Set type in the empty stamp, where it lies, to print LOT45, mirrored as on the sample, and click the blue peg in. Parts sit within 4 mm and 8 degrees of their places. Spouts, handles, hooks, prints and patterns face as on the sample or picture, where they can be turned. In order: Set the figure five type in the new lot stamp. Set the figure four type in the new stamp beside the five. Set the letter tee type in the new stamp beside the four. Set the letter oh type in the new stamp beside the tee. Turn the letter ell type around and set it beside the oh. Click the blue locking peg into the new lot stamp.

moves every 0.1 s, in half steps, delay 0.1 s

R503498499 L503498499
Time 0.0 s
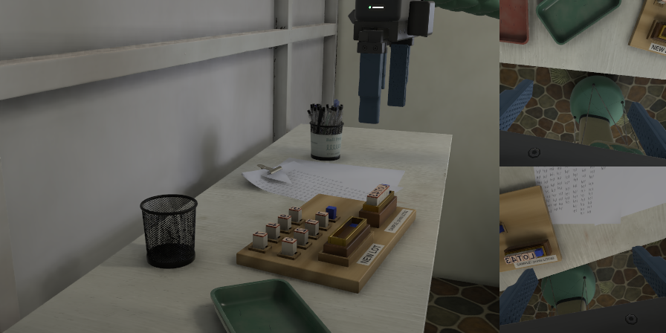C516 R571541562500600500545500589110e691505598 L537529415500600500545500589110e555496292

L503498505500498500500
L503498516500492500500
L503500537500484500500
L504502560500474500500
L507504586500462500500e476452585
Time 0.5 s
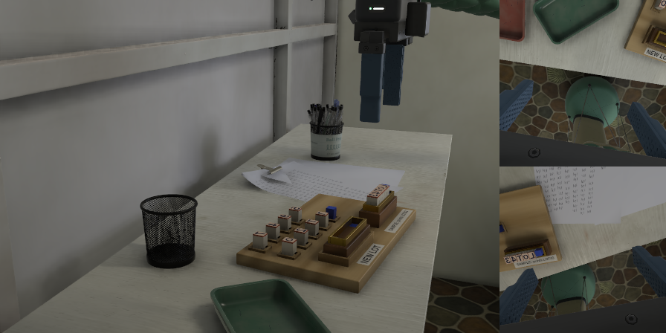C516 R571540562500600500545500589110e691505598 L537529422500600500535500594110e553492298

L508506609500454500500e476440606
L509508624500446500500e474438624
L508512628500444500500e477446629
L508516628502444501500e482452633
L508522630501444503500e486456640
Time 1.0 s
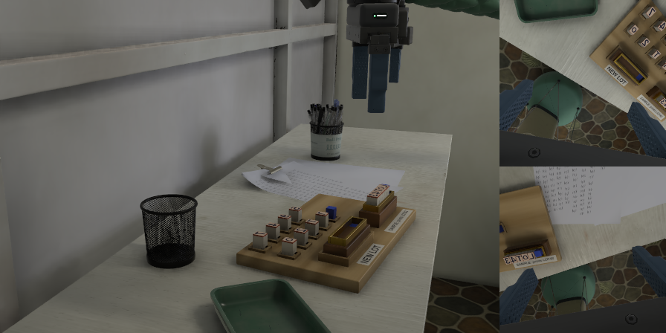C516 R571541563500600500545500589110e691505598 L538532453501600499489501599110e549477327

L507524626501444503500e488464639
L508526630502442501500e493470644
L508528630502442501500e499476646
L507530626502444501500e504484644
L505530625502444501500e507490645
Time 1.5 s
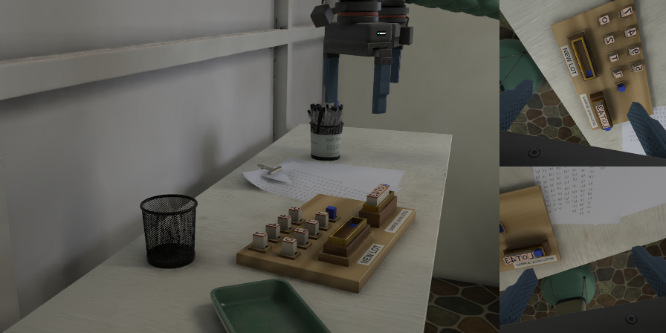C516 R572541563500600500545500589110e691505598 L540540487500600499443501582110e549468361

L505526625502444501500e511496646
L505520611502450501500e512502629
L507512592502458501500e512506610
L503506564502470501500e510510583
L503502539502482501500
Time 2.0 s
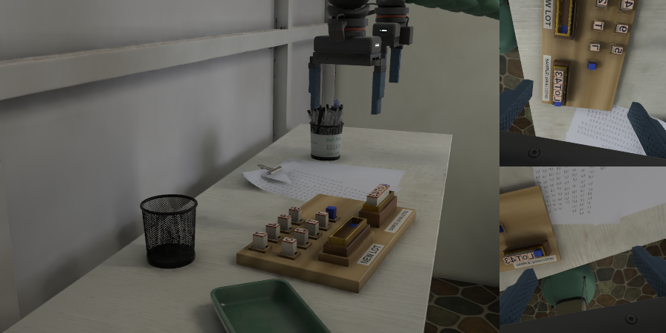C516 R572541563500600500545500589110e691505598 L541545514501600499415501553110e554465389

L501500517502490501500
L502496507
hold
hold
L501498496
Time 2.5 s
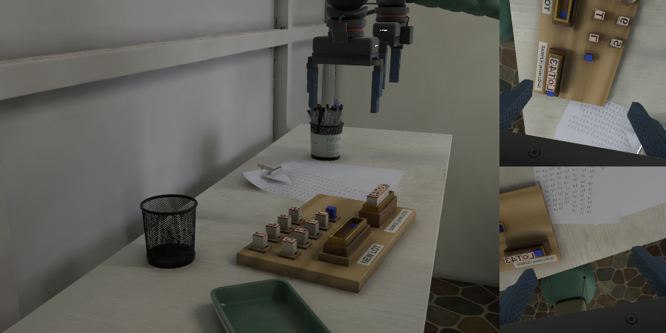C516 R572541562500600500545500589110e691505598 L541545517501600500413500549110e554466392

hold
hold
L500494494
L502494492
L502496494
hold
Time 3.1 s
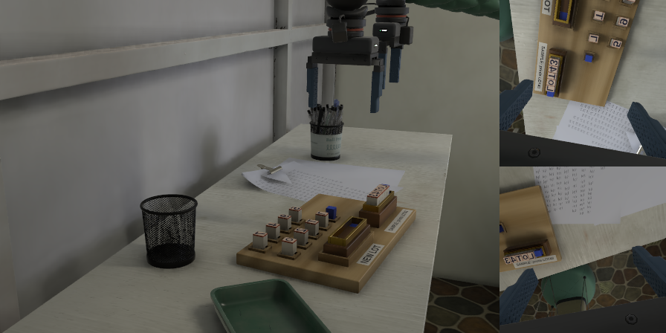C516 R572541563500600500545500589110e691505598 L541545516501600500413500549110e554465391

hold
L497504497499500502460
L491512495499500502460
L485526495500498500460
L476536495500498500460
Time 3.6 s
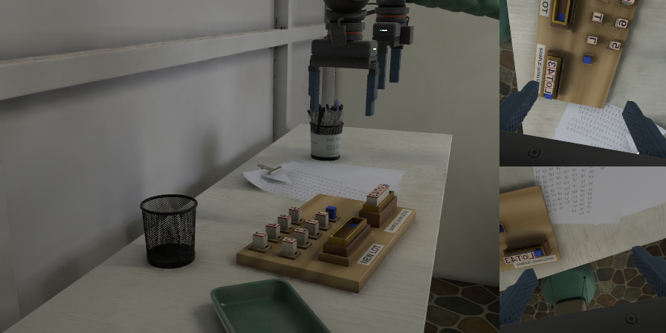C516 R572541563500600500545500589110e691505598 L539548516500600500413500548076e553467392

L468548494500498500460
L464556493500498500472e476536522
L463562493
L462560494
L460562494500498500500
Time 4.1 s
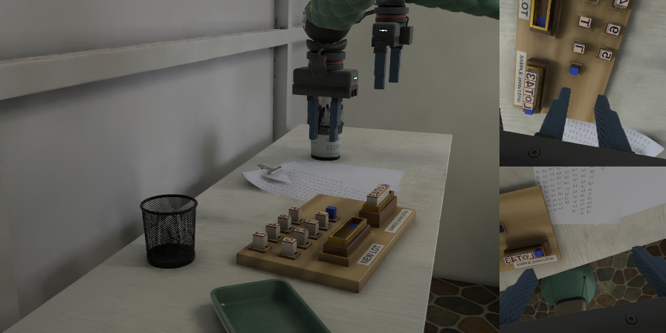C516 R572541563500600500545500589110e691505598 L530563515500600499412500547029e548474393

L462558494e476542524
L468552494502496501500
L475542494
L483530495
L487518496499500502500
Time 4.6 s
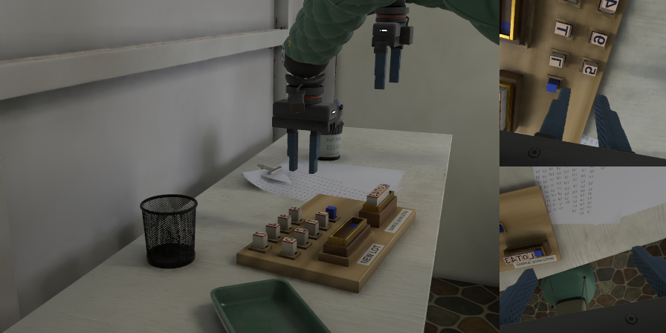C516 R572541563500600500545500589110e691505598 L522576514500600500411500545029e543481395

L492508498
L499502497
hold
hold
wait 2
L501496498
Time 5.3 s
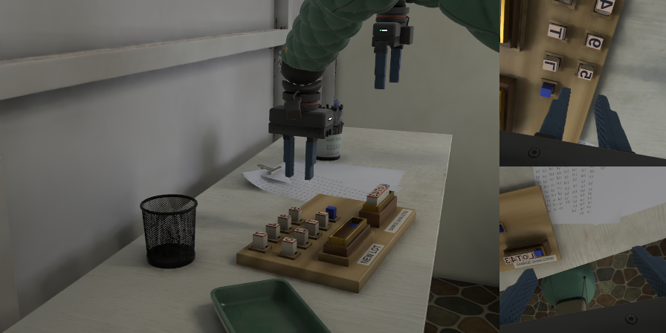C516 R572541563500600500545500589110e691505598 L521578514500600500411500545029e543481395

hold
L503496499
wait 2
L501496498
L499504496
L496518492501502498500
L494534492
L494546492500502500500e484536518
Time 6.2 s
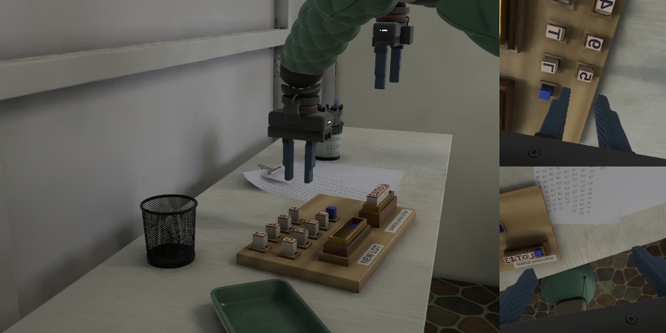C516 R572541563500600500545500589110e691505598 L520581514500600500411501546029e541484395

L496552492500502500500e487534521
L498552493e487536523
L501544496
L501532498
L501516498
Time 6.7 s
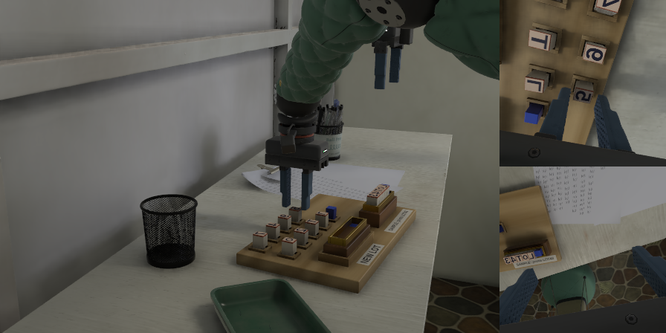C516 R572541563500600500545500589110e691505598 L520594513501600499412501547029e539489397

hold
hold
L501498496502500501487
hold
hold
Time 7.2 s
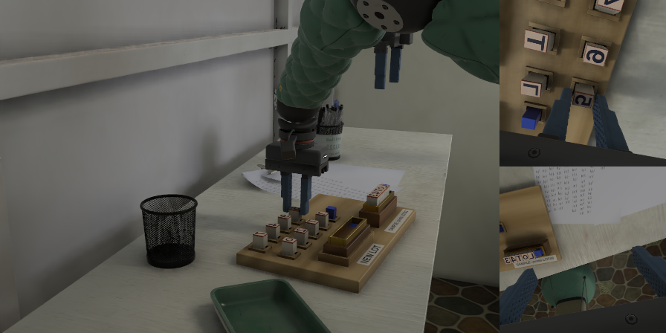C516 R572541563500600500545500589110e691505598 L520595513500600500412500547020e539489397

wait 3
L501482498
L501466496
L504446487e506486495
L511436472
L521434452
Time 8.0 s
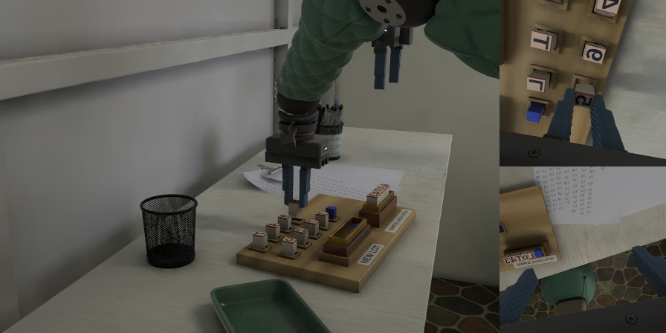C516 R571541563500600500545500589110e691505598 L520588512500600500412500547020e541484393

L530448432
L532468416e504476439
L535486406
R501496498 L539496403498502499500
L538498405
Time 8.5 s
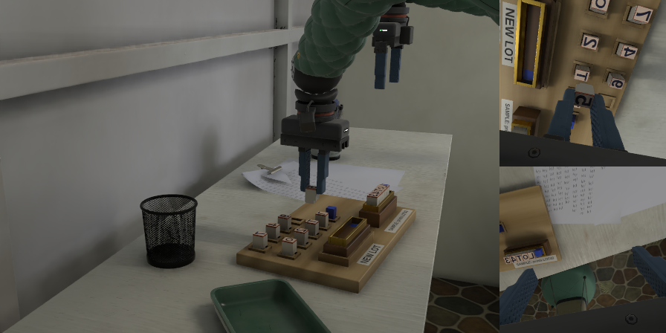C516 R572541562500600500545500589110e691505598 L528579493500600501412500547020e543476373

L536500413e503492436
L530502423e504494447
L523502446
L515502465
L507500483
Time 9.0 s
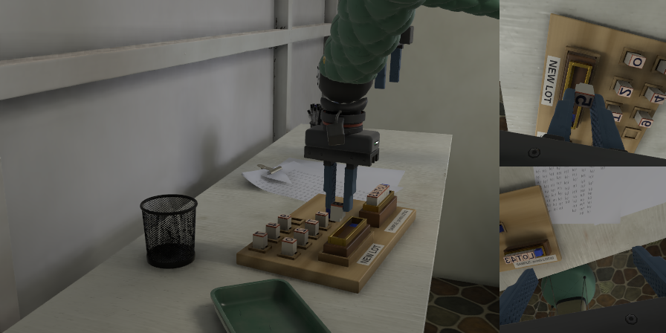C516 R572540563500600500545500589110e691505598 L536580475500600500412500548020e545473358

hold
hold
hold
L501504496
L499514496
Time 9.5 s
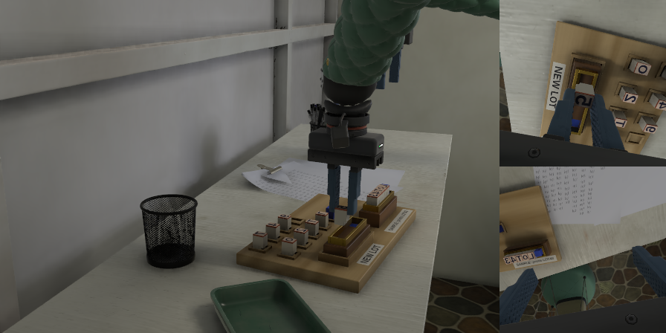C516 R572541563500600500545500589110e691505598 L536580473500600500412500548020e545473358

L499520497
L499520497
L499516497
L499512497
L499510497
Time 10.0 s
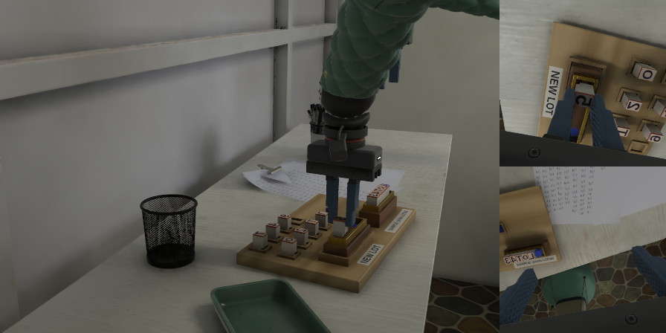C516 R571541563500600500545500589110e691505598 L535586473500600500412500548020e543475359

L499510496
L499510496
L501506496
L501502496
hold
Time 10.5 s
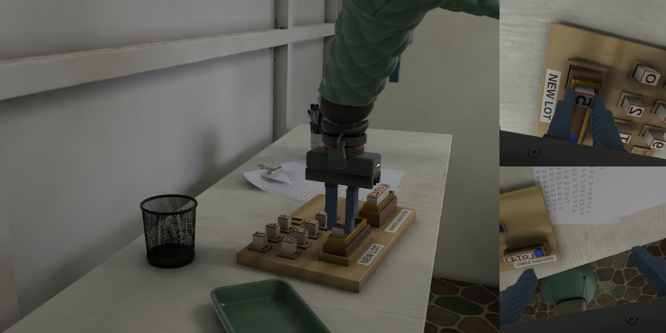C516 R572541563500600500545500589110e691505598 L535588473500600500412500548020e543476359

hold
L501500498500500500511
hold
hold
L501496496
L501490496e497502510
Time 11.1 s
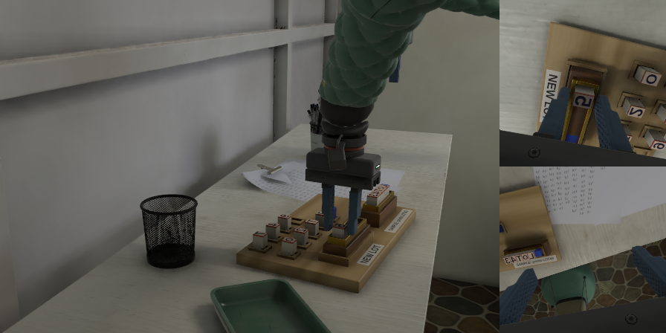C516 R571541563500600500545500589110e691505598 L535588473500600500412500548031e542476359

L501482496e500500506
L496474501e500500508
L487470508
L471474520
L452486533
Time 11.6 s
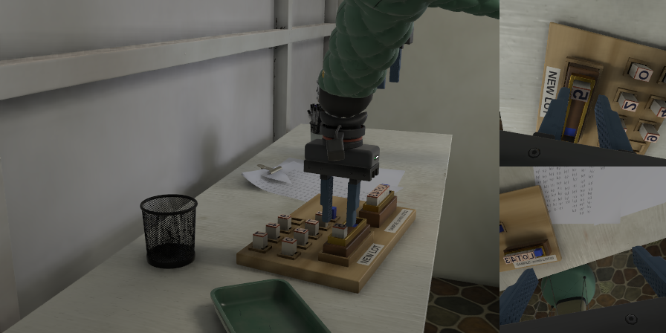C516 R572540563500600500545500589110e691505598 L533583474500600500412500548031e543475360

L434494542e478530550
L424498550e477534560
L425502552502498501500e478538564
L430506549e476544564
L442508538e478540556
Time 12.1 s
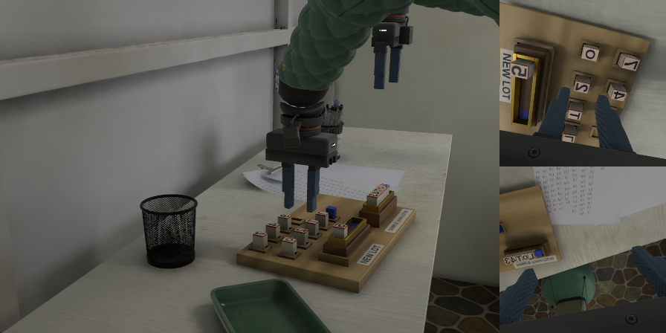C516 R571541563500600500545500589110e691505598 L516583487501600500412501547031e539482372

L459506525e484532543
L479504512
L492500504
hold
hold
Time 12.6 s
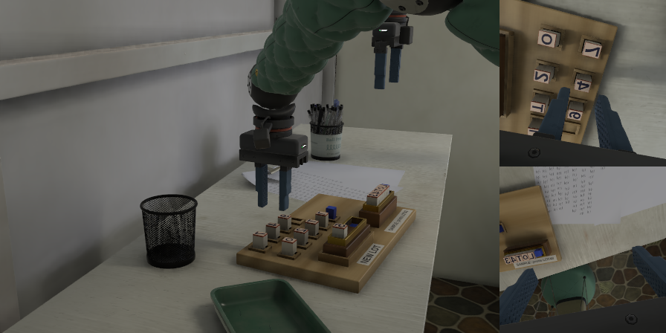C516 R572540563500600500545500589110e691505598 L508585492500600500412500547031e538485376

hold
L501506496e486524512
L501516496500502500500e479538508
L503528497e473552506
L503532497e476548509
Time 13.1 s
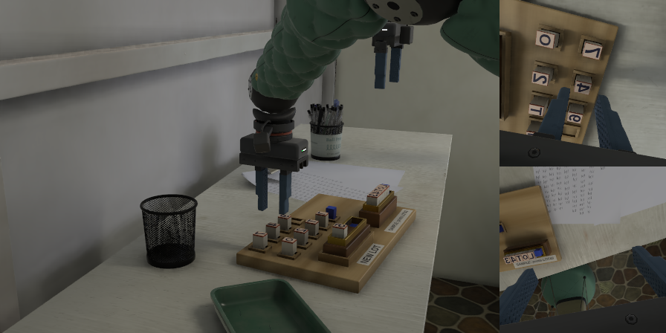C516 R572541563500600500545500589110e691505598 L508588492500600500412500548031e535489375

L501534496
L501530498
L503524499
L503516499
L501506496
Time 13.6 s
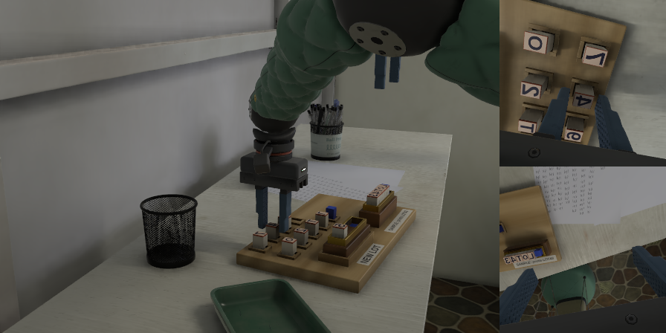C516 R572541563500600500545500589110e691505598 L508596492500600500412500548031e533494376

hold
hold
L501496498500500500485
hold
hold
hold
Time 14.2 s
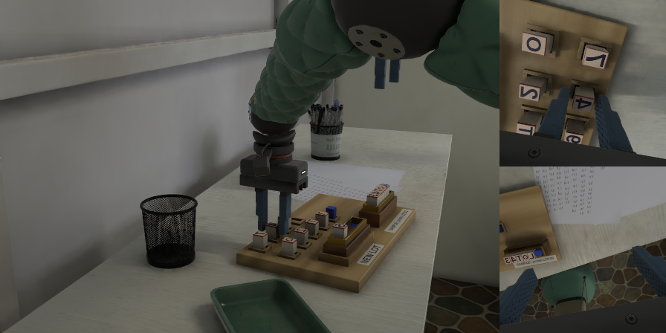C516 R572541563500600500545500589110e691505598 L508596492500600500412500548020e533494376

hold
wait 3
L501482498
L503466497
L513444492e509484499
L528434484e513474492
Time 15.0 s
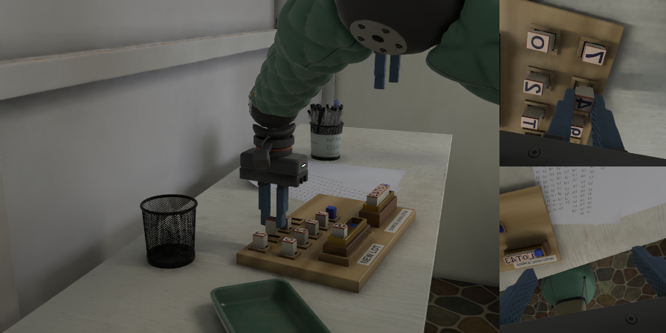C516 R571541563500600500545500589110e691505598 L509590491500600500412500548020e534491374

L548434473e515468479
L566446464e515470473
L576468457e513476471
L581488456e511484472
L580500458e507488477
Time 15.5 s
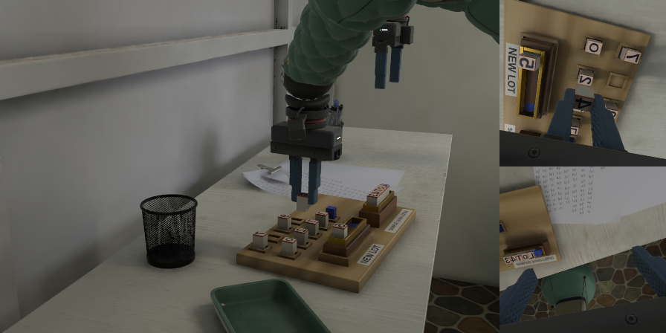C516 R572540563500600500545500589110e691505598 L525580483500600500412500548020e539481364

L573502460e506490481
L554502469500502500500
L536500480
L516500490
hold
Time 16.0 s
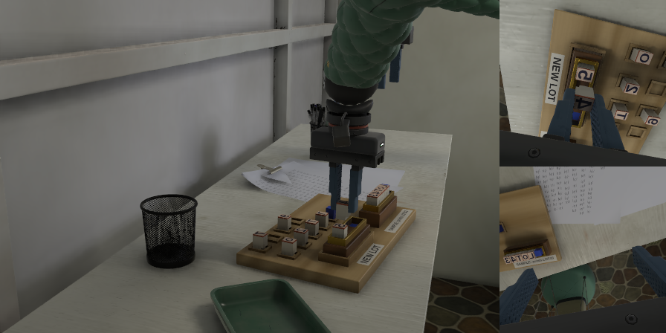C516 R572540563500600500545500589110e691505598 L537581477500600500413500549020e541478359

hold
hold
L503508497
L503518497
L501524496
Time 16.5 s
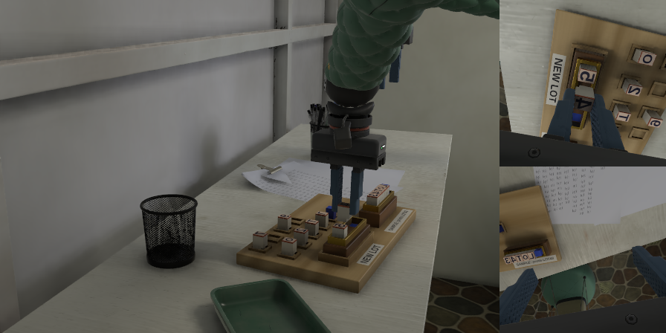C516 R572540563500600500545500589110e691505598 L538583477500600500413500549020e541479359

L499522497
L499516497
L499510497
L499510497
L499512496
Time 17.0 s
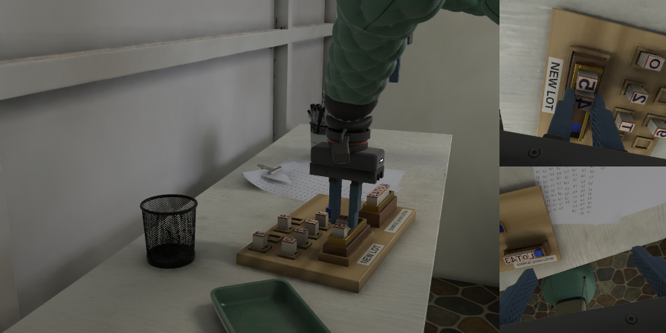C516 R572541563500600500545500589110e691505598 L537588477500600500413500549020e539481360

L499510496
L499506496
hold
L501500496
Le496506513
hold
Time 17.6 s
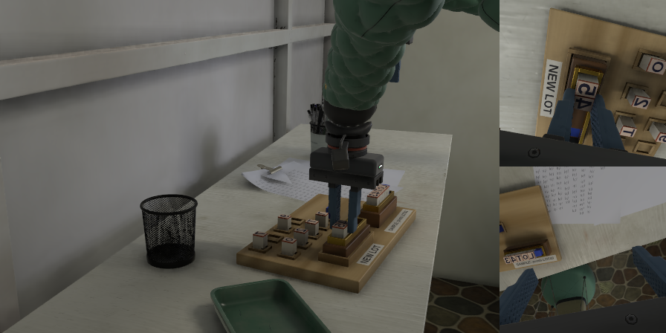C516 R572541563500600500545500589110e691505598 L537589476500600500413500549020e539481361

hold
L501500496500500500511
hold
hold
hold
L501496498
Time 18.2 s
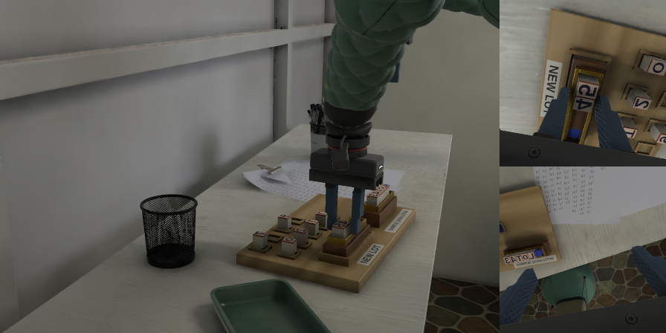C516 R571541563500600500545500589110e691505598 L537589476500600500413500549031e539481361

L501488498
L500478500
L496470507
L490470520
L477478541500498500500e494510546
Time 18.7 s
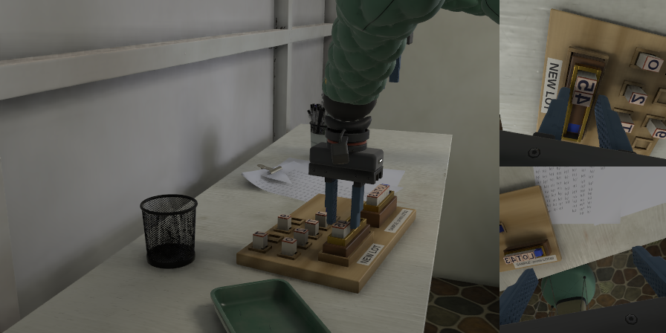C516 R572540563500600500545500589110e691505598 L536585477500600500413500549031e540480361

L467492559e490518566
L462500568500498500500e488524578
L463502566500498500500e487528576
L472500550e490526560
L484502531e491522541
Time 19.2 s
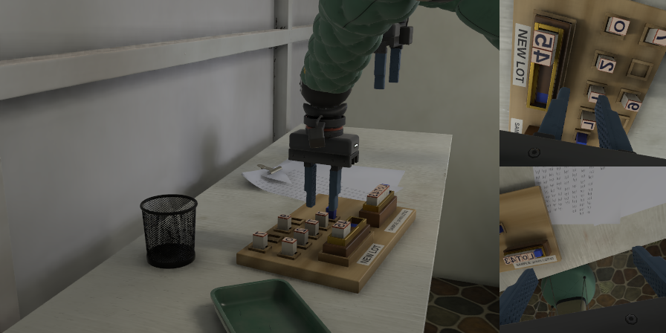C516 R571541563500600500545500589110e691505598 L527584493500600499412501547031e538483376

L495498511
hold
hold
L501498498
hold
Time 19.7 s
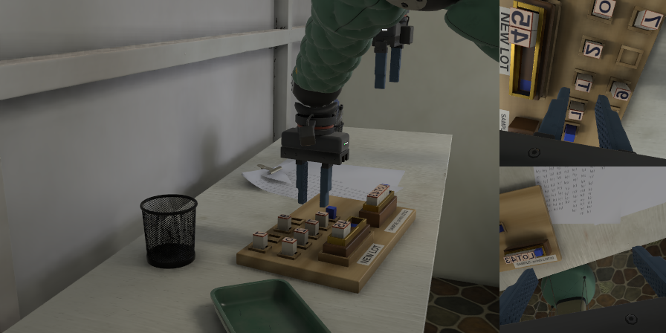C516 R572540562500600500545500589110e691505598 L526585496500600499412500547031e538484378

hold
L501506496
L501516496
L501526498
L501532498
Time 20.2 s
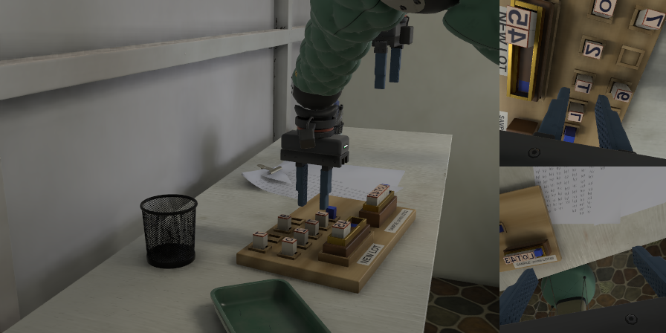C516 R572540563500600500545500589110e691505598 L526587496500600499412500547031e537486378

L501534498
L501532496e490524520
L501526496e490520518
L501516498e491518516
L501506498e492516512
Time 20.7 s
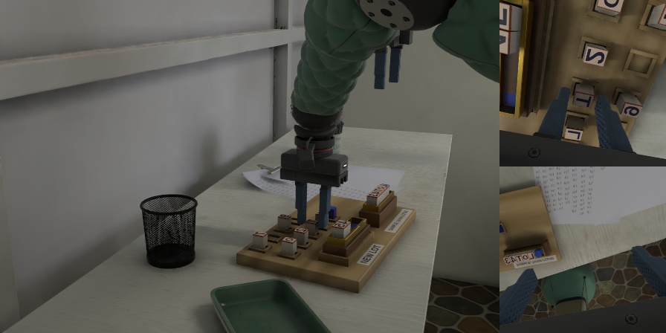C516 R572540563500600500545500589110e691505598 L526596496500600500412500547031e536488380

Le495514511
hold
L501496498500500500485
hold
hold
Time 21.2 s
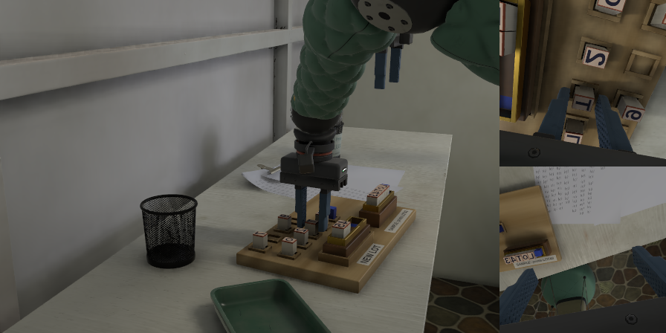C516 R572541563500600500545500589110e691505598 L526596496500600499412500547022e536489380

hold
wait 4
L501482496
L503464497
L510444488
L517436478e510478480
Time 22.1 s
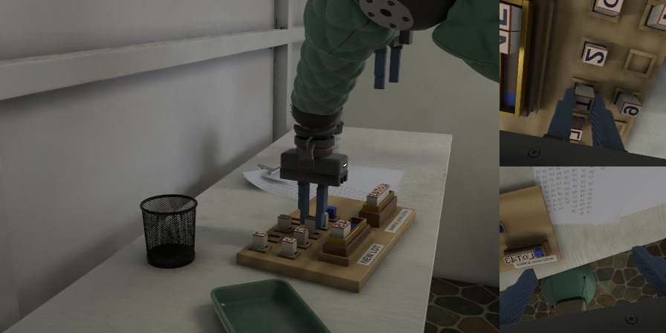C516 R571541563500600500545500589110e691505598 L526592496500600499412500547020e537486378

L529436461e513472466
L543448450500502500500e513474458
L547468443e507484456
L544490445501502498500e503494463
L534500458
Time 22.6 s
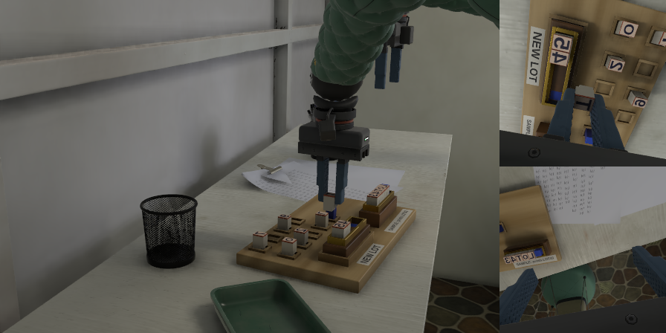C516 R572540562500600500545500589110e691505598 L535580485500600500412500548020e541478365

L523502474
L510500487
hold
hold
hold
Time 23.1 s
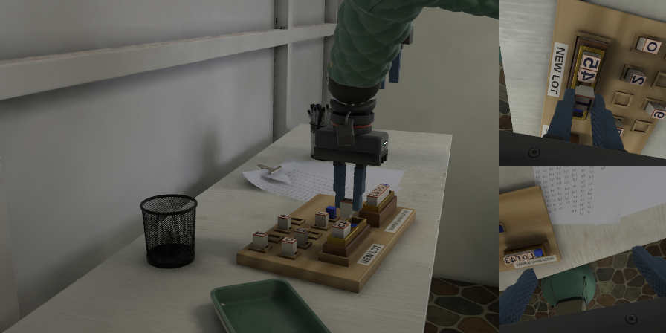C516 R572541563500600500545500589110e691505598 L539581480501600500412501548020e541478363

L501508496500502500500
L501518496
L501524496
L499522496
L499516497
L499512497
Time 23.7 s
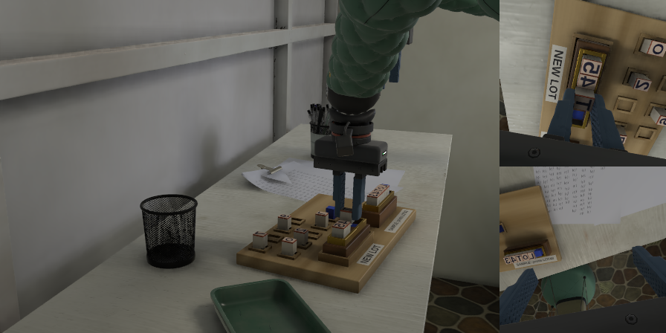C516 R571541563500600500545500589110e691505598 L539586480501600500413501549020e540480363

L499510497
L499510496
L499508496
L499504496
L499500496
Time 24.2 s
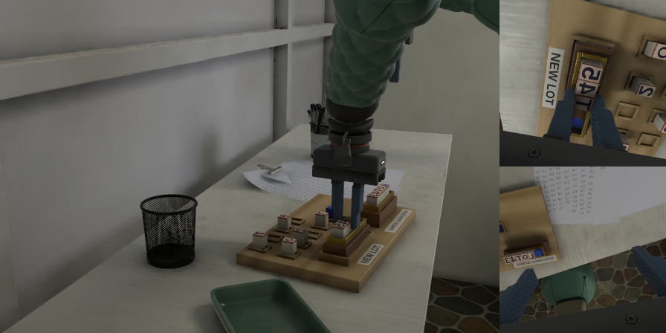C516 R572541563500600500545500589110e691505598 L539589480501600500413501549020e539482364

L501500496
hold
L501500498499500502500
hold
hold
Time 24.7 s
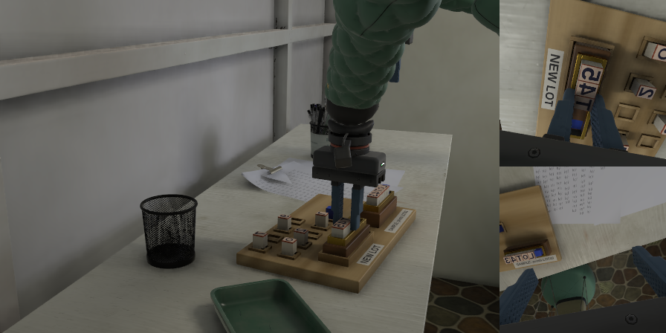C516 R572540563500600500545500589110e691505598 L539589480500600499413500549020e539481364

L501498498
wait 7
L501498498500500500511
hold
hold
hold
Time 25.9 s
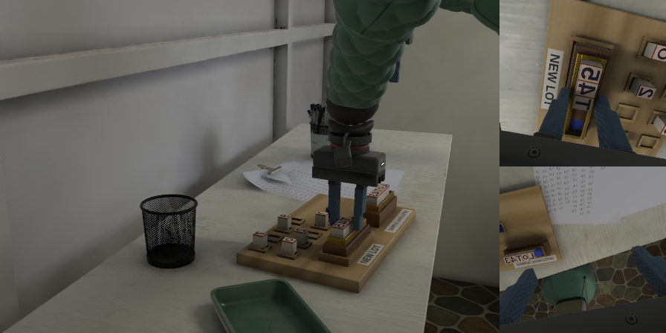C516 R571541563500600500545500589110e691505598 L538589480500600499413500549031e539481364

L501496496
L501490496
L501484496
L495476496
L483470495
L459476489
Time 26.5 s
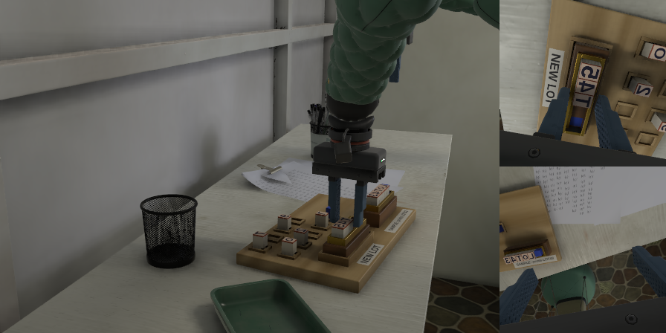C516 R572540563500600500545500589110e691505598 L538586479500600499413500549031e540481362

L432488483502498501500
L416498480e483530488
L410502478500498500500e483530495
L428500484500498500500e485526502
L454500488
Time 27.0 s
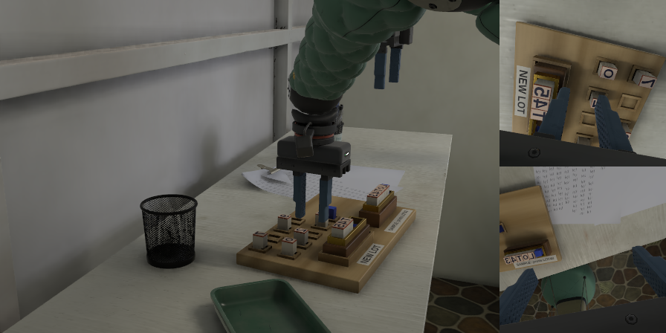C516 R571541562500600500545500589110e691505598 L519585476500600500412501548031e537485357

L477500493
L491498495
L499498497
hold
hold
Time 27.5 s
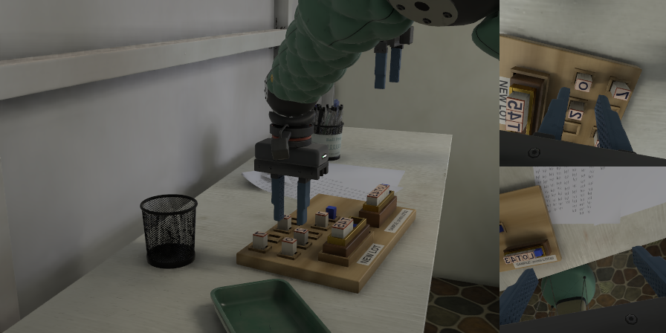C516 R572541563500600500545500589110e691505598 L514585475500600500412500547031e536486357

hold
L501506496
L501516498
L501526498
L503532499
L503534497
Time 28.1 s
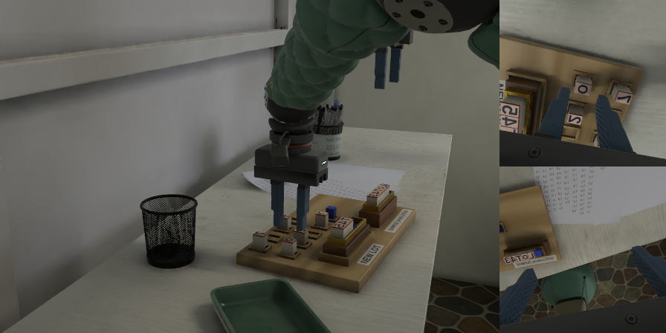C516 R572541563500600500545500589110e691505598 L514589475500600500412500547031e535489358

L501532496e489520522
L501524498
L501514498
L501506498
hold
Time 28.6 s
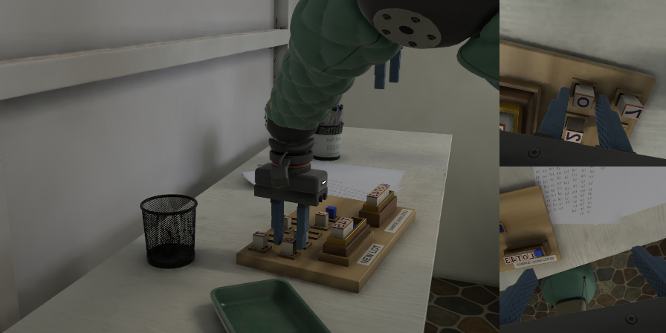C516 R572541563500600500545500589110e691505598 L514596475500600500412500547031e534491359

hold
L503496499500500500485
hold
hold
hold
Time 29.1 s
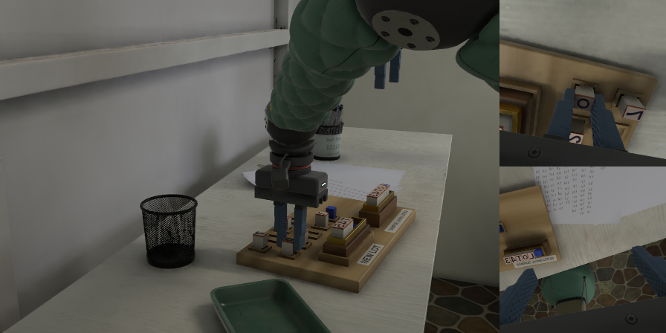C516 R572541563500600500545500589110e691505598 L515596475500600500412500547020e534491360

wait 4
L501482496
L503466497
L510444501
L524436505e510478507
L543434511e514470515
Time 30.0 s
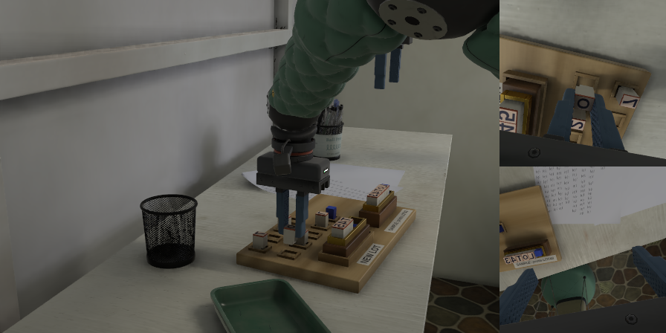C516 R571540563500600500545500589110e691505598 L517587475500600500412500547020e536487358

L562446517e514474521
L573468523e511482531
L576486524500502500500e508488536
L573498521e503492539
L567502519e501494536
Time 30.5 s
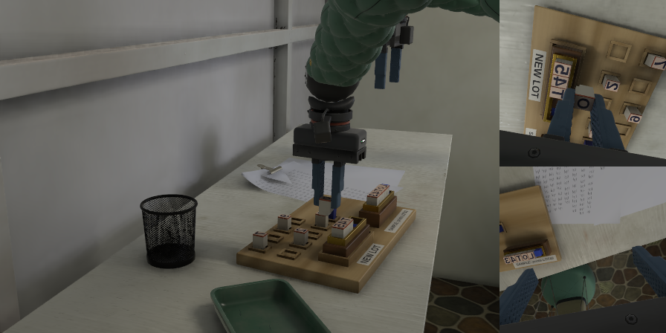C516 R572541563500600500545500589110e691505598 L534580481500600499412500548020e540479363

L550502514e501500532
L531500508e497506522
L515500500e495508515
L505498497
hold
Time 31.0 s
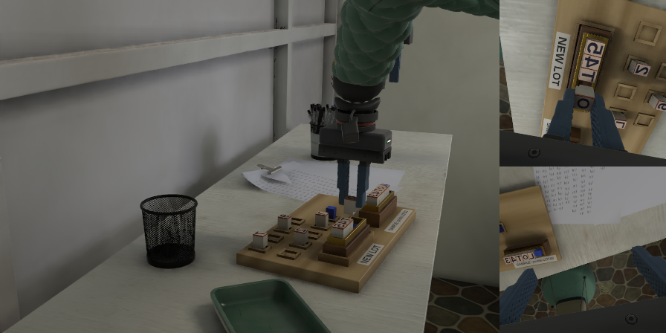C516 R571540562500600500545500589110e691505598 L541581484500600500412500548020e541478366

hold
L501508498
L501518498
L499524497
L499522497
L499518497
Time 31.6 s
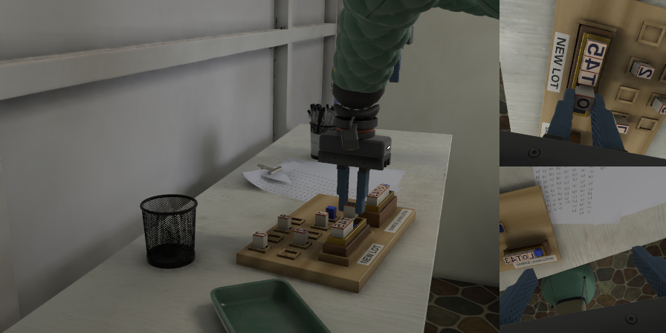C516 R572541563500600500545500589110e691505598 L541585484500600500412500548020e540480367

L499512497
L499510497
L499510496
L499506496
L499502496
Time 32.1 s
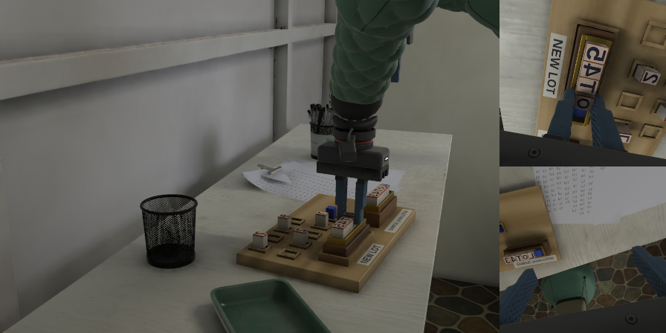C516 R572540563500600500545500589110e691505598 L541589484500600500412500548020e539481368

L499500496
L499502496
hold
hold
L501498498
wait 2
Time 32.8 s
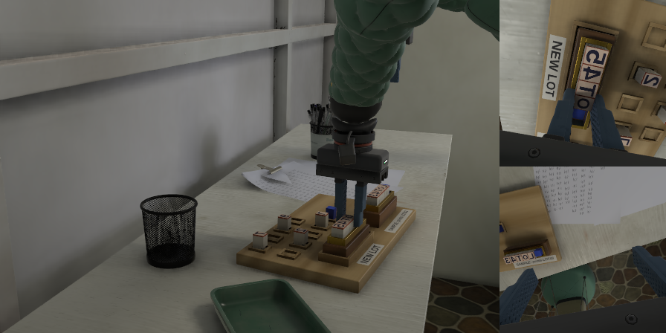C516 R572541563500600500545500589110e691505598 L541589483500600500412500548020e539482368

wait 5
L501498498500500500511
hold
hold
hold
L501494496
L501488496
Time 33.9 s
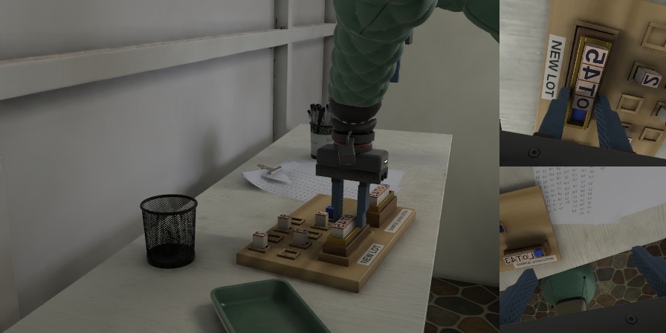C516 R572541563500600500545500589110e691505598 L540589483500600499412500548031e539482368

L500480500
L497472510
L490472524
L481480548502498501500
L471492566500496500500e493520571
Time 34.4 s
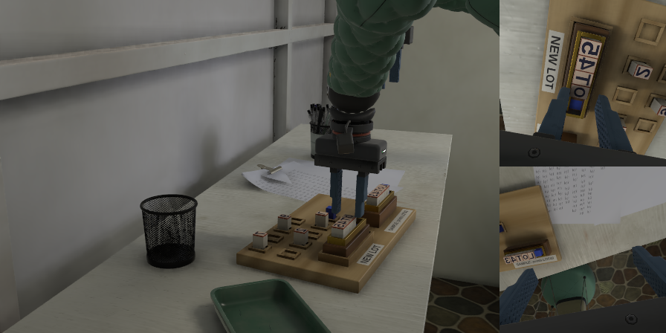C516 R572540563500600500545500589110e691505598 L539584487500600500412500548031e539481371

L468500576500494500500e493524584
L469502572500494500500e494528580
L477502554502496501500e493528563
L487500529502498501500e495522542
L495498511
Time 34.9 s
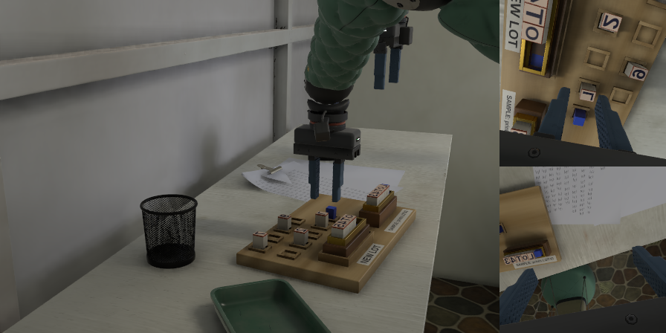C516 R571541563500600500545500589110e691505598 L532585504501600499410501544031e539484385

hold
hold
hold
L501506498
L501516498
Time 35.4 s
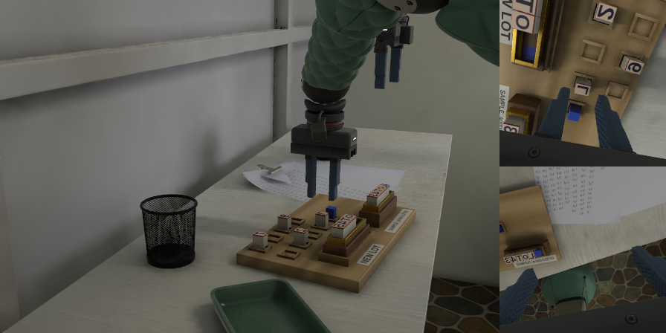C516 R572541563500600500545500589110e691505598 L531585505500600500410500544031e539485386

L501526498
L503532499
L503534499
L501532498
L499524496
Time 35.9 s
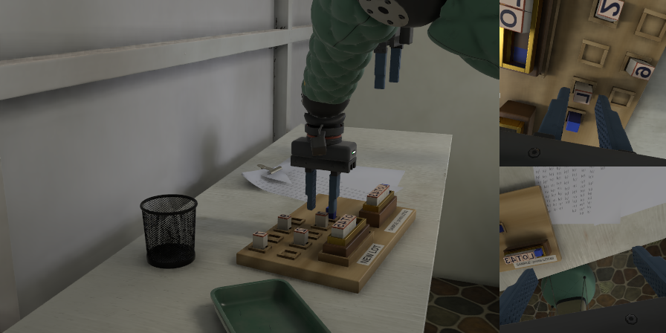C516 R572541563500600500545500589110e691505598 L531593505500600500410500544031e537489388

L501516496
hold
L501500498
L501498498500498500485
hold
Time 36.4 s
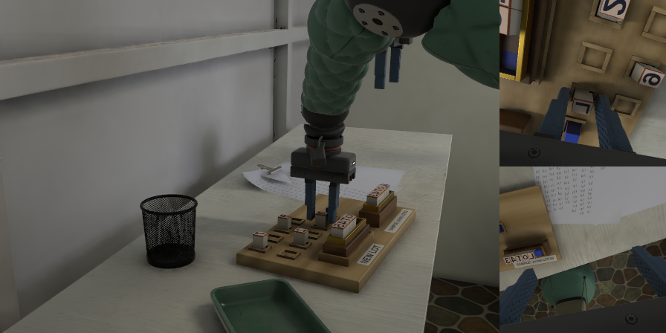C516 R572540563500600500545500589110e691505598 L531596505500600500410500544031e536490389

L501496498500500500500
hold
hold
L501498496
hold
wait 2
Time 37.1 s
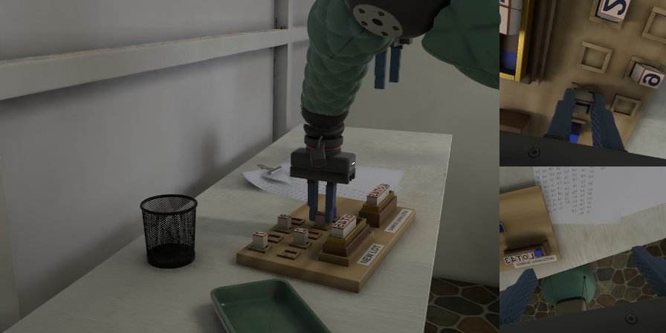C516 R572541563500600500545500589110e691505598 L531596505500600500410500544020e536490389

L501482498e503500511
L501464498500502500500
L503444497500514500500
L504434493500530500500
L505434489500554500500e493504483
L509448486500576500500e486516483
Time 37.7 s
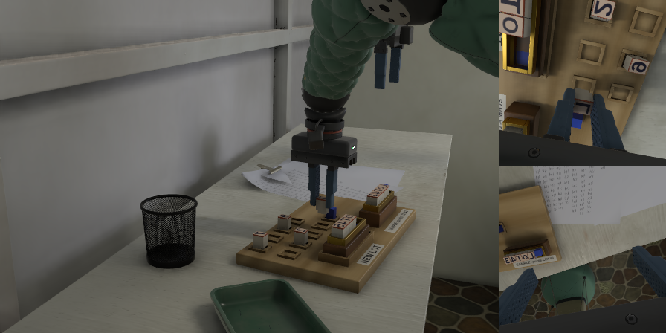C516 R572540563500600500545500589110e691505598 L532585505500600500418500557020e538486384

L512468483500594500500e480532483
L513486479500604500500e475544480
L513496477501608498500e472548481
L517498474501610498500e473546479
L519498472500610500500e477544480
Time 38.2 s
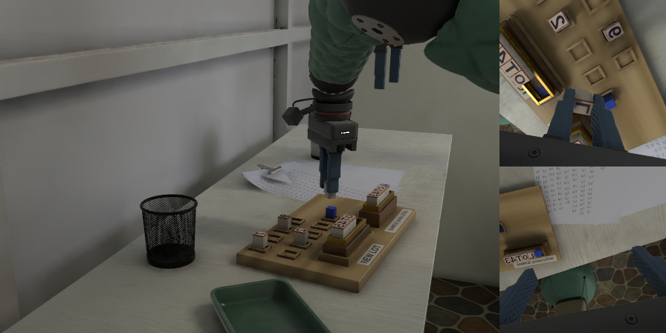C516 R571540563500600500545500589110e691505598 L534580500500600500491500600020e533494376

L520496471500612500500e479546481
L519496472500610500500e480544483
L517498472500608500500e480542483
L517498472500610500500e482542484
L517498472500612500500e484540485
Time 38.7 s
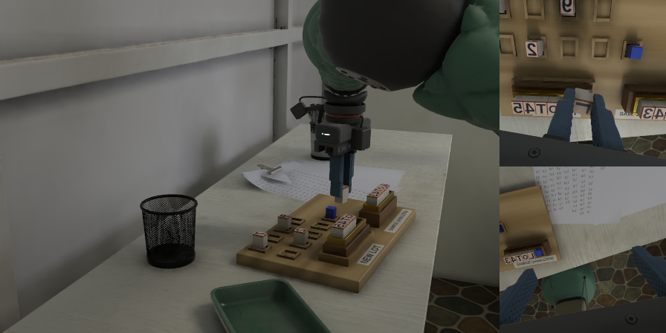C516 R572540563500600500545500589110e691505598 L539580494500600500578500563020e528502368

L516498476500610500500e483544486
L515498479500610500500e484542491
L512500481500600500500e487536494
L511502485500588500500e490530497
L505502489500562500500e491526501
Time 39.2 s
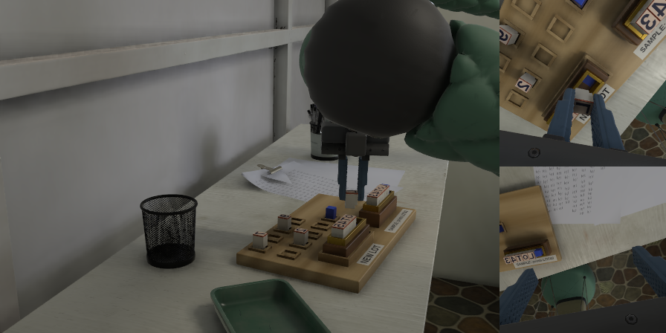C516 R571541563500600500545500589110e691505598 L542580489499600500597501475020e526510364

L504502493498538499500e492522506
L502498494500518500500e496514507
hold
L501496498
hold
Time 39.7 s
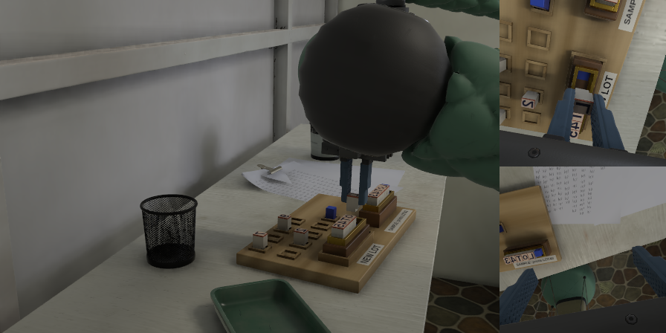C516 R572541563500600500545500589110e691505598 L543581487500600500588500452020e525512363

hold
hold
L501508496500502500500
L504520495
L502526494
L499522496
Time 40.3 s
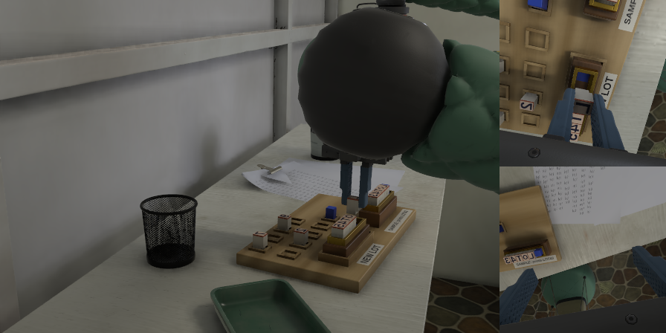C516 R572541563500600500545500589110e691505598 L543584487500600500587500451020e524514363

L499516497501500498500
L499512497
L499510496500500500500
L499510496
L501506496
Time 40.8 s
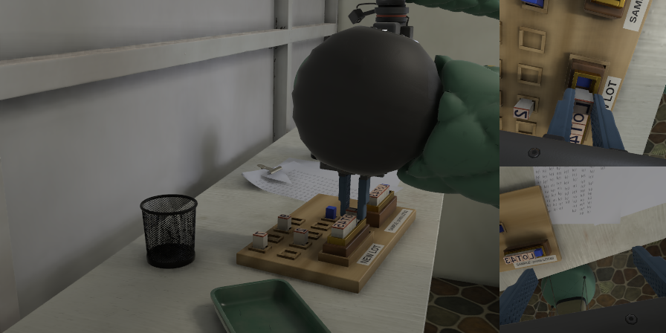C516 R572541563500600500545500589110e691505598 L543588487500600500587500451020e524516363

L501502496e499504510
L501502496
hold
L501500498
hold
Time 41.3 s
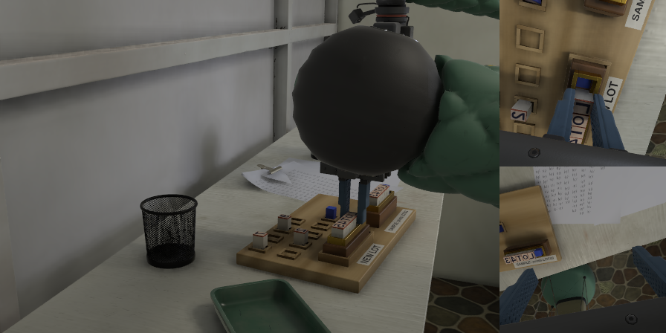C516 R572541563500600500545500589110e691505598 L543589487500600500587500451020e524516363

hold
L501498498
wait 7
L501498498500500500511
hold
hold
L501496496
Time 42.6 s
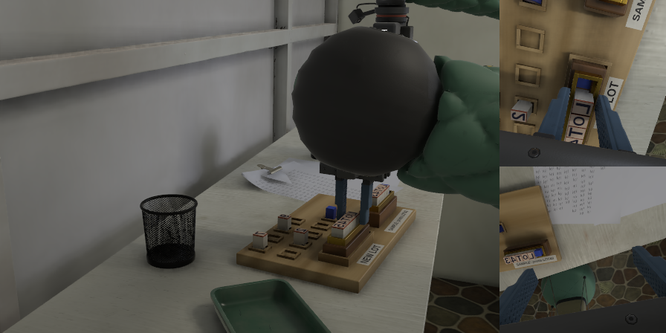C516 R572541563500600500545500589110e691505598 L543589487500600500587500451031e524516363

L501494496
L501488496
L502480501
L499472510
L497472522
L493480544
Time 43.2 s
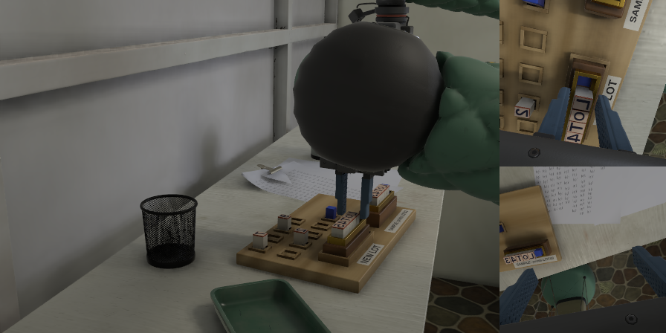C516 R572540563500600500545500589110e691505598 L542585488500600500587500451031e524514365

L490492566500498500500e501506571
L489498582e504506589
L487500588e506510594
L487502582502498501500e508516590
L489504570e507520578
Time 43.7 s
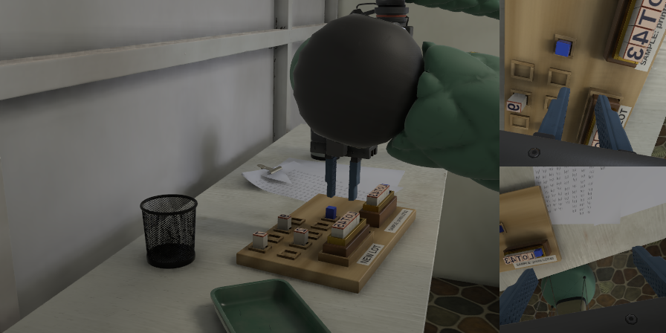C516 R571541563500600500545500589110e691505598 L539584508501600499588499452031e526514384

L493504550
L496504528
L498500512
hold
hold
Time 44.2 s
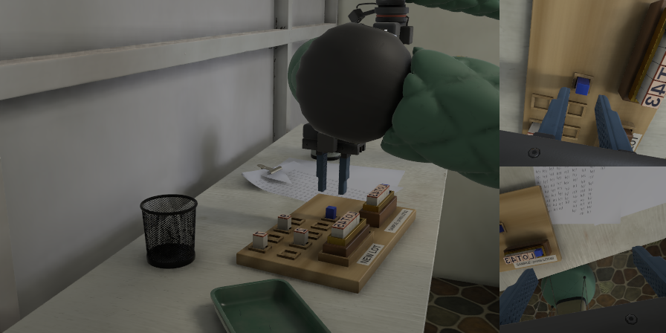C516 R571541562500600500545500589110e691505598 L537586517500600500588500452031e526516392

L503500497
L501506496
L501514496
L501522496
L501530496500502500500
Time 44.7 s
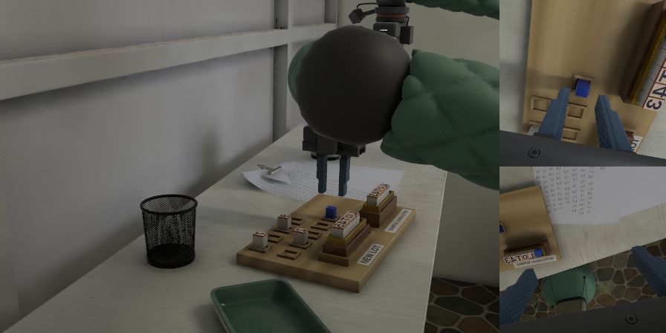C516 R572541563500600500545500589110e691505598 L538588517500600500588500452031e526518392

L501532496e497522516
L501530496
L501520498
L501514496
hold
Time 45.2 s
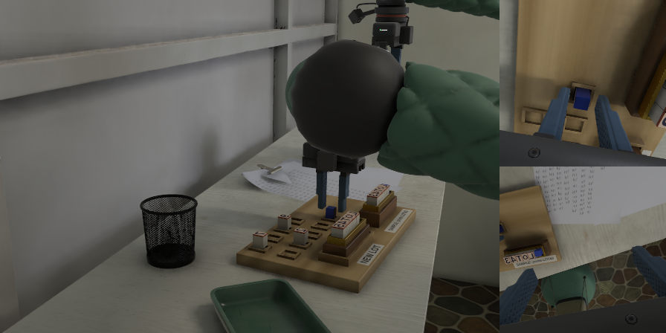C516 R572541563500600500545500589110e691505598 L538596517500600500588500452031e525521392

L501500498
hold
L501496498500500500469
hold
hold
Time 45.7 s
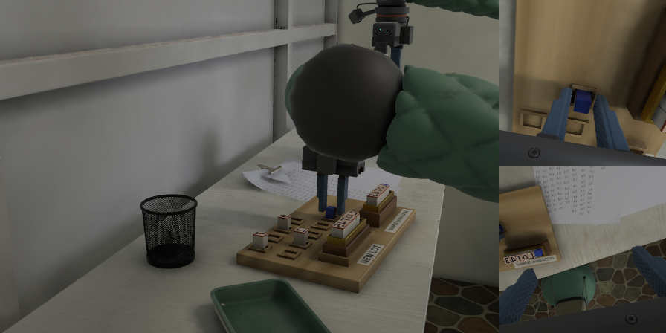C516 R572541563500600500545500589110e691505598 L538596517500600500588500452016e525521392

hold
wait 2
L501482496
L501466496
L504444487
L508434475e504474487
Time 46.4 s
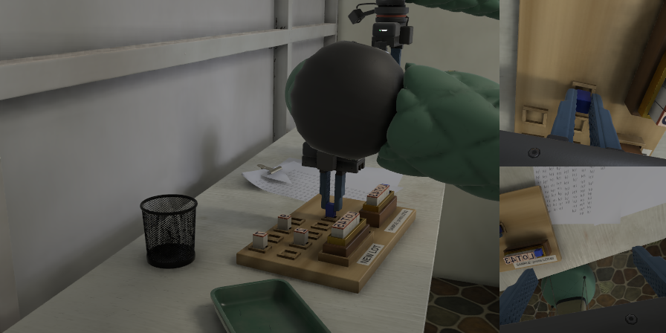C516 R571541563500600500545500589110e691505598 L538592517500600500588500452015e526518391

L514434456
L518446441
L520468429
L519486424e494496444
L519498426
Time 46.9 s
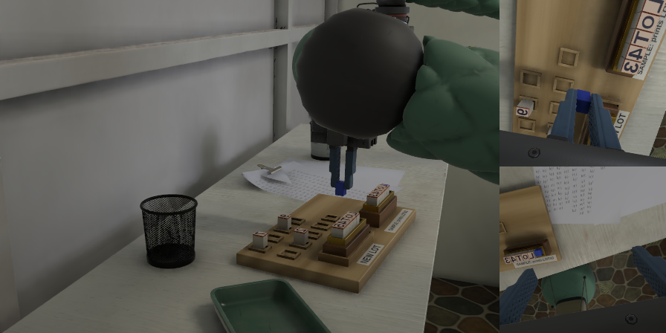C516 R572540562500600500545500589110e691505598 L542580504500600500588500452015e525512377

L518500434
L515504450500502500500
L510502469
L505500485
hold
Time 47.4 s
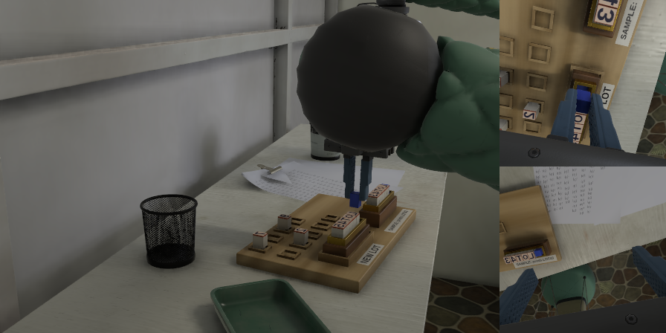C516 R572540563500600500545500589110e691505598 L545581491500600500587500451015e525512367

hold
hold
L501506498
L501516496
L499520496
L497518495
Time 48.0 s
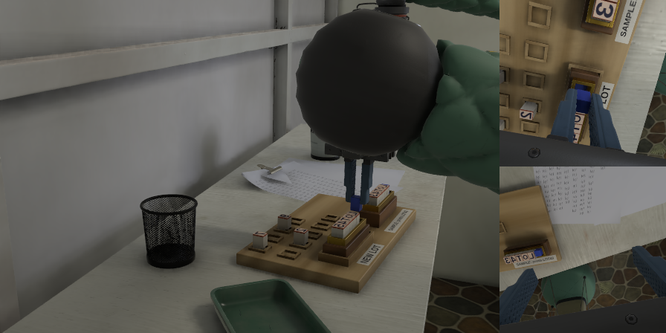C516 R572541563500600500545500589110e691505598 L545583491500600500587500451015e524514367

L497514495
L501512496e498508512
L501508498
L500506500
L500508500
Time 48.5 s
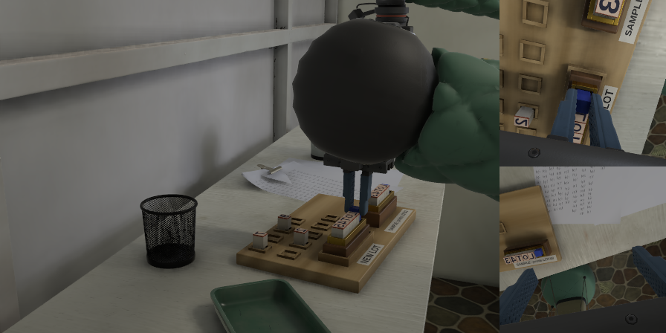C516 R572541563500600500545500589110e691505598 L544587491500600500587500451015e524515367

L503508499
L503506499
L501500498
hold
hold
L501504496
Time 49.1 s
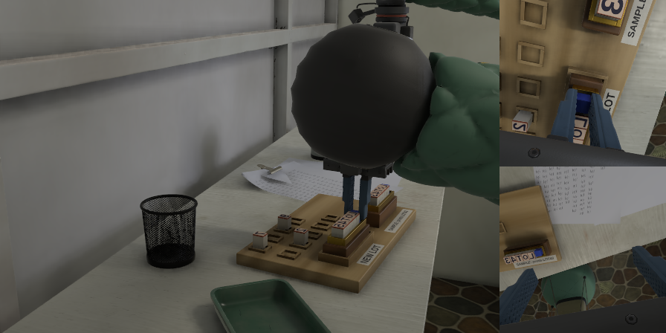C516 R572541563500600500545500589110e691505598 L545589491500600500587500451015e524516367

L501512496
L501518496
L501524498498500499500
L501530498
L501532498
L501534496
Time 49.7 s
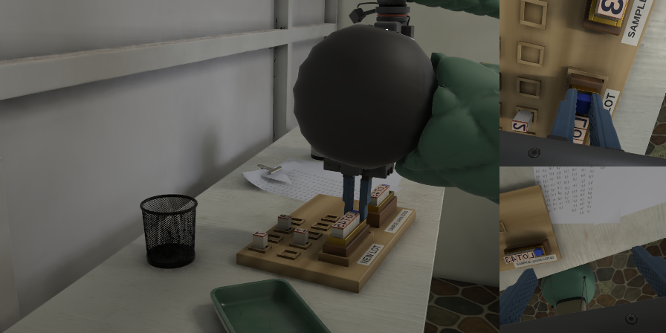C516 R572540562500600500545500589110e691505598 L545589491500600500587500451015e524516368

hold
hold
hold
L501522496
L501512496
L501502496
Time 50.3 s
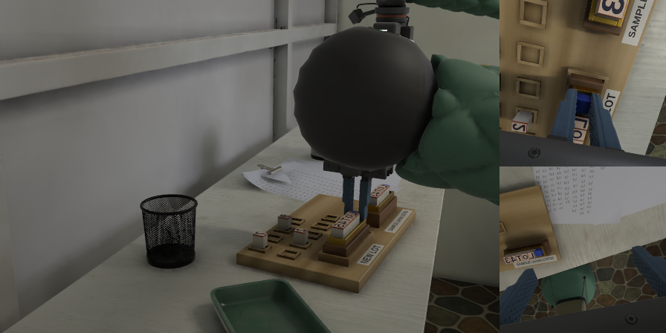C516 R571541563500600500545500589110e691505598 L544589491500600500587500451015e524517368

L501492496e500498506
hold
L503492497
hold
hold
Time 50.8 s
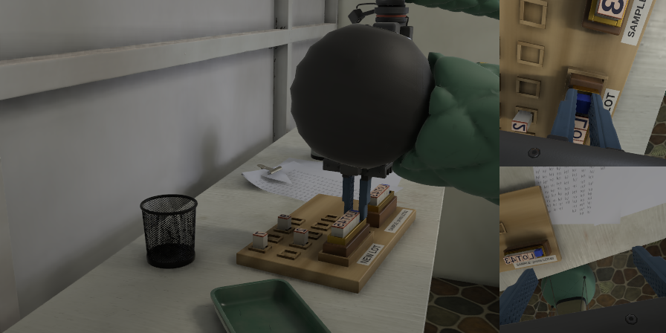C516 R572540563500600500545500589110e691505598 L545589491500600500587500451015e524515368

L501498498
L501502498500500500518
hold
hold
hold
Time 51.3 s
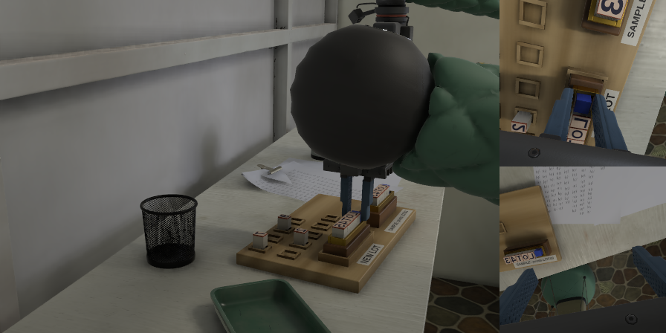C516 R572540563500600500545500589110e691505598 L545589491500600500587500451033e524516368

L501496498
L501488498
L501474496
L500452494
L497432491500500500527e508478496
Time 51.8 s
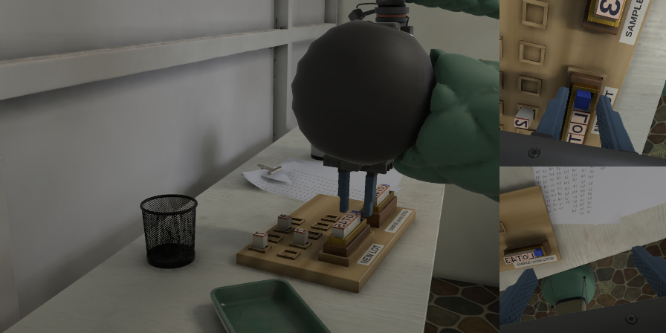C516 R571541563500600500545500589110e691505598 L545584491500600500587499451033e524514367

L491418482e510470487
L489410476500500500540e510470480
L485414468500500500540e508474473
L485428468500500500523e507482477
L487448475e505490485
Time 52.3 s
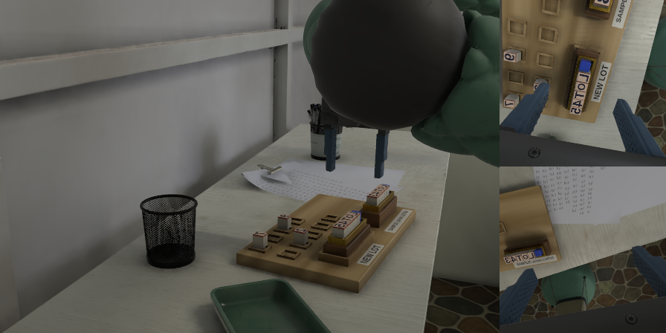C516 R572540562500600500545500589110e691505598 L541564485500600500587500451080e527505359

L492466485
L496482492
hold
hold
hold
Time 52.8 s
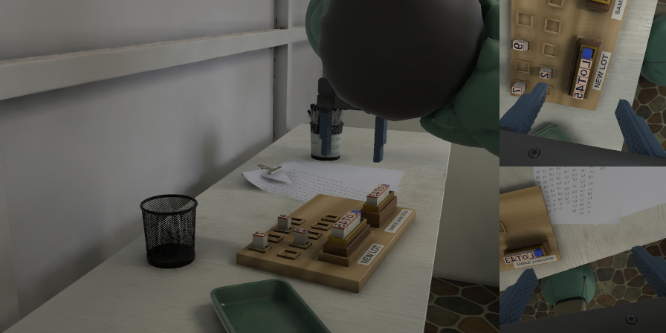C516 R572541563500600500545500589110e691505598 L540560484500600500587500451080e528503358

hold
hold
hold
hold
hold
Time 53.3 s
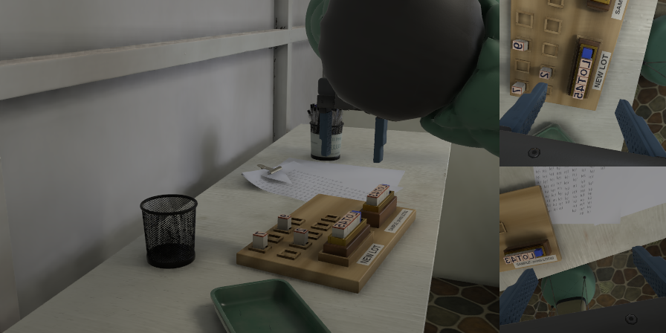C516 R572541563500600500545500589110e691505598 L540560483500600500587499451080e528503358

done
